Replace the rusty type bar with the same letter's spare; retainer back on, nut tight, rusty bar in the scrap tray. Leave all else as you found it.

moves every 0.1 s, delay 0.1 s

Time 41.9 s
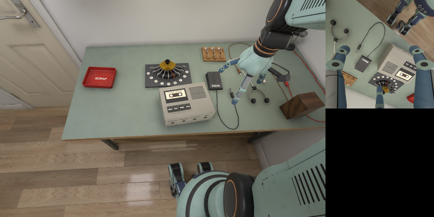C562 R569607332500600499401500486142t500418647i571541647m429541647e550503258

hold
B500502499
B501508497
B503515495
B504522492
B505527490
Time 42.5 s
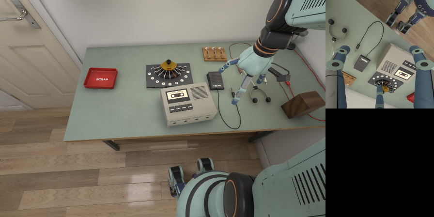C562 R569607332500600500401500486142t500418647i571541647m429541647e550503258

B506531489
B506532489
B506531489
B505529490
B504525491
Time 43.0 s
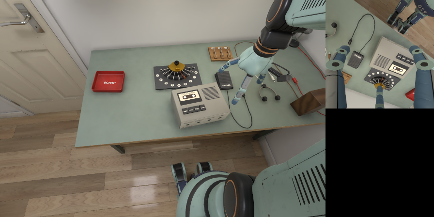C562 R569607332500600500401500486142t500418647i571541647m429541647e552503258

B503519493
B502511496
hold
hold
hold
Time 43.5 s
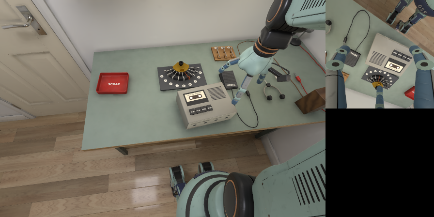C562 R569607332500600499401500486142t500418647i571541647m429541647e551502258

hold
hold
hold
hold
R495502508500514500500t500512500i490494500m510494500
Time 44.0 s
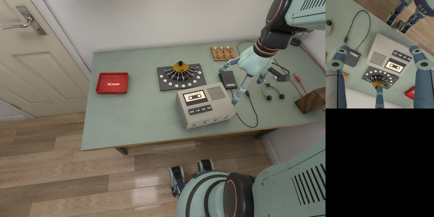C562 R569607332500600500401500486142t500418647i571541647m429541647e550503258

R489504516500529500500
R484507523500541500500t500510499i491495499m509495499
R482508527500549500500t500507499i491495499m509495499
R481508527500551500500t500506500i490495500m510495500
R481508527501552500500t500505500i490494500m510494500
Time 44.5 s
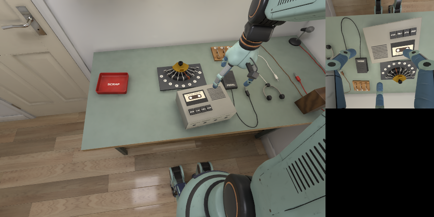C562 R562610342501600499415501552115t500434646i556532646m444532646e551505267

R481509527501552501500t500506500i489494500m511494500
R481509527501552501500t500507500i490494500m510494500
R481509528500553500500t500508500i490494500m510494500
R482509528500553500500t500509500i490494500m510494500
R482509527501552501500t500509500i490494500m510494500
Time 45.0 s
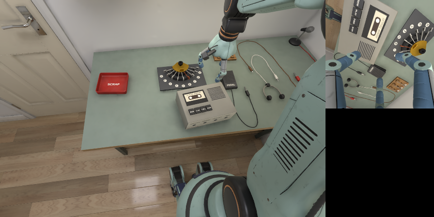C562 R551615358501600499497501600084t500444647i541524647m459524647e550510281

R482509526501552501500t500509500i490494500m510494500
R482509526501552500500t500511500i490494500m510494500
R482510527501552500500t500512500i489494500m511494500
R482510527500552500500t500512500i495497500m505497500
R482510526500552500500t500512500i495497500m505497500
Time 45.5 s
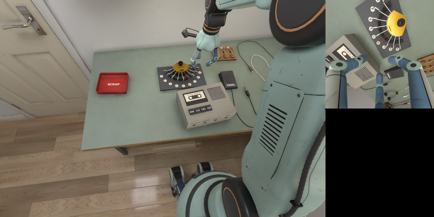C562 R541620373500600499582500557049t500461647i526515647m474515647e547518294

R482511526501552500500t500506500i499499500m501499500
R482512526501552500500t500508498i486492495m514492495
R482512526501553501500t500504500i499499500m501500500
R482513526501552501500t500510497i489494495m511494495
R482515526500552500500t500520492i480489488m520489488
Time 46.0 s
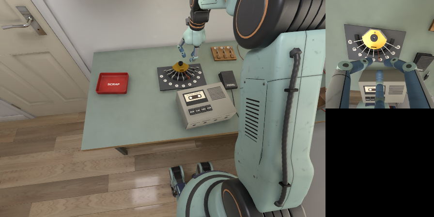C562 R531626387500600499592500462029t500473646i518510645m482510645e543530307

R483517525500550500500t500499501i505503502m495503502
R486519520501541500500
R490518514501529500500
R495511507501515500500
hold
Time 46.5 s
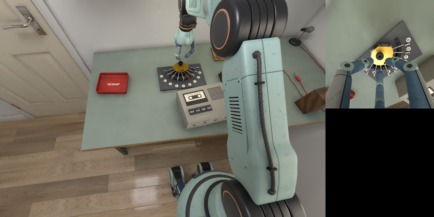C562 R524634397500600500545500411031t500475646i520511646m480512646e539544317

hold
hold
hold
R501510500500501500500
R502519499
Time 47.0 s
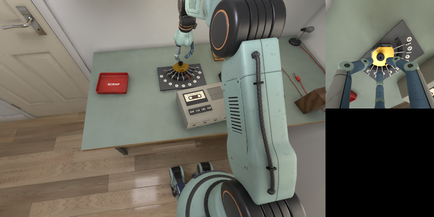C562 R523636398500600500541500409035t500474646i522513647m478513647e538544318

R502523499500501500500
R501522499500501500500
R500517499
R500512500
hold
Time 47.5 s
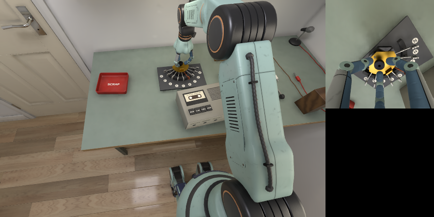C562 R524647398500600500540500408035t500474646i522513647m478513647e538548320

hold
R500500500t500505500i496498500m504497500
hold
Rt500505500i495497500m505497500
Rt500505500i495497500m505498500
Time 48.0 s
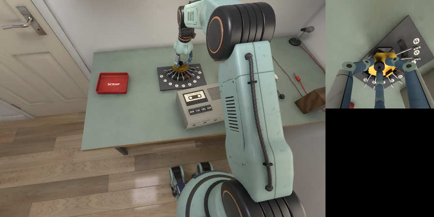C562 R524648398500600500540500408028t500478646i519511647m481511647e538549320

Rt500505500i495497500m505498500
Rt500499500i495497500m501500500
Rt500504498i496497497m505497497
Rt500509496i489494494m512493494
Rt500512495i488493493m514492493
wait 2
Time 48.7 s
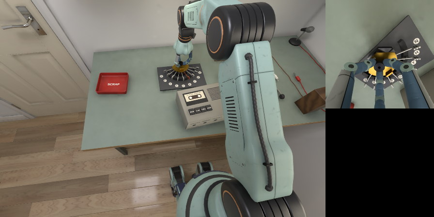C562 R524648398500600500540500408020t500481646i515509646m484509647e538549320

R500500500500476500500i487493493m513492493
R500500500500451500500
R500500500500442500500t500512495i486491492m515492492
R500500499500440500500t500513494i485490491m517491491
R500499499500441500500t500514493i484490490m518490490
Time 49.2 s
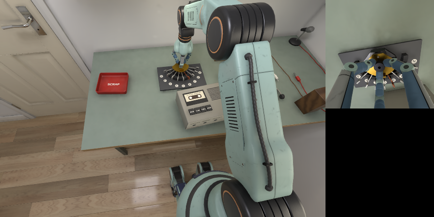C562 R524648398500600500584500445020t500481646i515509646m484509646e538549320

R500499499500441500500i483490490m517490490
R500500499500441500500
R500499499500441500500
R500499499500441500500
R500500499500442500500
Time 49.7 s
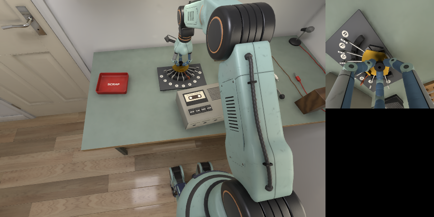C562 R524648398500600500579500561019t500482646i515509646m485509646e538549320

R501499499500441500500
R501499499500441500500
R501500499500442500500
R501499499500441500500
R501499499500441500500
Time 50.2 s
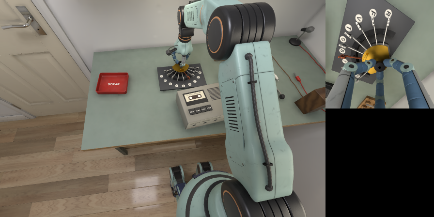C562 R524648398500600500480500598019t500482646i515509646m485509646e538549320

R501499499501441500500
R501499499501441500500
R501499499500441499500
R501499500500442499500
R501499500500441500500
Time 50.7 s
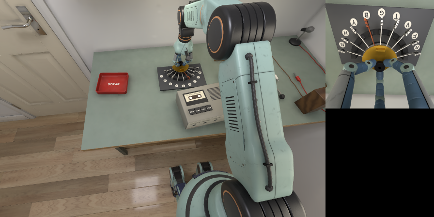C562 R524648398500600500403500525020t500482646i515509646m484509646e538549320

R501499500500441500500
R501499500501440500500
R500499499501441500500
R500499500501442499500
R500499500500442499500
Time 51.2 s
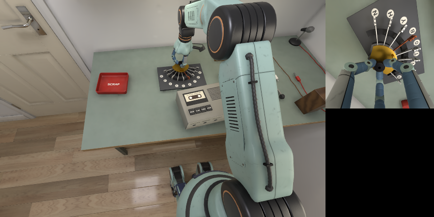C562 R524648398499600500428500431019t500482646i514509646m484509646e538548320

R500499500500445500500t500510496i488491493m514492493
R501500500500465500500t500503499i496497498m505497498
R500500500501487500500t500499500i501501500m499501500
R500500500t500497500i503502500m498502500
R500500500500500500500t500496500i504502500m496503500
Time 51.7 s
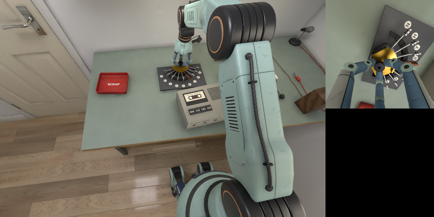C562 R524648398500600500495500400022t500481647i515510647m483509647e538549320

Rt500494500i506503500m495503500
Rt500496500i505502500
Rm498501500
R500500500500509500500
R500500500500532500500
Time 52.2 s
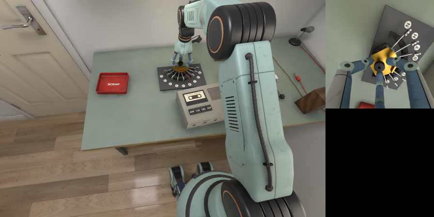C562 R524648398500600500493500400035t500475647i522513646m478513647e538549320

R500500500500551500500
R500500500499558500500
R500500500499559501500
R500500500500558500500
R500500500500559500500
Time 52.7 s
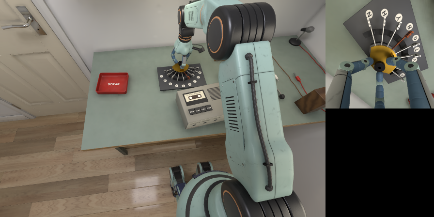C562 R524648398500600500413500450035t500475646i522513646m478513647e538549320

R500500500500559500500
R500500500500558500500
R500500500500558500500
R500500500499559501500
R500500500499559501500
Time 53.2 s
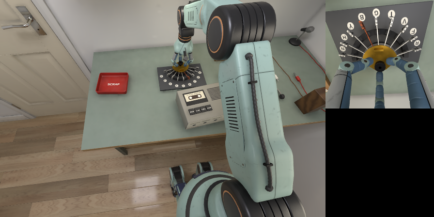C562 R524648398500600500411500546035t500475646i522513646m478513647e538548320

R500500500500559500500
R500500500500559500500
R500500500500559500500
R500500500500559500500
R500500500500558500500
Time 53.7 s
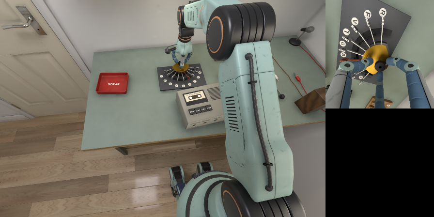C562 R524648398500600500514500599035t500475646i522513646m478513647e538549320

R500500500500559501500
R500500500500559501500
R500500500500559500500
R500500500499559500500
R500500500500559500500
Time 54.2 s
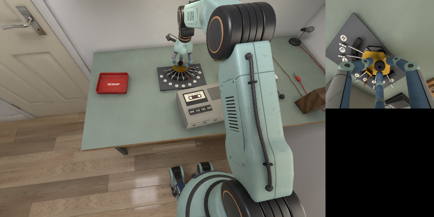C562 R524648398500600500591500541035t500475646i522513646m478513647e538549320

R500500500500558500500t500505500i496498500m505497500
R500500500500558500500
R500500500500550500500t500505500i496498500m505497500
R500500500500527500500t500505500i496497500m505497499
Rt500501500i496497500m505497500
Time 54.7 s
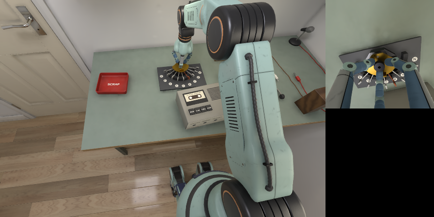C562 R524648398500600500577500437025t500479647i518511646m483510647e538549320

Rt500499500i496497500m501500500
Rt500503499i498499499m503498499
R500500500500491500500t500510497i492495496m510495495
R500500500500468500500t500513495i488493493m514492492
R500500500500449500500
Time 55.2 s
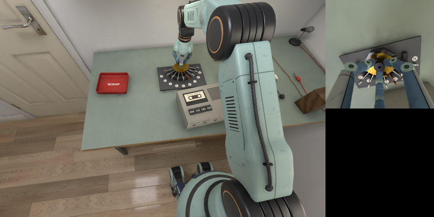C562 R524647398500600500583500444021t500481647i516509647m484509647e538549320

R500500500500442500500i488492493m514492492
R500500500500441500500t500513494i486491492m515491491
R500500500500441500500t500514493i485490491m517491490
R500499499500441500500t500515493i484490490m518490490
R500499499500441500500t500514493
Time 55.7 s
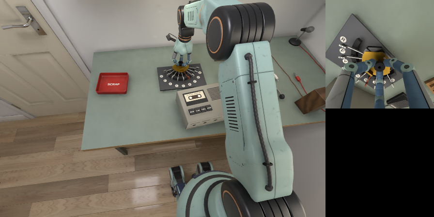C562 R524648398500600500587500548020t500482646i515509646m485509646e538549320

R500499499500442500500
R500499499500442500500
R500499500500441500500
R501499500500441500500
R501499499501442500500
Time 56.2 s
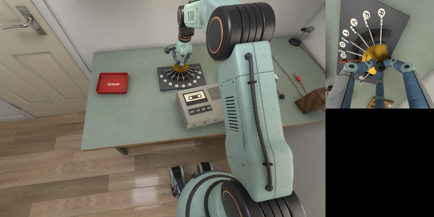C562 R524648398500600500494500600019t500482646i515510646m485509646e538549320

R500499499501442500500
R500499499500442500500
R500499499500441499500
R501499499500441499500
R501499499500441500500
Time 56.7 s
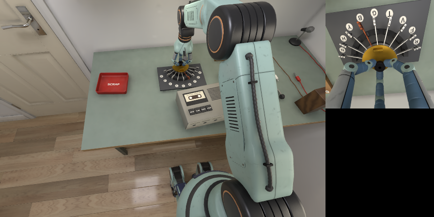C562 R524647398500600500408500539020t500483646i515510646m485509647e538548320

R501499500500441500500t500513494i485488491m518489489
R500499499500441500500
R500499499500441500500
R501499500500442500500
R501499500501442500500
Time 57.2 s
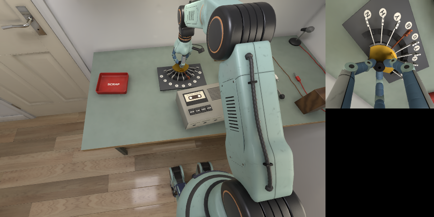C562 R524647398500600500425499434019t500482646i515510646m484508647e538549320

R501499499501441500500
R501499499501450499500t500508496i491493495m512494494
R500499500500472499500t500502499i499499499m502499499
Rt500499500i502501500m499501500
R501500500500499500500t500497500i503502500m497502500
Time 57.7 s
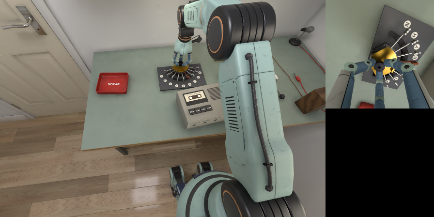C562 R524647398500600500494500400021t500481647i515510646m484508647e538548320

Rt500494500i505503500m494504500
Rt500494499i505502500m495504499
Rt500497500
R499500500500509500500m499501500
R499500500500532500500
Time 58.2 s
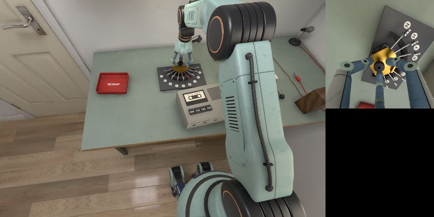C562 R524647398500600500493500400035t500474646i521513646m477513646e538548320

R500500500500551500500
R500500500500558500500i501500501m501500500
R500500500500559501500
R500500500500559501500
R500500500499558500500
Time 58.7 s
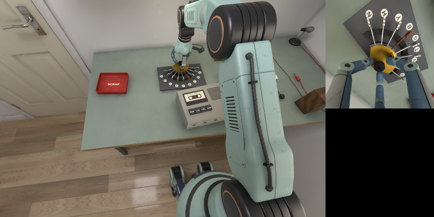C562 R524647398500600500414500449035t500475647i522513647m478513647e538548320

R500500500499559500500
R500500500500559500500
R500500500500559500500
R500500500500558500500
R500500500500558500500
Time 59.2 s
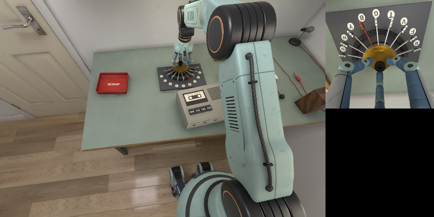C562 R524647398500600500417500556035t500475647i522513647m478513647e538548320

R500500500500559501500
R500500500500559501500
R501500500499559500500
R500500500499559500500
R500500500500558500500
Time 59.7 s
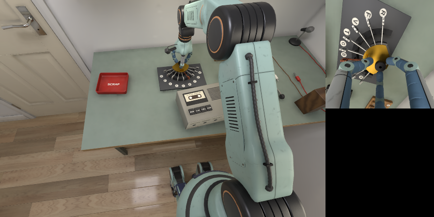C562 R524647398500600500514500599035t500475647i522513647m478513647e538549320

R500500500500559500500
R500500500500559500500
R500500500500559500500
R500500500500558500500
R500500500500559501500
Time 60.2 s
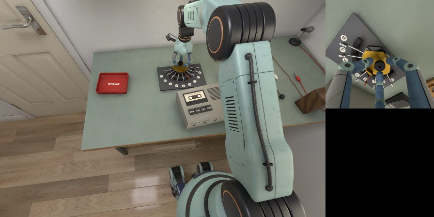C562 R524647398500600500595500531035t500475647i522513647m478513647e538549320

R500500500500559500500t500505500i495497500m504497500
R500500500500558500500
R499500500500550500500t500505500i495497500m504497500
R500500500500526500500t500505500i495497500m505498500
R500500500500508500500t500505500i495497500m505498500
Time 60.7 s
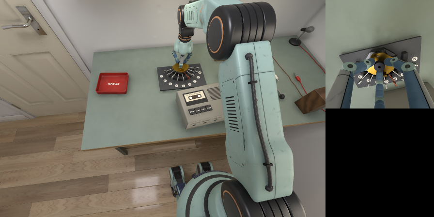C562 R524647398500600500577500437025t500480647i517510647m482510647e538548320

Rt500500499i499499500m505498500
Rt500504498i495497497m503498498
R500500500500490500500t500510495i488493493m510494494
R500500500500467500500t500515494i482490490m515491491
R500500500500449500500t500516493i481489489m517490490
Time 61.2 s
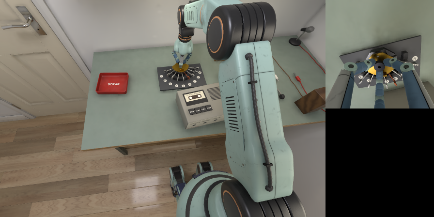C562 R524647398500600500584500445020t500481647i515509647m484508646e538549320

R500500500500443500500
R500499499501442500500m518491490
R500499499501441500500
R500500499500441500500i482487489
R501499499500441500500
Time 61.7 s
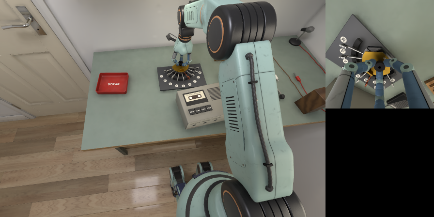C562 R524647398500600500587500549019t500482646i515510647m485508646e538548320

R501499499500441500500
R500500499500441499500
R500500499500442499500
R501499499500441500500
R501499500500441500500
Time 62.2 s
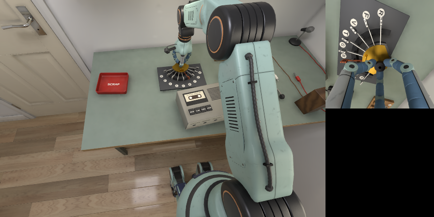C562 R524647398500600500495500600019t500483646i515510647m485509646e538548320

R501500499500441500500
R500500499500441500500
R500499499500442500500
R500499499500441500500
R501500499501441500500
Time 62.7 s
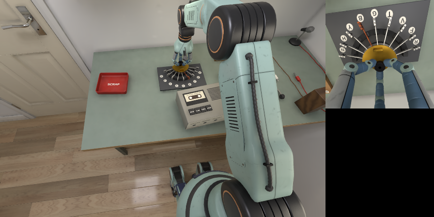C562 R524647398500600500408500539019t500483646i515510647m484509647e538548320

R501500500501441500500
R500499500500441499500
R500499499500442499500
R500500499500441500500
R501500499501441500500i483486489m519491489
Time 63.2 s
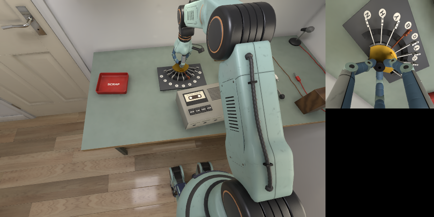C562 R524647398500600500424500435019t500482646i514510647m484508647e538549320

R501499500501441500500
R500499500500450500500t500508496i490491494m512495494
R500500500500473500500t500502499i498499499m502499499
R501500500500491500500t500499500i501501500m498501500
Rt500497500i503502500m497502500
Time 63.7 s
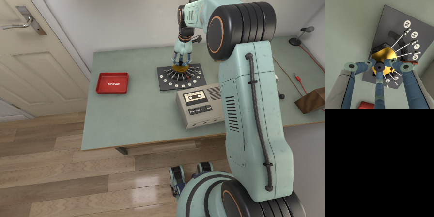C562 R524647398500600500494500400021t500481647i515509647m484509647e538548320

R500500500t500494500i507504500m495503500
Rt500493500i507503500m495504500
Rt500496500i504501500m497502500
Rt500499500
R500500500500515500500
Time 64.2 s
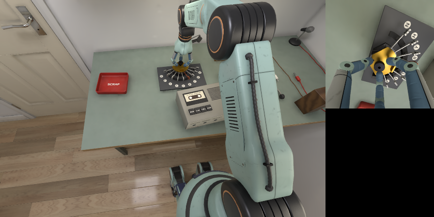C562 R524647398500600500495500400036t500474647i522513647m478513647e538549320

R500500500500539500500
R500500500500555500500
R500500500500558500500
R500500500500559500500
R500500500499558500500
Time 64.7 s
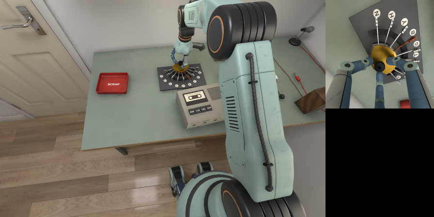C562 R524647398500600500422500437035t500474647i522513647m478512647e538548320

R500500500499559500500
R500500500500559500500
R499500500500559500500
R499500500500558501500
R500500500500558501500
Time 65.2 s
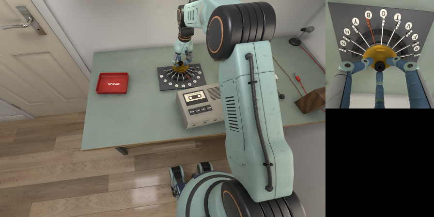C562 R524647398500600500409500542035t500474647i522513647m478512647e538548320

R501500500500559500500
R500500500499559500500
R500500500499559500500
R500500500500559500500
R500500500500559500500
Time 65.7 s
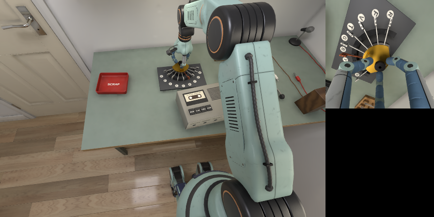C562 R524647398500600500499500600035t500474647i522513647m478512647e538549320

R500500500500558500500
R500500500500558500500
R500500500500558501500
R500500500500559501500
R500500500500559500500
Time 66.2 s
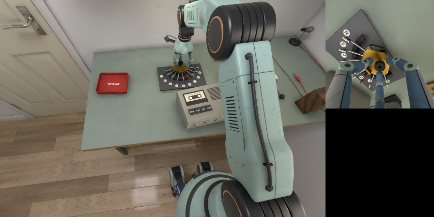C562 R524647398500600500584500555035t500474647i522513647m478512647e538548320

R499500500500559500500t500502500i498499500m502500500
R499500500500559500500t500506500i495497500m505498500
R500500500500558500500
R500500500500543500500t500506500i495497500m505497500
R500500500500519500500t500506500i495497500m505497500
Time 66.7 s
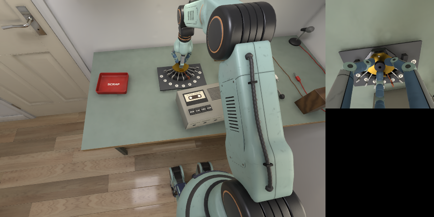C562 R524647398500600500586500448027t500479647i518511647m481511647e538548320

Rt500501500i499499500m505497500
Rt500502499i497498498m502499499
Rt500508496i489494494m508495495
R500500500500484500500t500512494i484492492m513492492
R500500500500460500500
R500499500500446500500i486492493
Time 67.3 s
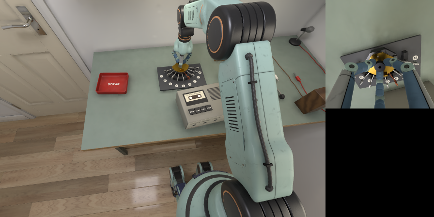C562 R524647398500600500582500442020t500482647i516509647m484509646e538548320

R500499500500443500500t500511495i486491493m514494493
R500499500500442500500t500513495i485489492m516493492
R500499500500442500500t500514493i483488490m518492490
R500499500500442500500m518491490
R500499500500441500500t500514493
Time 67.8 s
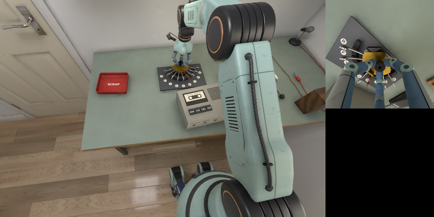C562 R524647398500600500590500544020t500483646i515510647m484509646e538549320

R500499500501441500500i483488489
R500499500501441500500
R500499500500441500500
R500499500500441500500
R500499500500441500500
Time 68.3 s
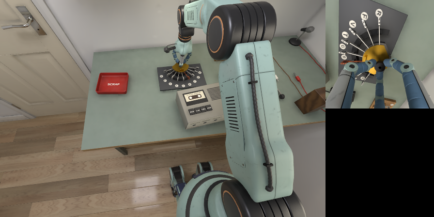C562 R524647398500600500499500600019t500483646i515509647m484509646e538548320

R500499500500441500500
R500499500501442500500
R500499500501442500500
R500499500500442499500
R499499500500441499500i483487490m519492490
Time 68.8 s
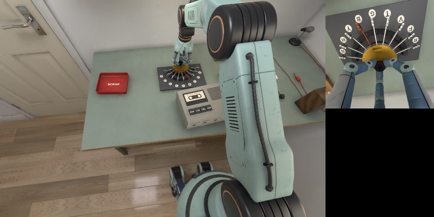C562 R524647398499600500410499543019t500483646i515509647m484509646e538548320

R499499499500441500500
R500499499500441500500
R500499499501441500500
R500499499501441500500
R500499499500441500500
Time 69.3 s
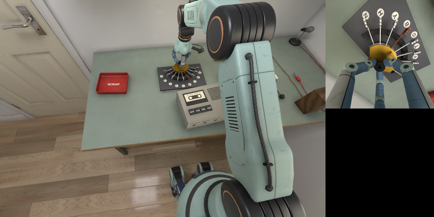C562 R524647398500600500421500438019t500482646i516509647m485509646e538548320

R500499499500442500500i484488490m518492490
R500499499500456500500t500507497i492494496m509496496
R500499499500480500500t500499500i500501500m499500500
R500500500500494500500t500498500i502501500m498501500
R500500500t500496500i503502500m497503500
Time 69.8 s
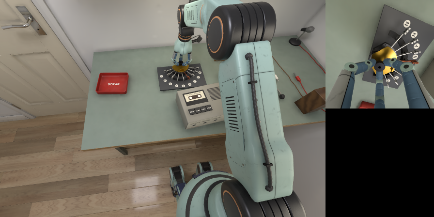C562 R524647398500600500494500400021t500481647i516509647m484509647e538548320

Rt500494500i506503500m495504500
hold
Ri503502500
R500500500500504500500
R500500500500525500500
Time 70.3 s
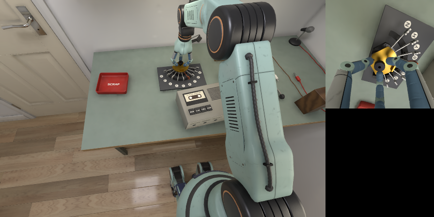C562 R524647398500600500495500400035t500474647i522513647m478513647e538548320

R500500500500547500500
R500500500500556500500
R500500500500559500500
R500500500500559500500
R500500500499559500500
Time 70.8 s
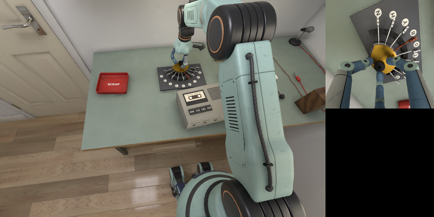C562 R524647398500600500424500435035t500474647i522513647m478513647e538548320

R500500500499558500500
R500500500500558500500
R500500500500558500500
R500500500500559501500
R500500500500559501500
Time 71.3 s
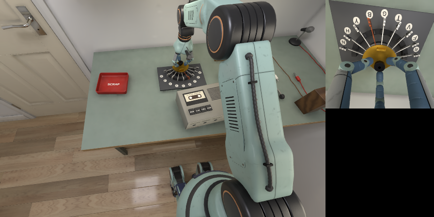C562 R524647398500600500405500530035t500474647i522513647m478513647e538548320

R500500500500559500500
R500500500499559500500
R500500500499559500500
R501500500500558500500
R500500500500558500500
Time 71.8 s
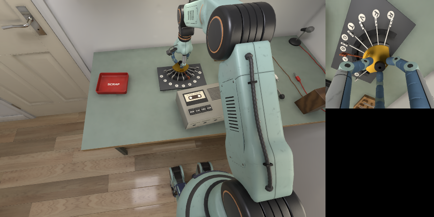C562 R524647398500600500497500600035t500474647i522513647m478513647e538549320

R500500500500559500500
R500500500500559500500
R500500500500560500500
R500500500500558501500
R500500500500558501500
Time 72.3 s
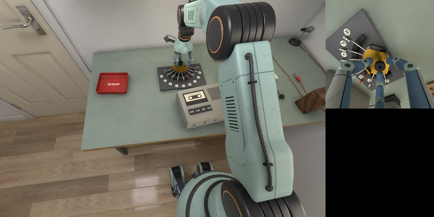C562 R524647398500600500589500546035t500474647i522513647m478513647e538549320

R500500500500558500500t500506500i495497500m505497500
R500500500500559500500
R500500500500555500500t500506500i495497500m505497500
R500500500500534500500t500506500i494497500m505497500
R500500500500512500500t500501500i495497500m505497500
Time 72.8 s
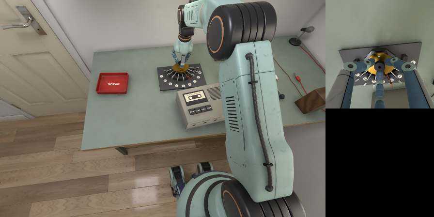C562 R524647398500600500587500451026t500479647i518511647m482511647e538548320

Rt500502499i497499499m502499499
Rt500508496i491495494m508495495
R500500500500496500500t500514494i484492491m514491492
R500500500500475500500t500516492i481490488m517489489
R500499500500453500500i482490490
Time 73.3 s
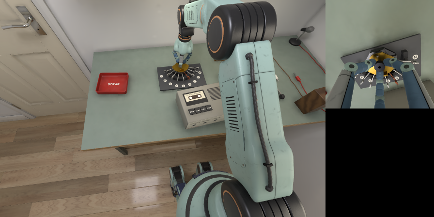C562 R524647398500600500577500437020t500482647i516509647m485509646e538548320

R500499500500444500500i483488490m518491490
R500499499500442500500t500514493
R500499499500441500500
R500499500501441500500
R500498500501441500500
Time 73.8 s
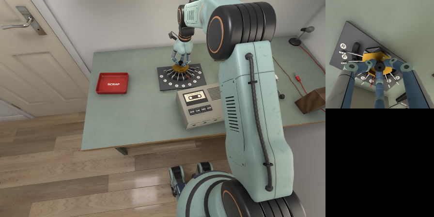C562 R524647398500600500595500532020t500482646i515510647m485509646e538549320

R500498500500440500500
R500498500500441499500
R500498499501441500500
R500498499500441500500
R500498500500441500500
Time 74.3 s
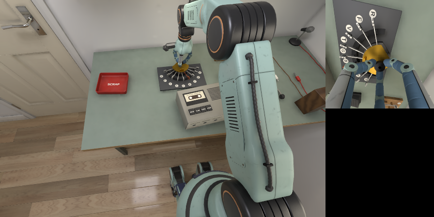C562 R524647398500600500512500599020t500482646i515510647m484509646e538548320

R500498500500441500500
R500498500501442500500
R500498500501441500500i483487490m518491490
R500498499500441499500
R500498499500440499500
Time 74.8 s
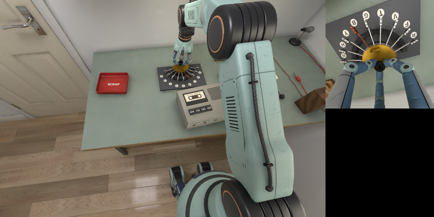C562 R524647398500600500416499555020t500482646i515510647m484509646e538548320

R500498500500441500500
R500498500500442500500
R500500500500441500500
R500500500501441500500
R500499499501442500500
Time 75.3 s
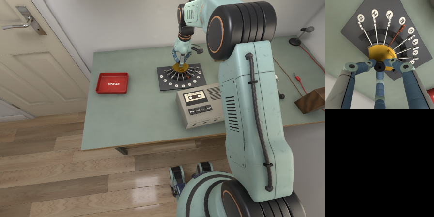C562 R524646398500600500415500448020t500482646i516509647m485509646e538548320

R500499499500442500500
R500500500500445500500
R500500500500466500500
R500500500500488500500
R500500500501498500500
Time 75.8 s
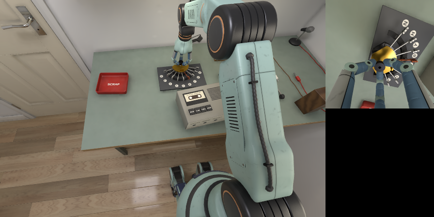C562 R524646397500600500493500400020t500482646i516509647m485509646e538548320

hold
hold
R501489500500502500500
R506480501499507500500
R524481502499522500500
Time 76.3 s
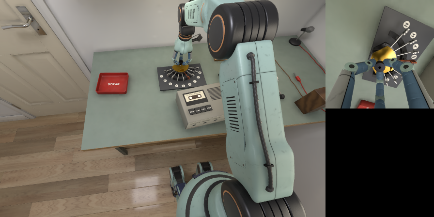C562 R524644398500600500494500400020t500482646i516509647m485509646e539547319

R541488504500538500500
R550497504500547500500
R552506504500550500500
R552513504500549500500
R550518504499547500500
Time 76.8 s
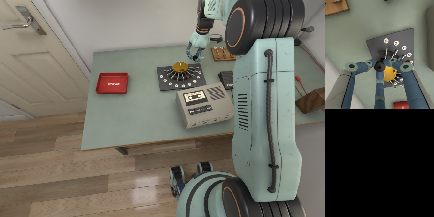C562 R545640399500600500431500427020t500482646i516509647m485509646e548545319

R546525504499544500500
R539531503500538499500
R526531502500525499500
R513527501500512500500
R505519500501505500500
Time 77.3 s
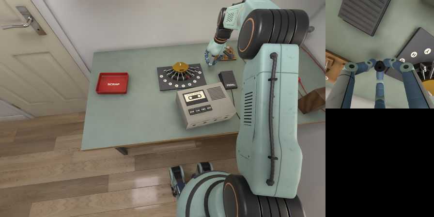C562 R567654401500600499400500492020t500482646i516509647m485509646e559554324

R500511500t500510496i486491492m513492493
R499505500t500504499i495497498m505497498
Rt500499500i501500500m499501500
Rt500497500i503501500m497502500
Rt500495500i504502500m496503500
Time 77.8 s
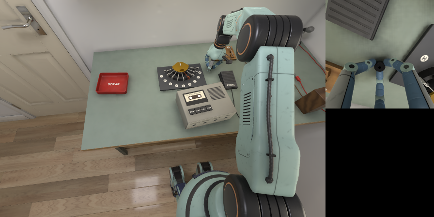C562 R569659401500600500400500496022t500481647i516509647m484509647e560557325

Rt500492500i507504500m493504500
Rt500495500m495503500
Ri503502500
Rm499500500
hold
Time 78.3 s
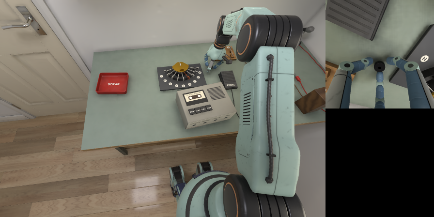C562 R568660401500600500400500496037t500473647i523513647m477513647e560557325

hold
R500489500t500506500i494497500m504497500
R497478499500503500500
R484471495500515500500t500506500i494497500m504498500
R470470492499529500500t500502500i498499499
R461473489499538500500t500505498i494496497m506497498
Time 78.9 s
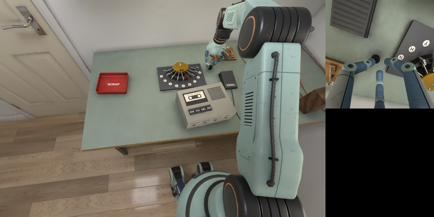C562 R564650400500600501401500513026t500480647i518510647m481511647e558551323

R456477488499543500500t500501500i499499500m503498500
R453480487500546500500t500505498i494496497m506497497
R453484486500547501500t500509496i488494494m510494494
R452489486499548501500t500499501i502501501m499501501
R453493487499547501500t500495502
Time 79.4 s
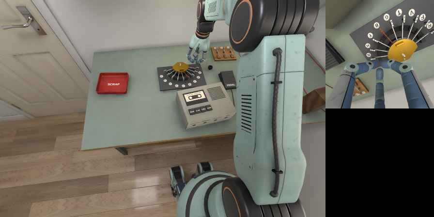C562 R539639393500600501443500582006t500488644i508505643m490506642e546539315

R464502490500536501500
R477508493500523501500
R489507497499512500500
hold
hold
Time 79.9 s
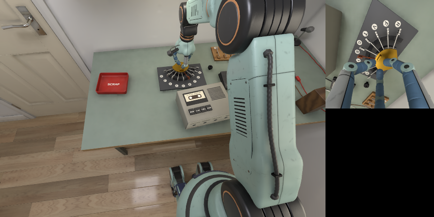C562 R525640389501600500488500599021t500481646i516509647m484509646e539538313

R501500500
hold
hold
R500511501
R501521501
R501521501
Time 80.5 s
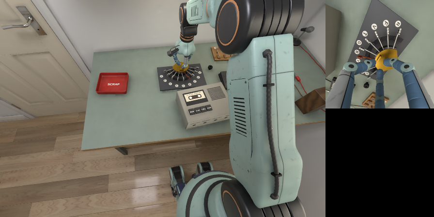C562 R525642389500600500488500599021t500481646i516509647m484509646e539539314

R500515500
R500508499
hold
hold
Rt500505500i496498500m504498500
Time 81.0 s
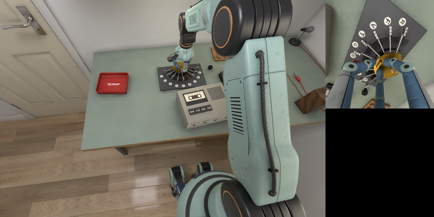C562 R525649389500600500488500599021t500481646i516509647m484509646e539542316

hold
Rt500505500i495498500m504497500
Rt500505500i495497500m504497500
Rt500505500i495497500m504497500
Rt500499500i495497500m505497500
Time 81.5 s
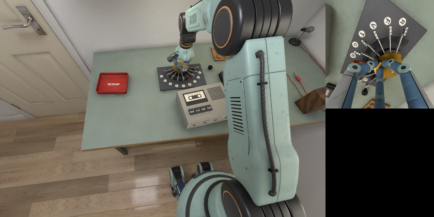C562 R525649389500600500488500599009t500488647i511506647m489507647e539542316

Rt500509495i488493493m512493493
Rt500519488i478486483m522487483
Rt500527482i473483474m527483475
Ri475483476m524483477
Ri475483477m526484476
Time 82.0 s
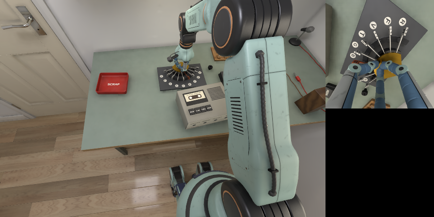C562 R525649389500600500488500599000t500490645i505505645m495505645e539542316

Rt500525484i476483478
hold
R500498500
R500493501
R500488501i476482478
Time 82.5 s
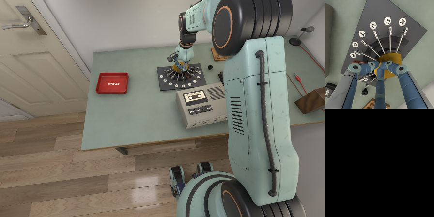C562 R525648389500600500488501599000t500490645i505505645m495505644e539542316

R500485500
R500485500
R500490500
Ri477481478
hold
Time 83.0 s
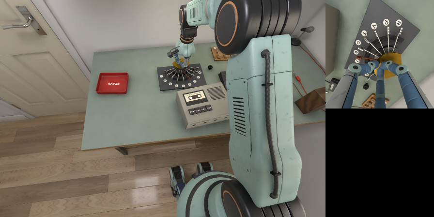C562 R525642389500600500488500599000t500490645i505505645m495505644e539539314

hold
hold
R490491491501498501500
R478483482501495501500
R467485471500493500500
R459492464500491500500t499525484i477480478
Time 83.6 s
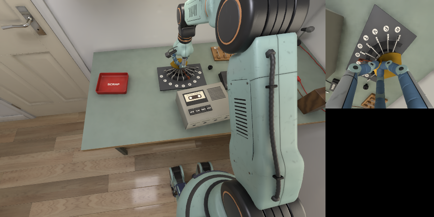C562 R521639385500600501485499599000t500490645i505504645m495505644e538535311

R456499462500490500500
R455504461500490501500
R456510462500490501500
R458517463500490501500
R462527467500490501500
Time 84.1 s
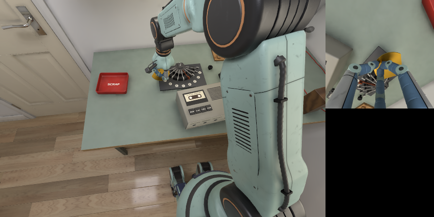C562 R499639367499600501469499595000t500490645i505504645m495505644e528527300

R469534473500492500500t499525484i478479478
R481535483500495500500
R493530493500498501500
R499521498t499525484
R500513499t499519489i483484485m520487484
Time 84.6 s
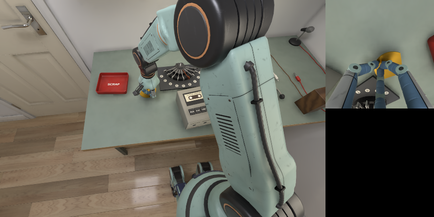C562 R484655353499600501456499590000t500490646i506504645m495505644e519532302

R500506500t500507497i494494496m507495496
Rt500499500i501500500m499500500
Rt500497500i502501500m497501500
Rt500496499i504502499m496502499
hold
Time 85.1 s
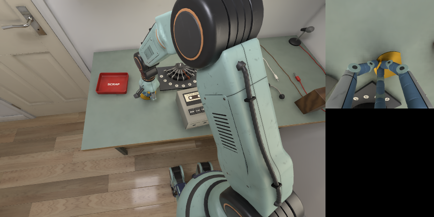C562 R483660353498600501455498590005t500487646i508505646m493506645e518534303

Rt500498500
Ri504502501m497501501
Rt500499501m496501502
Ri504501502m496501502
Rm496501501
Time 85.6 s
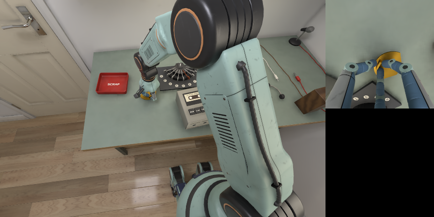C562 R483660352498600501455498590014t500484646i512508645m489508645e518534303

Rt500499500i502501501
Rm498500501
R500498500
R500488500
R502475501500501500500
R510463505500509500500
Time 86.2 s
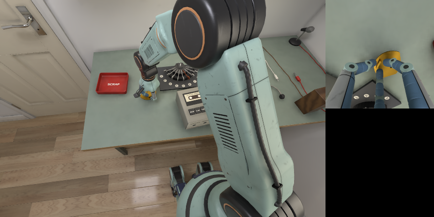C562 R483658352498600501456498590019t500483646i515509647m485509647e519533302

R520456509499519500500
R533460515499529500500
R542468520499537500500
R547478523499543500500
R551486524499545499500
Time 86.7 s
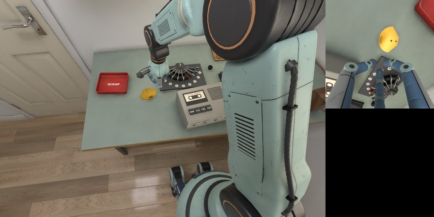C562 R497637359498600501496499600019t500482646i515509647m485509647e530523296

R552493525499546499500
R552500525499547500500
R551508524500545499500
R548516522500542499500
R532523515500529499500
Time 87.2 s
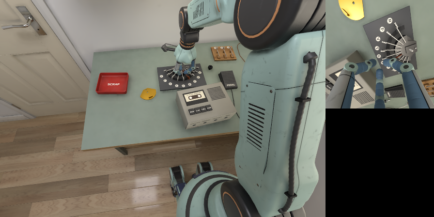C562 R525635372499600500574500567019t500483646i515509647m485509647e540525301

R517525508500515499500
R506516503500506499500
hold
hold
hold
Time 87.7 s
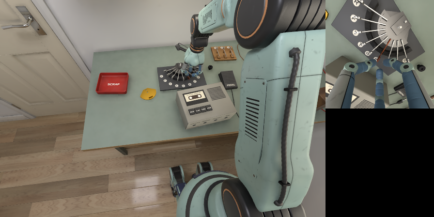C562 R535644376500600499591500542019t500483646i515509647m485509647e544530307

hold
R499511500
R499522499
R499521499
R500514500
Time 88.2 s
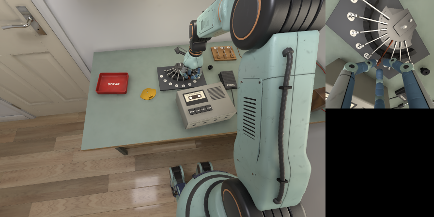C562 R534650376500600500591500542019t500483646i515509647m485509647e543532309

R500507500
R500503500
hold
R500500500t500504501i495497500m505497500
hold
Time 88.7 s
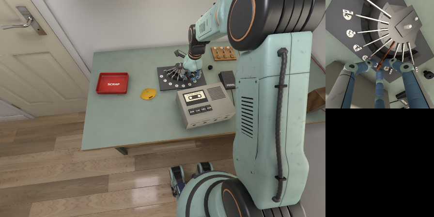C562 R534653376500600500591500542019t500483646i515509647m485509647e543534311

Rt500505500i495497500m505497500
Rt500506499i495496499m506497499
Rt500506499i495496499m505497499
Rt500501500i495496500m501499500
Rt500506497i493495496m508495496
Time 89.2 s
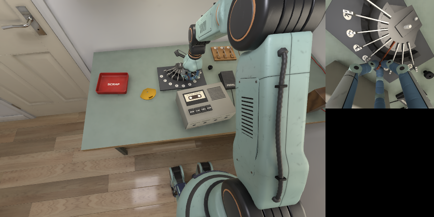C562 R534653376500600500591500542006t500489647i509506647m491505647e543534311

Rt500516491i482488486m520488486
Rt500525483i474483475m529483475
Rt500526482i473483475m528482474
Ri472483474m529483474
Rt500525484
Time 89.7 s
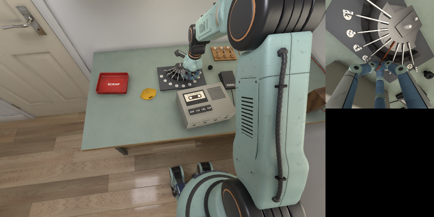C562 R534653376500600500591500542000t500491646i505504645m494504645e543534311

hold
hold
R500494500
R500487500
R500481500
R500479500
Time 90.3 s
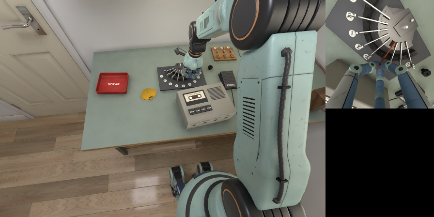C562 R534649376500600500591500542000t500491646i505504645m495504645e543533310

R500486500
hold
hold
hold
hold
R490489500500497501500
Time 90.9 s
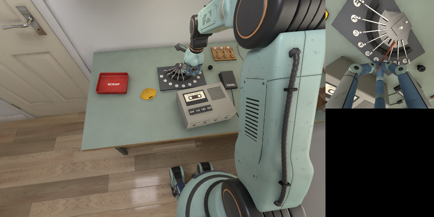C562 R534644376500600500591500542000t500491646i505504645m495504645e543530307

R478480499501493501500
R462482498501488500500
R449489497501483500500
R442494498501481501500
R441497497501481501500
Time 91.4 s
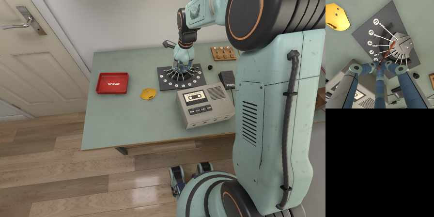C562 R519637376500600501582500557000t500491646i505504645m495504645e537528304

R441499497501481501500
R442500497501482501500
R443502497501482501500
R442504498501482501500
R442505497501483501500
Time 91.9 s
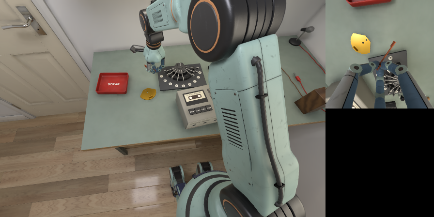C562 R486636374498600503556499583000t500491646i505504645m495504645e523533305

R442506497502483501500
R442507497502483501500
R443508498502484501500
R444511498501485501500
R446515497501486500500
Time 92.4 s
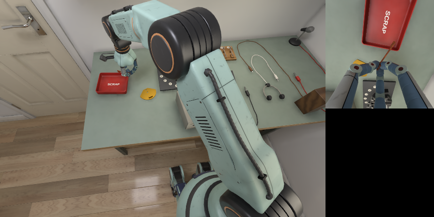C562 R454640373497600504527497596000t500491646i505504645m495504645e507547307

R458518497502489500500
R472518498501492501500
R487510500
hold
R500500500501500501500
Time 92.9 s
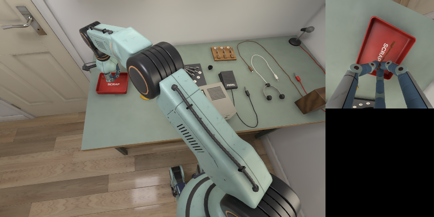C562 R435648372496600505509496599000t500491646i505504645m495504645e495564308

hold
hold
hold
R501510502
R501519503
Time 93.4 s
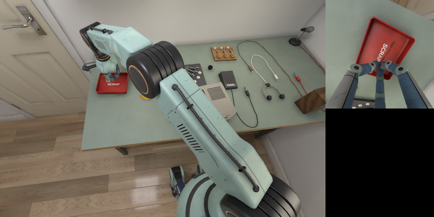C562 R435648372495600505509495599000t500491646i505504645m495504645e495563308

R501522502
R501519500
R500515500
R500509500t500519488i478486482m523486482
R500505500t500507497i492495495m508495495
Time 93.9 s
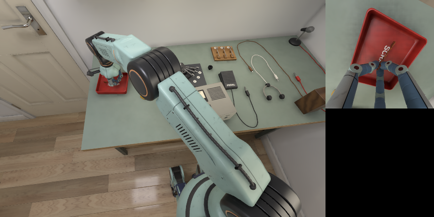C562 R435657372495600505509495599000t500491646i505504645m495504645e494568309

Rt500499500i501500500m499500500
Rt500497500i502501500m498501500
Rt500496499i504502499m496502499
Rt500492499i508504500m492504500
Rt500492500i508503501
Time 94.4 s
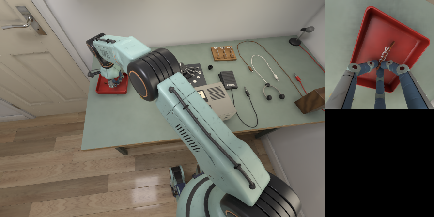C562 R435659372495600505509495599006t500487646i507506646m492506646e494569309

Rt500496500i507502501m494502501
Rt500500501m497501501
hold
hold
hold
R500487500
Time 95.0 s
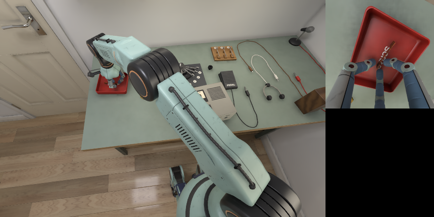C562 R435659372495600505509495599021t500481647i516509646m484509647e494569309

R500474500
R500468500
R500470500
R500481500
hold
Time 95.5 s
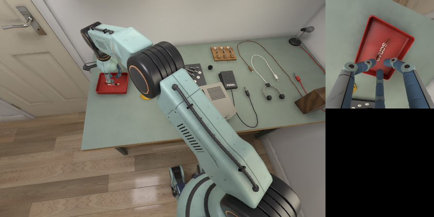C562 R435646372495600506509495599021t500481647i516509646m484509647e496562308

hold
hold
B500499500
B501495500
B503490500
B504485500
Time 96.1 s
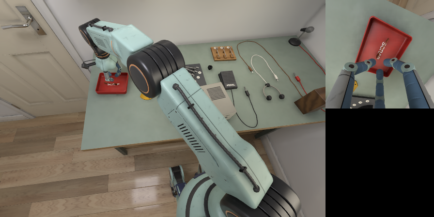C562 R435645372495600506509495599021t500481647i516509646m484509647e496562308

B505481499
B506477499
B507473499
B508470499
B509468499
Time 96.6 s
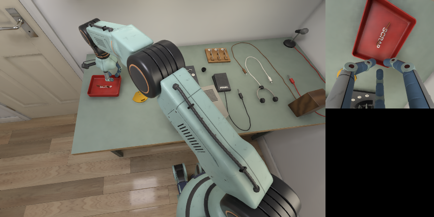C562 R435645372495600506509495599021t500481647i516509646m484509647e498562308

B510466500
B510464500
B510463499
B510464499
B510464499
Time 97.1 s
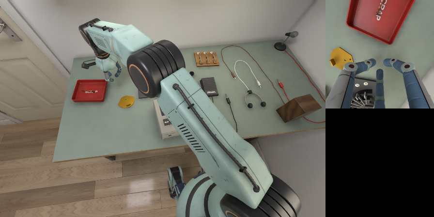C562 R435645372495600505509495599021t500481647i516509646m484509647e496562307

B509466499
B508468499
B508471499
B507474499
B506478500
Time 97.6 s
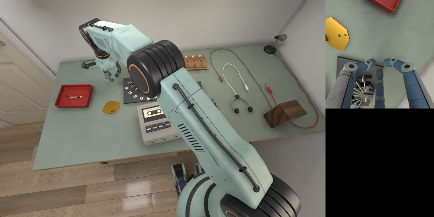C562 R435645372495600505509495599021t500481647i516509646m484509647e496562308

B505482500
B504486500
B502491499
hold
hold
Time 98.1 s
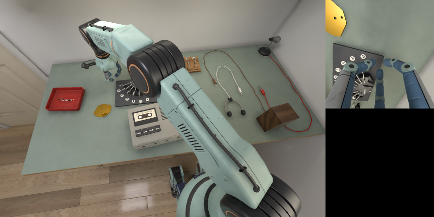C563 R435645372495600505509495599021t500481647i516509646m484509647e495562307

hold
hold
hold
R514499506500493499500t500503499i498499499m503498499
R528498512500486499500t500508496i491495496m509494495
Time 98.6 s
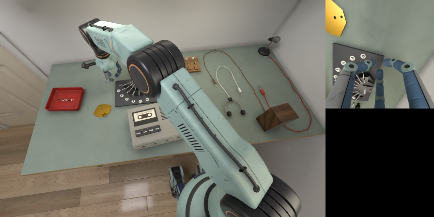C562 R435645372495600505509495599021t500481647i516509646m484509647e496562308

R541496517500480499500t500504499i496498499m505497498
R548496519501477498500t500507497i491495496m510495495
R551496521501475498500t500496502i504502503m495503503
R550496521500475498500i505503503
R551496521500475498500
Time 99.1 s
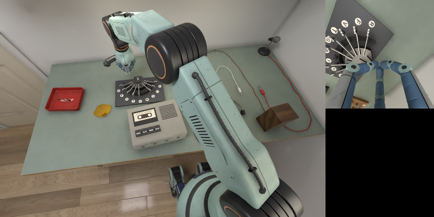C562 R457643381496600505472494596005t500488644i509505644m492505643e507554312

R551497521500475498500
R551497521500475498500
R551498521500475498500
R550498521500475498500
R550498521500475498500
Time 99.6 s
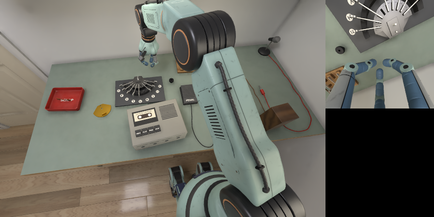C562 R485642393497600502431496572018t500483646i515508647m485508647e521551317

R550500521500475498500
R551501521500475498500
R551501521500475498500
R551502521500475499500
R549504521500475499500
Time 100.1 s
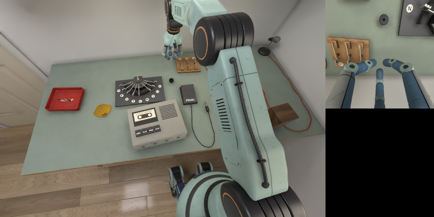C562 R513641405499600501405499532018t500483646i515508647m485508647e534556323

R548507520500475499500
R538511516500481499500
R525513510500487499500
R511508505
R503502502501498499500
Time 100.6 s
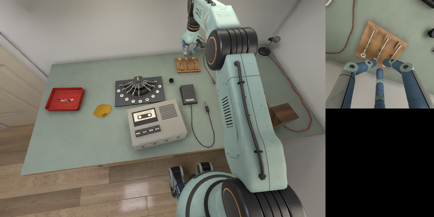C562 R534645413499600500400499496018t500483646i515508647m485508647e544568329

hold
R500500500
hold
hold
hold
R498512499500501500500
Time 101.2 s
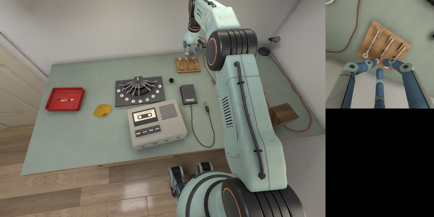C562 R536647414500600500400500492018t500483646i515508647m485508647e544568329

R498523498
R498523498
R499515499
R500508500
hold
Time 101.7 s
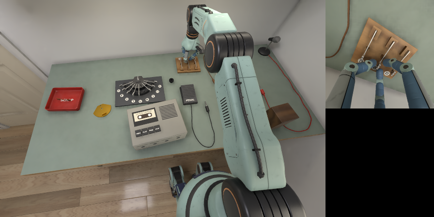C562 R535655414500600500400500493018t500483646i515508647m485508647e543571330

hold
Rt500505500i496497500m504498500
hold
Rt500505500i495497500m505497500
Rt500505500i495497500m505497500
Rt500505500i495497500m505497500
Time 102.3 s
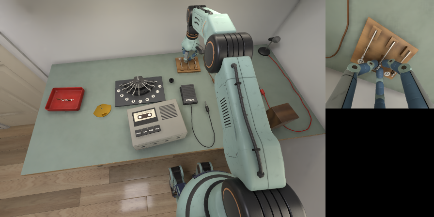C562 R536656414500600500400500493010t500488646i511507647m489506647e544571330

Rt500499500m501500500
Rt500509494i488492491m513492491
Rt500519488i478486482m523486482
hold
Ri482488486m519487486
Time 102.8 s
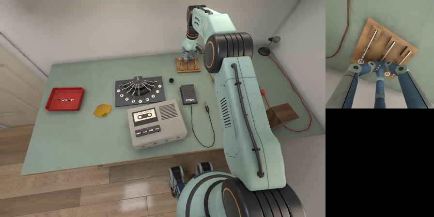C562 R536656414500600500400500493001t500490646i506505646m494505646e544571330

Rt500518489m520488485
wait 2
R500495500t500518490i481487485
R500490500t500517490
R500485500
R500484500
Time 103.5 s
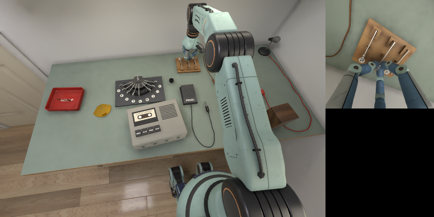C562 R536654414500600500400500493000t500490646i505505645m494505645e544570330

R500490500
R500497500
hold
hold
hold
R493492492500511500500
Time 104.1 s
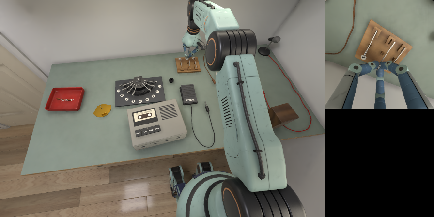C562 R536649414500600500400500493000t500490646i505505645m494505645e544568329

R484484483500524501500
R474481473500536501500t500519489i479487483m521487483
R467485466499545501500t500521487i477485480m524485480
R465488463499549501500t500523485i474484477m526484477
R464489462498550501500t500524484i473483475m527483475
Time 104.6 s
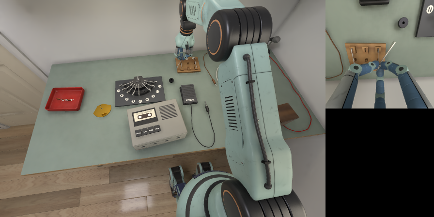C562 R523642401499600501414499551000t500491646i505505645m494504645e539551322

R464491462498550501500
R464493463498550501500
R464494462498550501500m527483476
R464495462498550501500
R463496461498551501500
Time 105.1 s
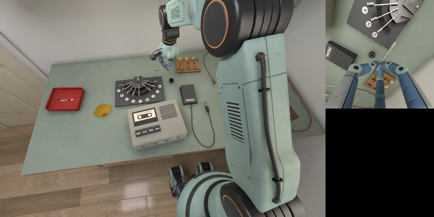C562 R505638382499600500482500598000t500491645i505505645m495504645e531535309

R463497461498550501500
R463500461498550501500
R464503462498549501500
R468511466498544501500
R473519471498537501500
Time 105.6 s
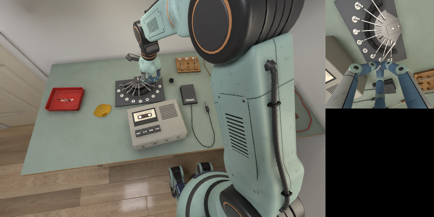C562 R483638358497600500575502566000t500491645i505505645m495504645e524527299

R484523483499522501500
R495521495
R500513500t500522487i476484479m525485479
Rt500517490i481487485m519488485
hold
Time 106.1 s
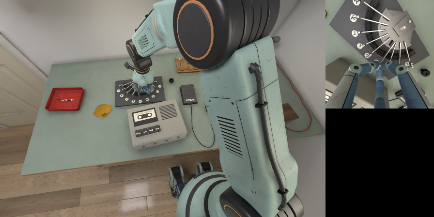C562 R478648352496600500590503544000t500491646i505505645m495505645e519529299

hold
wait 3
R500503500500500498500
R500506500500500496500
R499505500
R500503499
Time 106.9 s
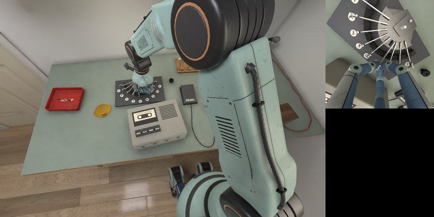C562 R478649352499600500590501544000t500491646i505505645m494505645e518531300

R500503499
R500504500
R500504500
R500503500
R500503500
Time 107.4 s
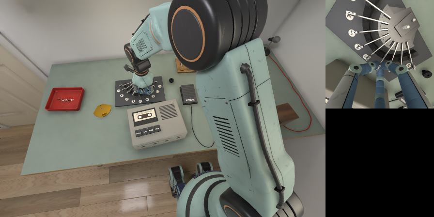C562 R477651352500600500590500544000t500491646i505505645m494505645e517532300

R501504499
R500503500
hold
hold
R500500500
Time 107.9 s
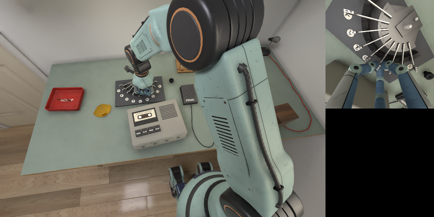C562 R477653352500600500590500544000t500491646i505505645m494505645e517532301

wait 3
Rt500509495i490493493m510493493
Rt500501500i499500500m501500500
Rt500498500i502501500m498501500
Rt500496500i503502500m497502500
Rt500495500i506502500m495502500
Rt500494500i506502501m494502501
Rt500497500i505502501
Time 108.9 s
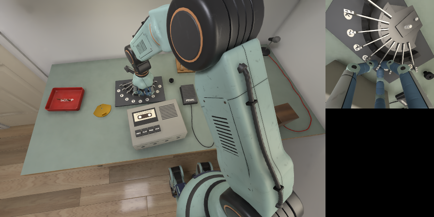C562 R477653352500600500590500544007t500487646i508507646m492507645e517532301

Ri503501501m497501501
Ri502500500
Ri502500500m499500500
Rm499500500
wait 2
R500488501
R498474500t500499500i502500500m498501500
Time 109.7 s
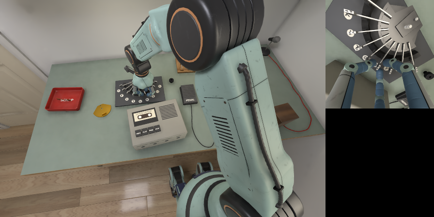C562 R477653352500600500590500544018t500483646i514509646m486508647e517532301

R490465495499503500500
R479464490499506500500
R465474483500509500500
R455488478500511500500
R450498476500513500500
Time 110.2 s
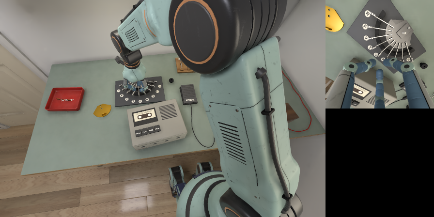C562 R468637348500600500593501536021t500482646i516509646m484509647e516526294

R448503476500514500500
R449507476499514500500
R450512476499514500500
R452518477500514500500
R457523479500513501500
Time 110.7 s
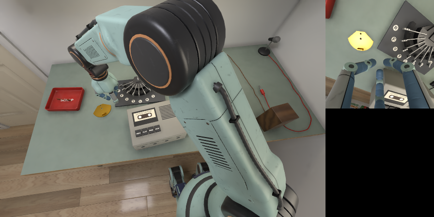C562 R441639335501600499599500511021t500482646i516509646m484509647e501534291

R470525486500509501500
R483524492500505501500
R493515497
R499505499
hold
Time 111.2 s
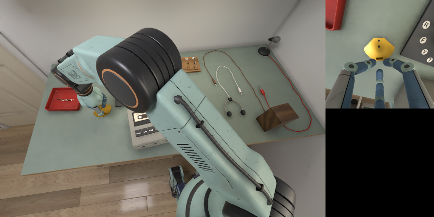C562 R426650328500600500600500497021t500482646i516509646m484509647e491544290

hold
hold
R500512500500498500500
R501522499500496500500
R501521499500497500500
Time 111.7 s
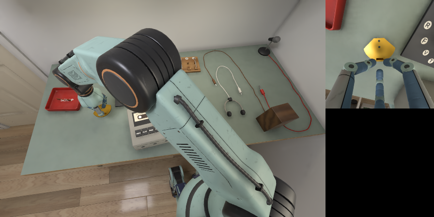C562 R426652328500600500600500498021t500482646i516509646m484509647e490545290

R500515500
R500508500
hold
hold
Rt500505500i496498500m504498500
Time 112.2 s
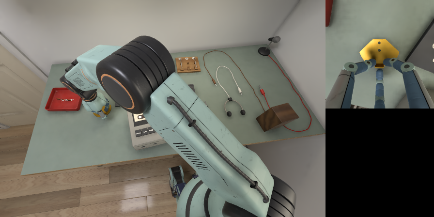C562 R427659327500600499600500501021t500482646i516509646m484509647e489548291

hold
Rt500505500i496498500m504497500
Rt500505500i495498500m505497500
Rt500505500i496498500
Rt500505500i495498500m505497500
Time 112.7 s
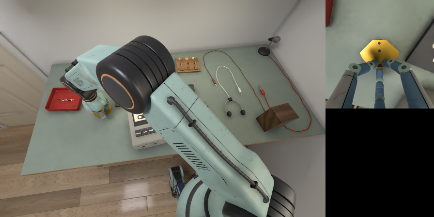C562 R427659327500600500600500501009t500488647i511506647m489506647e489548291

Rt500499500i495497500m500500499
Ri494497500m500500499
Rt500502499i497499499m504498498
Rt500513494i487493490m516491491
Rt500522488i476487480m527485481
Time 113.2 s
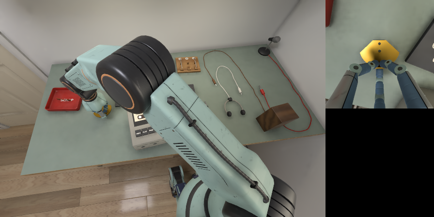C562 R427659327500600500600500501005t500490647i508503647m489506647e489548291

Rt500525483i470484473m534481472
R500498500i471485475m533480472
R500489500t500523484i471485474m532480472
R500480500m531480473
R500485500
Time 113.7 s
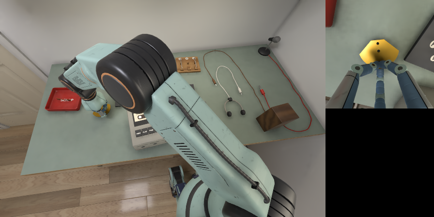C562 R427656327500600500600500501000t500493645i506502645m491506646e489547291

R500494500
hold
hold
hold
R505486505500501500500
R512472511500504500500
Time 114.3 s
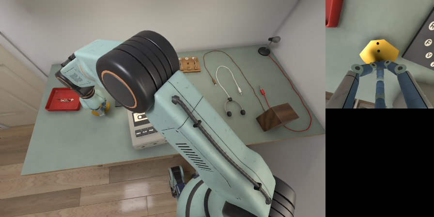C562 R427654327500600499600500501000t500493645i506502645m491506646e490545290

R523468521500508500500
R533472530500511500500
R539478535500513500500
R540484537500515500500
R541490537500515500500
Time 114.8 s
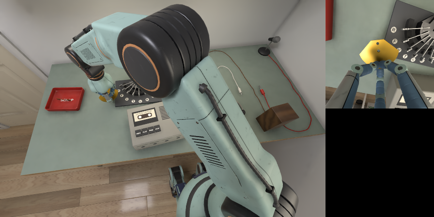C562 R441639340499600500599501484000t500493645i506502645m491506646e501536293

R543494539500515500500
R542501538500515500500
R540507536501514499500
R529515526501510499500
R516520515500506500500
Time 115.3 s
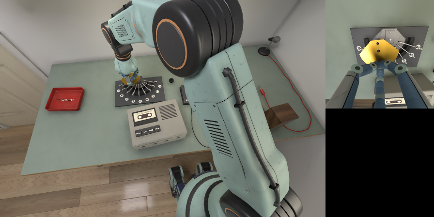C562 R463638361499600500590501457000t500493645i506502645m491506646e512536301

R506514506
hold
hold
hold
hold
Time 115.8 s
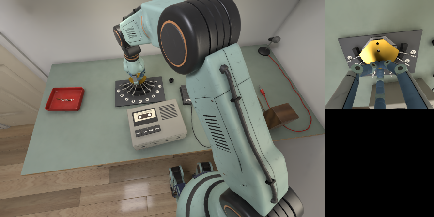C562 R468644365499600500588501452000t500493645i506502645m491506646e513539304

hold
hold
R500505500501500499500
R500510500502501499500
R500513500
R500511500
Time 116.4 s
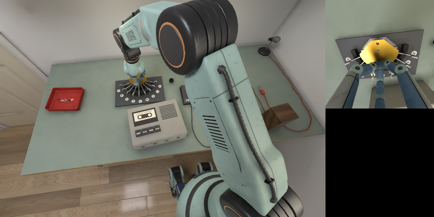C562 R468647365500600501588501452000t500493645i506502645m491507646e513539305

R500507500
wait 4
R500501500t500512493i484492489m517489489
Rt500501500i499500500m501500500
Rt500498500i502501500m498501500
Rt500496500i503502500m497502500
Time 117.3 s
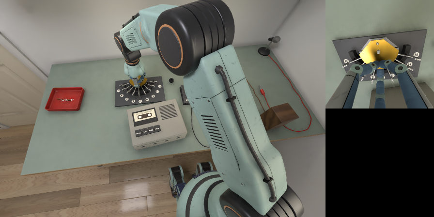C562 R467649365499600501588501452003t500492646i507502646m490508647e512541305

Rt500493500i507505500m494503499
Rt500493500i507506500m494502499
Ri506505501m497500500
Rt500497501i503503501
hold
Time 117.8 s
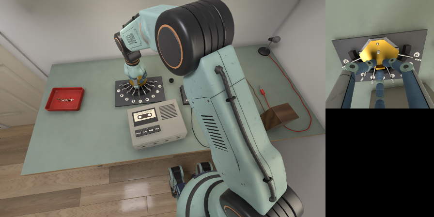C562 R467649365500600501588501452018t500484646i514507646m484510646e512541305

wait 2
R502488500500497500500t500494500i505503500m495502500
R505477501500491500500t500491500i508505500m493504500
R514477505500473500500
R524485508500454499500
R529492509500446499500
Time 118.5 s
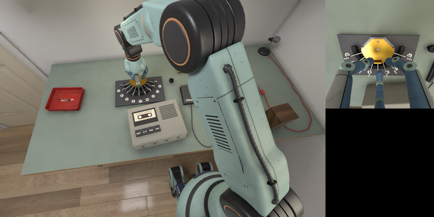C562 R470642366499600501595501470034t500475647i522512646m479512647e515537304

R531496509500444499500
R531499509500444499500
R530501509500444499500
R529503509500444499500
R529503509500444500500
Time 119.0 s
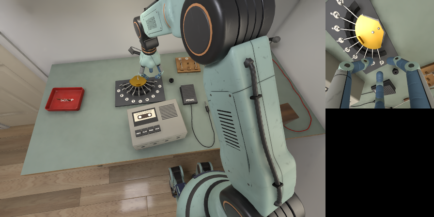C562 R487640370500600501573500568037t500474647i523513647m477513647e523533305

R530504509500444500500
R531506509500444499500
R530509509500444499500
R529512508500445499500
R523515506501456500500
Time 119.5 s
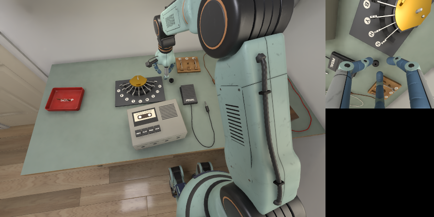C562 R504643375500600500476500597037t500474647i523513647m477513647e530534308

R517516505500468500500
R509511503500483499500
hold
R499500499500499500500
hold
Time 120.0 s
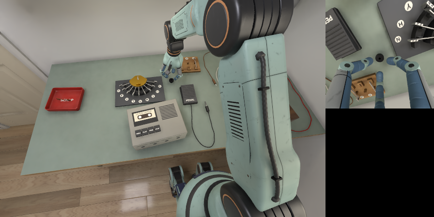C562 R511649378500600500432500574037t500474647i523513647m477513647e533536311

R500500500
hold
hold
R500513500
R501525500
R501525500
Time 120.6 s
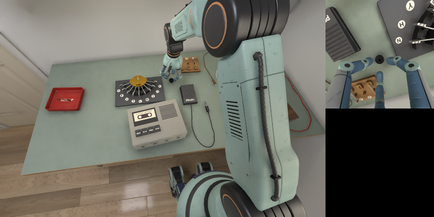C562 R511653378500600500432500573037t500474647i523513647m477513647e532537312

R500518500
R500509499
hold
hold
Rt500506500i496498500m505497500
hold
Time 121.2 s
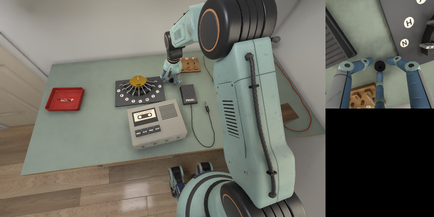C562 R511659377500600500432500573037t500474647i523513647m477513647e532541314

Rt500506500i496498500m505497500
Rt500506500i496497500m505497500
Rt500506500i496497500m505497500
Rt500503500i496497500m505497500
Rt500504498i496498498m505497497
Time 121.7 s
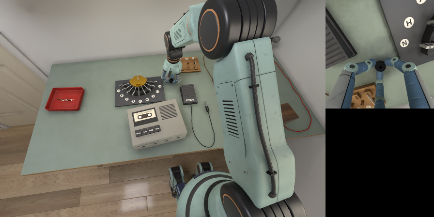C562 R511659377500600500432500573023t500482647i518510647m484510647e532541314

Rt500509495i489494494m511493493
Rt500514492i483491490m517490489
Rt500515493i482490490m518489490
R500498500m517489490
R500489500
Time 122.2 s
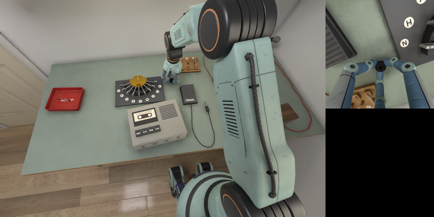C562 R511659377500600500432500573020t500484646i517510646m485509646e532541314

R500481500
R500486500
R500496500
hold
hold
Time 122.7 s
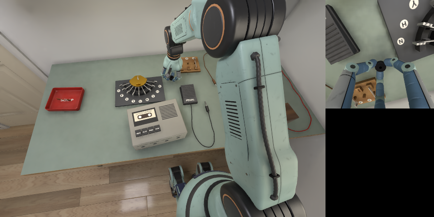C562 R511654377500600500432500573020t500484646i517510646m485509646e532538312

hold
R493488499500489500500
R486477499500476500500
R478475498500462500500
R473480498500452500500
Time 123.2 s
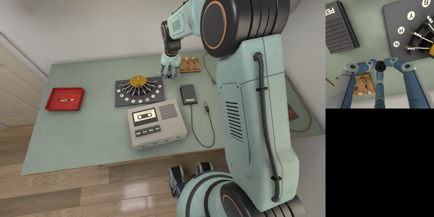C562 R507648377500600500416500554020t500484646i517510646m485509646e531536310

R471485498501448500500
R471488498501448500500
R471490498500448500500
R470492498500447500500
R470494497500447500500
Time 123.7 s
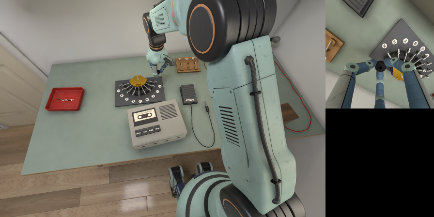C562 R491640376500600500409500459020t500484646i517510646m485509646e525536308

R471495497500448500500
R470497498500448500500
R470498498500447501500
R470502497500447501500
R472505498501450500500
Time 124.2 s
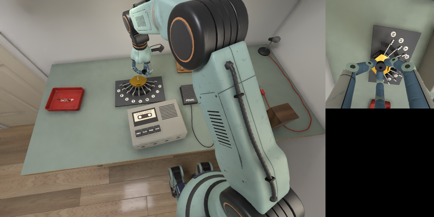C562 R475638374500600500485500401020t500484646i517510646m485509646e517540307

R478511498501461500500
R486514499500475501500
R494510500500487501500
R498503500
hold
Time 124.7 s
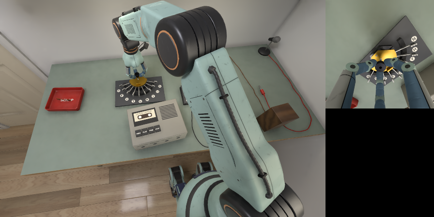C562 R466643374499600500538500407020t500484646i517510646m485509646e512545309

hold
hold
R501505500
R501509499
R500510499
R500509500
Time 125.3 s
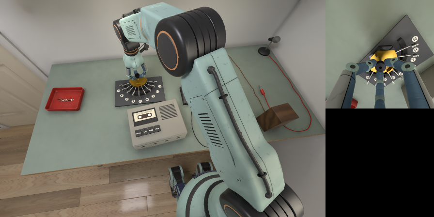C562 R466645373499600500538500407020t500484646i517510646m485509646e511546309

R500506500i482491490m516488490
hold
hold
R500503500500524499500
R500503500499549499500
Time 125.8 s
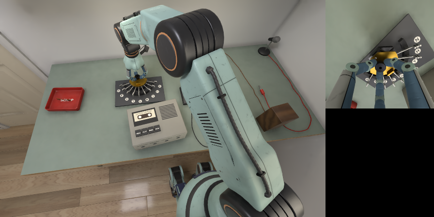C562 R466647374499600500538501407019t500484646i517510646m485509646e511547310

R501503500499559500500
R501503500500560500500
R501503500500560500500
R501503500499560500500
R501503500499560500500
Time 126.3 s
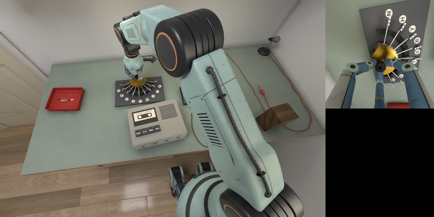C562 R466647374500600501440501420019t500484646i517510646m485509646e511547310

R501503500499560500500
R501503499499560500500
R501503499499559500500
R500503499500560500500
R500503499500560500500
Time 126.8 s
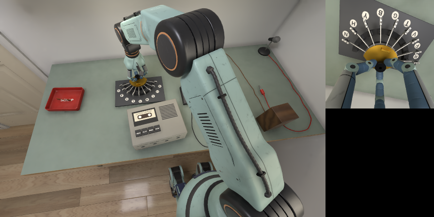C562 R467647374500600500402500519019t500484646i516510646m485509646e511547310

R500503499499559500500
R500503499499559500500
R500503499499559500500
R500503499500560500500
R500503499500560500500
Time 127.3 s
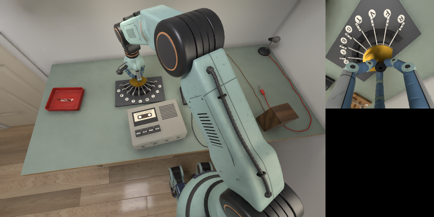C562 R467647373500600500474500596019t500484646i516510646m485509646e511547310

R499503499499560500500
R499503499499559500500
R499503500500559500500
R499503500500560500500t500514493i483490491m517490490
R500503500500560500500
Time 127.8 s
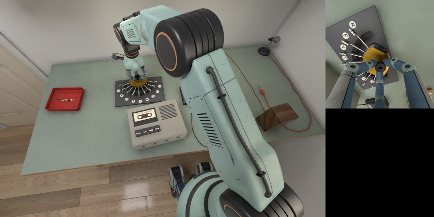C562 R466647373500600500568500574019t500484646i516510646m485509646e511547309

R500503500499560500500
R499503500499559500500
R499503500500560500500
R500503500500555500500t500510495i486494494m512491493
R500503500499534500500t500504498i495498498m504497498
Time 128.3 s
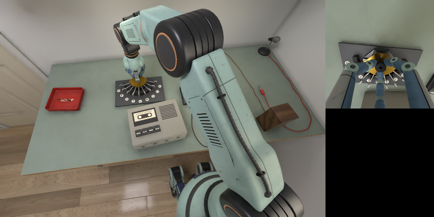C562 R466647373500600500592501460019t500484646i517509646m486510646e511547309

R500503500499514500500t500499500i501501500m499501500
Rt500497500i502502500m497502500
Rt500495500i504502500m496502500
Rt500492500i505504500m494503500
Rt500494500i504503500m495502500
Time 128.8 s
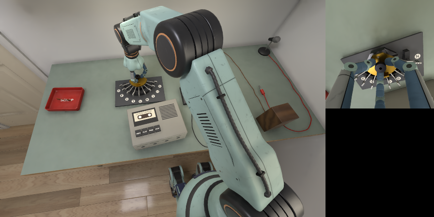C562 R466648373500600500575500434026t500480646i520511646m483511646e511547310

R500499500500496500500t500497500i500501500
R500499500500475500500
R500500500501454500500
R500500500501444500500
R500499500500442500500
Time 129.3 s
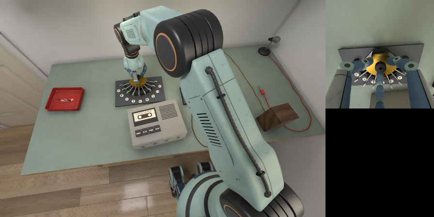C562 R466648373500600500594500465035t500474647i522513646m478513646e511547310

R500499500500442500500
R501500500500441500500m500500501
R501500500501440500500
R500500500501441500500
R500500500500442500500
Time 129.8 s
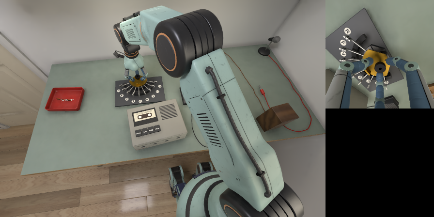C562 R466648373500600500580500560035t500474647i522513646m478513647e511547310

R500500500500441500500
R500500500500440500500
R500499500500441500500
R500499500500442500500
R500500500501442500500
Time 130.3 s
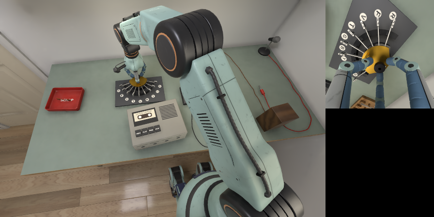C562 R466648373500600500469500595035t500474647i522513646m478513647e511547310

R500500500501441500500
R500499500500441500500
R500499501500441500500
R501500500500442500500
R501500500501441500500
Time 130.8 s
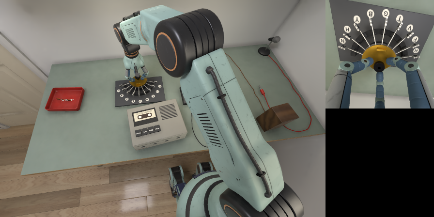C562 R466647373500600500401500514035t500474647i522513646m478513647e511547309

R500500500501441500500
R500500500501441500500
R500500500500442500500t500505500i497498501m505497500
R500499500500441499500
R500500500501445500500t500505500i496498500m505497499
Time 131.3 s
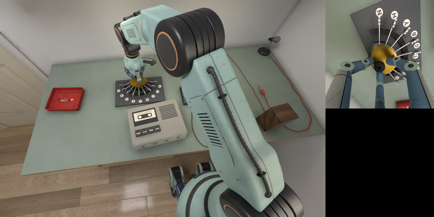C562 R467647373500600500444500417033t500476647i521513646m479513647e511547309

R500500500501466500500t500505500i495497500m505497500
R500500500500488500500t500505500i495497500m505497500
R500500500t500499500i495497500m500499500
Rt500504498i496498498m505497497
R500500500500505500500t500509496i490494494m512493494
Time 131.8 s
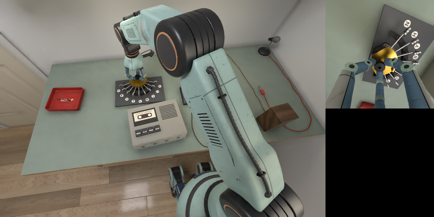C562 R467647373500600500494500400023t500480647i516510648m483510648e511547309

R500500500500525500500t500514494i485491491m518490491
R500500500500547500500m517491491
R500500500500556500500t500514494i484492492m516490491
R500500500500559500500t500515493i482491490m517488489
R500500500499559500500
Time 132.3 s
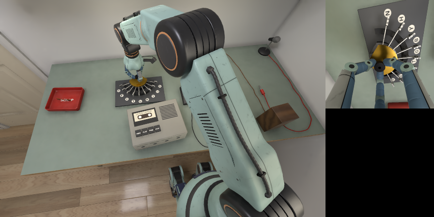C562 R467647373500600500448500415020t500482647i516508646m485510647e511546309

R500500500499558500500t500514493
R500500499500559500500
R500500499500559500500
R500499500499558500500
R500499500499559500500
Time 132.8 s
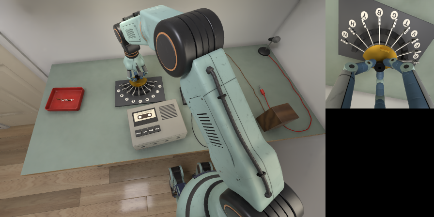C562 R467647373500600501402500520019t500482646i516508646m485509647e511547309

R500500499500559500500
R500500499500559500500
R500499500500559500500
R500500500500559500500
R500500499500559501500
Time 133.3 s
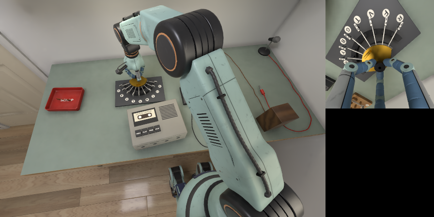C562 R467647373501600500475500597019t500482646i516509646m485509647e511547309

R500499500500559501500i482492490m517487490
R500499500499559500500
R500500500499559500500
R500500500500559500500
R500499499500558500500
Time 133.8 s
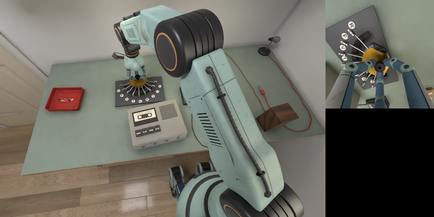C562 R467647373500600499577500564019t500482646i515509646m485509647e511547310

R500500499500558500500
R500500500500559500500
R500499500500558500500
R500500500500555500500t500511495i486493493m513490492
R500500500500534500500t500504499i495498498m505497498
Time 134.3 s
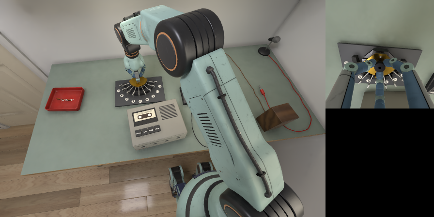C562 R467647373500600500592500460019t500482646i515509646m485509647e511547309

R500499500500513500500t500499500i501501500m499500500
R500500500500503500500t500497500i503502500m497501500
Rt500495500i504503500m496502500
Rt500493499i505503499m494503499
Rt500496500i504502500
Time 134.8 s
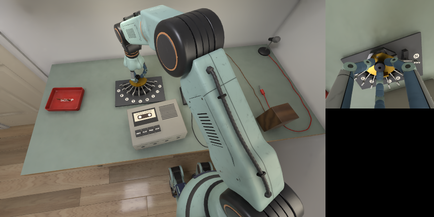C562 R467647373500600500574500433025t500479647i518510647m483510647e511547309

Ri502501500m497501500
R500500500500489500500
R500500500500465500500
R500500500500448500500
R500500500500443500500
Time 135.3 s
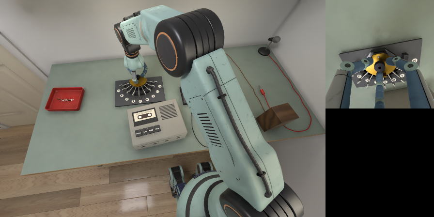C562 R467647373500600500589500454035t500475647i522513646m477513647e511547310

R500500500500441500500
R500500500500440500500
R500500500500441500500
R500500500501442500500
R500500500501441500500
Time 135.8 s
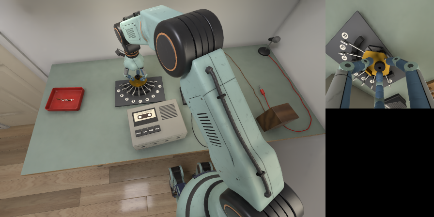C562 R467647373500600500581500558035t500475647i522513646m477513647e511547310

R500500499500441500500
R500500500500441500500
R500500500500441500500
R500500500500441500500
R500500500500441500500
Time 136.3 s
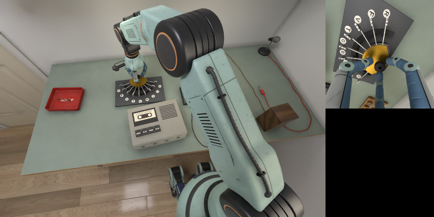C562 R467648373500600500494500600035t500475647i522513646m477513647e511547309

R500500500500441500500
R500500500500442500500
R500500500501441500500
R500500500501441500500
R500499500500442500500
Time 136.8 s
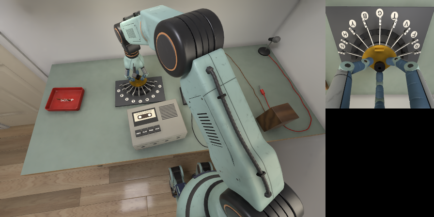C562 R467648373500600500404500527035t500475647i522513646m477513647e511547309

R500500500500442500500
R500500500501441500500
R500500500501441500500
R500500500500442500500t500505500i496498500m505498500
R500500500500441500500
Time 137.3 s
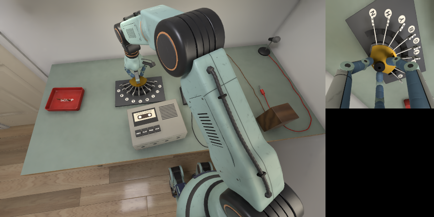C562 R467647373500600500433500426035t500475647i522513646m477513647e511546309

R500500500501452500500t500506500i496498500m505497500
R500500500501475500500t500505500i496497500m505497500
Rt500503500i496497500m505497500
Rt500500499i496497500m501500499
Rt500505498i497498498m505497497
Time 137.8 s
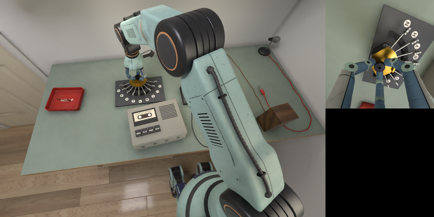C562 R467647373500600500493500400023t500481647i517510647m483510648e511547309

R500500500500511500500t500511496i490494495m512493494
R500500500500534500500t500513495i488493493m514492493
R500500500499552500500
R500500500499558500500i487494493m513491493
R500500500500559500500t500513494i485493492m514489492
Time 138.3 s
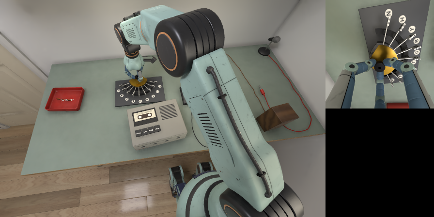C562 R467648373500600500440500420020t500482647i516508646m485510646e511547309

R500500499500559500500t500514493i483492490m516488490
R500500500499559500500t500515493
R500500500499559500500m517488490
R500499500500558500500
R500500500500559500500
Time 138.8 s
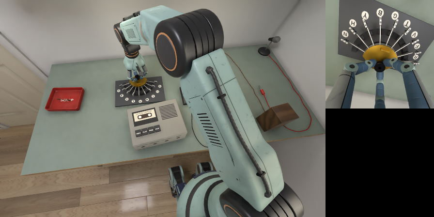C562 R467648373500600500402500518020t500483647i516509646m485510646e511547309

R500500500500559500500
R500499500499559500500
R500500500499559501500
R500500500500559500500
R500499500500559500500
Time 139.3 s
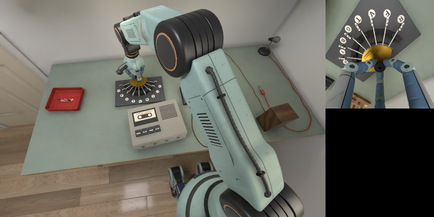C562 R467648373500600500473500596020t500483647i516509646m485510646e511547310

R500500500500559500500
R500500500500559500500
R500499500500558500500t500514493i482492490m516487490
R500499500500559500500
R500500500500559500500
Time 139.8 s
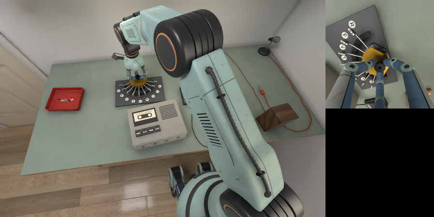C562 R467648373500600500575500567020t500483647i515509646m485509646e511547310

R500500500500559500500
R500499499500559500500
R500500499500559500500
R500500499500559500500
R500499499500549500500t500508496i490495495m509493495
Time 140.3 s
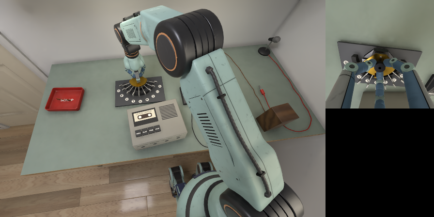C562 R466648373500600500592500462019t500483647i515509646m485509646e511547309

R500499500500525500500t500501500i499500500m501499500
Rt500498500i502501500m498501500
R500500500500501500500t500496500i503502500m497502500
Rt500494499i505503499m494503499
Rt500494500i505503500m495502500
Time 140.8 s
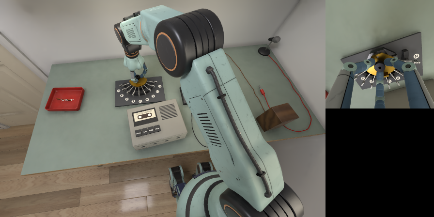C562 R467648373500600500574500433026t500479647i518510646m482511647e511547310

Rt500497500i503502500
R500500500500488500500i501501501
R500500500500465500500
R500500500500448500500
R500500500500443500500
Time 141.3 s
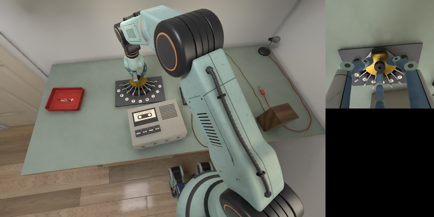C562 R467648373500600500589500454035t500474647i522513647m478513647e511547310

R500500500500441500500
R500500500500441500500
R500500500501440500500
R500500500501441501500
R500500499500442500500
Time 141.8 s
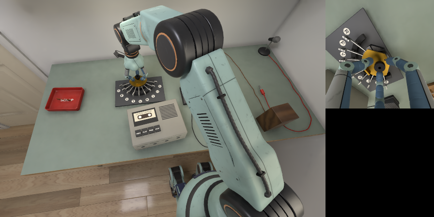C562 R466648373500600500573500568035t500474647i522513647m478513647e511547310

R500500500500442500500
R500500500500441500500
R500500500500441500500
R500500500500441500500
R500500500500442500500
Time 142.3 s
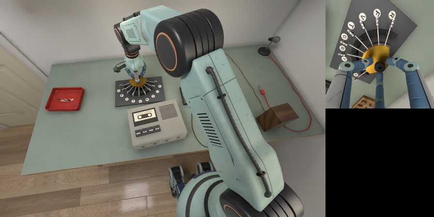C562 R467648373500600500482500598035t500474647i522513647m478513647e511547310

R500500500501441500500
R500500500501441500500
R500500500500441500500
R500500500500442500500
R500500500501441500500
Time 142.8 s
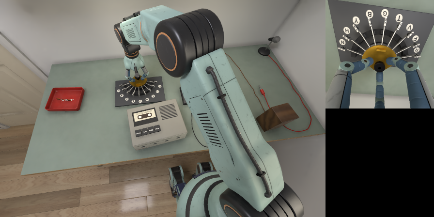C562 R467648373500600500404500528035t500474647i522513647m478513647e511547310

R500500500501441500500
R500500500500441500500
R500500500500441500500
R500500500501442500500t500505500i495497500m504498500
R500500500501441500500
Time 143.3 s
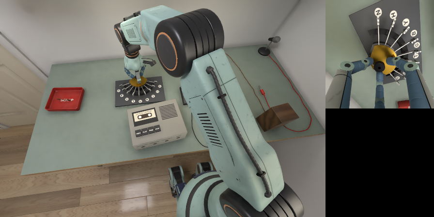C562 R467648373500600500442500418035t500475647i522513647m478513647e511547309

R500500500500453500500t500505500i495497500m504498500
R500500500500476500500t500505500i495497500m504497500
Rt500503500i495497500m504497500
Rt500500499i499499500m505497500
Rt500506497i493496496m506497497
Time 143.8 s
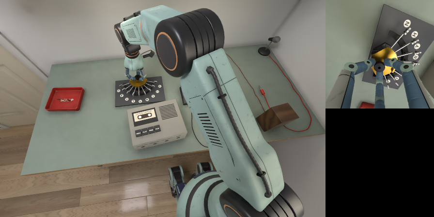C562 R467648373500600500493500400023t500480647i516510648m483509647e511547310

R500500500500511500500t500512495i487492492m512494493
R500500501500534500500
R500500500500552500500m512493493
R500499500500558500500t500511495i486493492m512491493
R500499500499559500500t500512494i484492491m513490492
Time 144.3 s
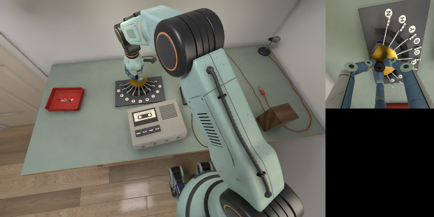C562 R467648373500600500440500420020t500482646i516508646m485510646e511547309

R500499500499558500500t500513494i482491490m515489491
R500499500500559500500t500514494
R500499500500559500500i482490490
R500499500499559500500
R500500500499558500500
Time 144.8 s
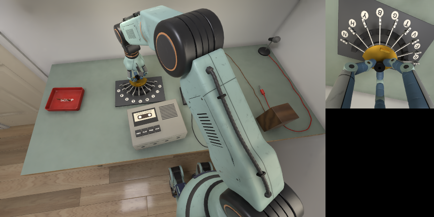C562 R467648373500600500400500507020t500482646i515509646m485510646e511547309

R500500500500558500500
R500499500500558500500
R500499500500559500500
R501500500500559500500t500514493m516488490
R500499499500559500500
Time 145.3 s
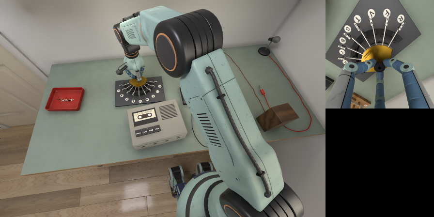C562 R466648373501600500473500596020t500482646i515509646m485510646e511547310

R500499499499559500500
R500500500500558501500
R500499500500558500500
R500499499500559500500
R500500499500559500500
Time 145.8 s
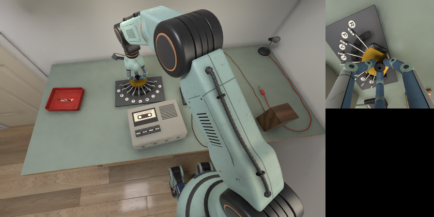C562 R466648373500600500574500567020t500482646i515509647m485510646e511547310

R500499499500559500500
R500499500500559500500
R500499500500559500500
R500499499500560500500
R500499499500548500500t500508497i489495495m509493495
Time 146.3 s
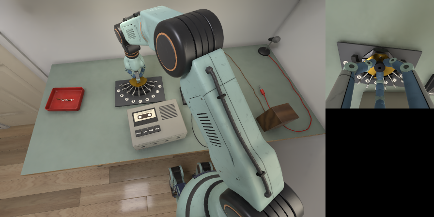C562 R467648373500600500596500473020t500482646i515509647m485509646e511547310

R500499500500525500500t500501500i499500500m501499500
Rt500498500i501501500m498501500
R500500500500501500500t500497500i503502500m497502500
Rt500494499i506504499m494503499
Rm495502500
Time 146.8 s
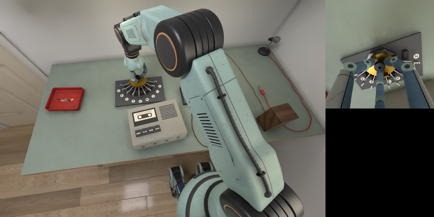C562 R467648373500600500575500433026t500479647i518510647m482511646e511547310

Rt500497500i503502500
R500500500500489500500
R500500500500465500500
R500500500500447500500
R500500500500442500500
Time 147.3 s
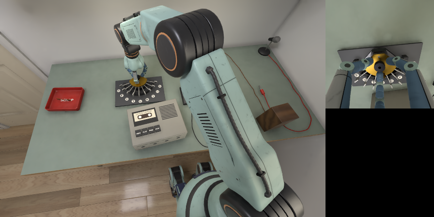C562 R467648373500600500588500453035t500475647i522513647m478513646e511547310

R500500500500442500500
R500500500500441500500
R500500500500440500500
R500500500500441500500
R500500500500441500500
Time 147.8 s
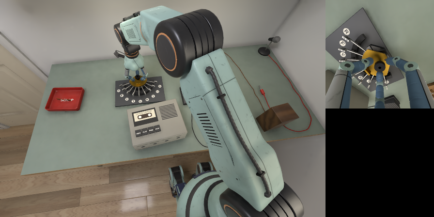C562 R467648373500600500574500567035t500475647i522513647m478513646e511547310

R500500500500442500500
R500500500500441500500
R500500500500441500500
R500500500500442500500
R500500500500441500500
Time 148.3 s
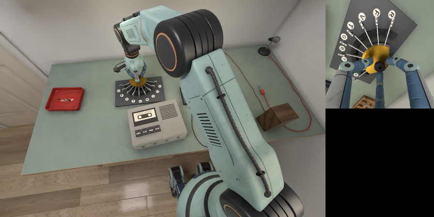C562 R467648373500600500472500596035t500475647i522513647m478513646e511547310

R500500500500440500500
R500500500500441500500
R500500500500442500500
R500500500501441500500
R500500500501441500500
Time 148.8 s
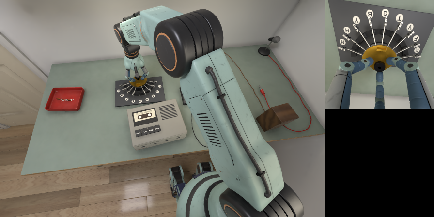C562 R467648373500600500401500516035t500475647i522513647m478513646e511547310

R500500500500442500500
R500500500500442500500
R500500500500441500500
R500500500501441500500
R500500500501441500500
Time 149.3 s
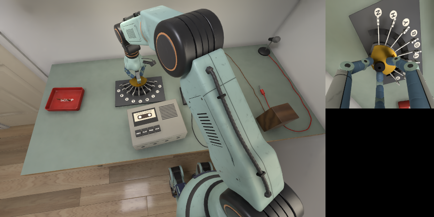C562 R467648373500600500442500419035t500475647i522513647m478513646e511547310

R500500500500441500500t500505500i495497500m504498500
R500500500500441500500
R500500500500453500500t500505500i495497500m504498500
R500500500500475500500t500505500i495497500m504497500
R500500500t500505500i495497500m504497500
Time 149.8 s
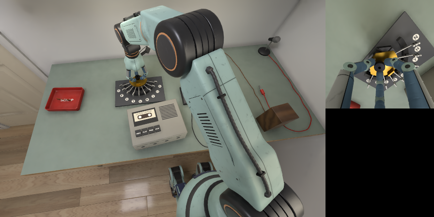C562 R467648373500600500535500406025t500480647i517510647m482511646e511547310

Rt500500499i499500500m504497500
Rt500505497i494496496m505497497
R500500500500511500500t500511495i487492492m512494493
R500500500500533500500t500512495i486492492m512493493
R500500500500550500500i487493493
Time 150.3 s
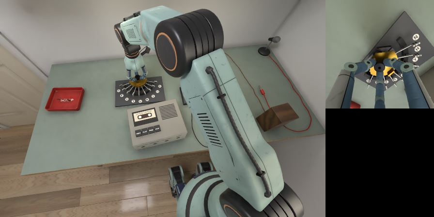C562 R467648373500600500524500403020t500482646i516509646m485510646e511547310

R500500500500555500500i486492493
R500499500500556500500t500512495i484491492m513491493
R500499500500557500500t500514494i483491490m515490491
R500500500500556500500i482490490m516489491
R500500500499556500500
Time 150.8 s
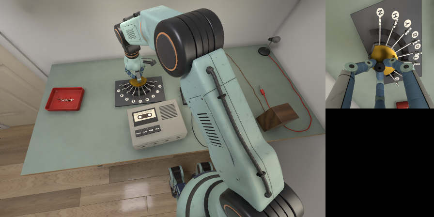C562 R467648373500600501428500431020t500482646i515509646m485510646e511547309

R500499500499556500500
R500500500500557500500
R500500500500556500500
R500499500500556500500
R500500500499556500500
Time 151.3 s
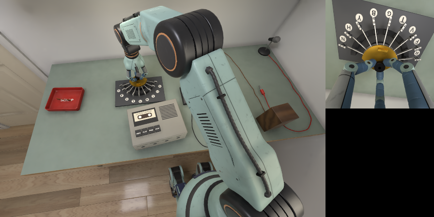C562 R467648373500600500402500520020t500482646i515509646m485510646e511547310

R500500500499557500500
R500499500500556500500
R500500499500556500500
R500500499500556500500
R500499500500557500500
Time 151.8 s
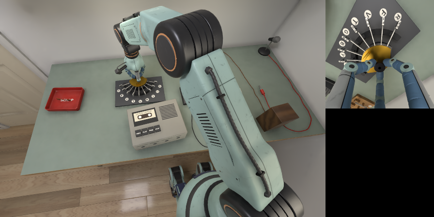C562 R466648373500600500481500598020t500482646i515509646m485510646e511547310

R500499500500556500500
R500500500500556500500
R500500500500556500500t500512494i483492491m513489492
R500499499500556500500t500514493i481491489m515488490
R500499499500556500500t500512494i483493491m512489492
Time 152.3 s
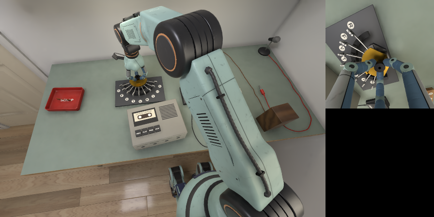C562 R467648373500600500576500565020t500482646i516508646m485510646e511548310

R500500500500556500500t500510496i485494493m510490494
R500499500500556500500i486495493m509490494
R500499500500557500500t500511495i483495492m510488493
R500500500500547500500t500513494i480496491m511486492
R500500499500524500500t500514493i478498490m511482490
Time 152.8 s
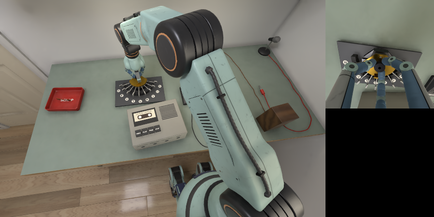C562 R467648373500600500597500475020t500482647i517504646m487513646e511547310

R500499498500507500500i478501491m510479490
Ri478502491m509478490
Ri477503490m509478490
Rt500508496i487500495m506488495
R500500499t500501500i498500500m503502500
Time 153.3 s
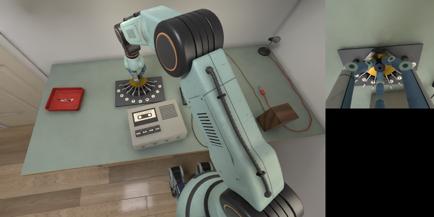C562 R467648373500600500589500455020t500482646i517504646m484509646e511547309

Rt500498500i501500500m502506500
Rt500496500i502502500m499504500
Rt500492500i506507500m494505500
Rt500492500i506508499m493502500
Rt500495500i503508500m494500500
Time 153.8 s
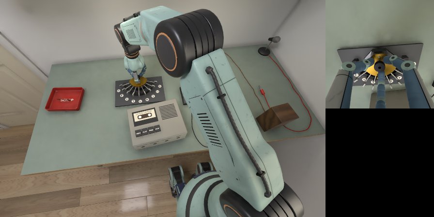C562 R467648373500600500589500455032t500476647i523507647m482516646e511547310

Rt500499500m495498501
R500495500i499503500m495498501
R500486500
R502475496t500489500i509506500m489505500
R508467488t500481500i516510500m484510500
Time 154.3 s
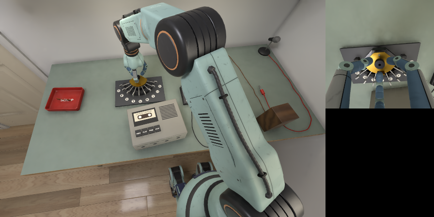C562 R467644373500600500589500455039t500473647i524513646m476513647e512546309

R513463480t500484500
R517463475
R517470475m497502500
R514481478
R510490485
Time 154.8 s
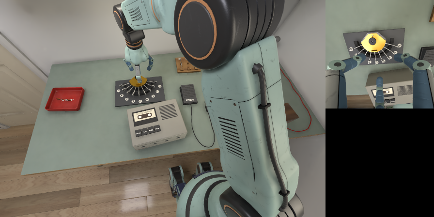C562 R474626361500600501589501455075t500455647i539523646m461523647e519529298

hold
hold
hold
R500500500
hold
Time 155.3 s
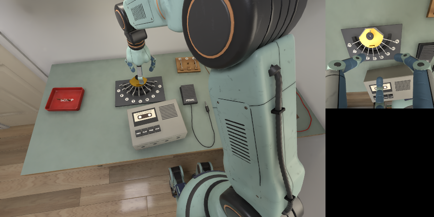C562 R476624359500600500589500455075t500455647i540523646m461523647e522525295

hold
hold
hold
hold
hold
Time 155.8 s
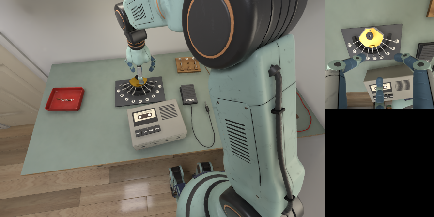C562 R476624359500600500589500455075t500455647i540523646m461523647e522525295

hold
hold
hold
hold
hold
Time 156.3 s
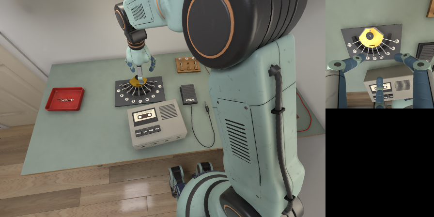C562 R476624359500600500589500455075t500455647i540523646m461523647e522525295

done
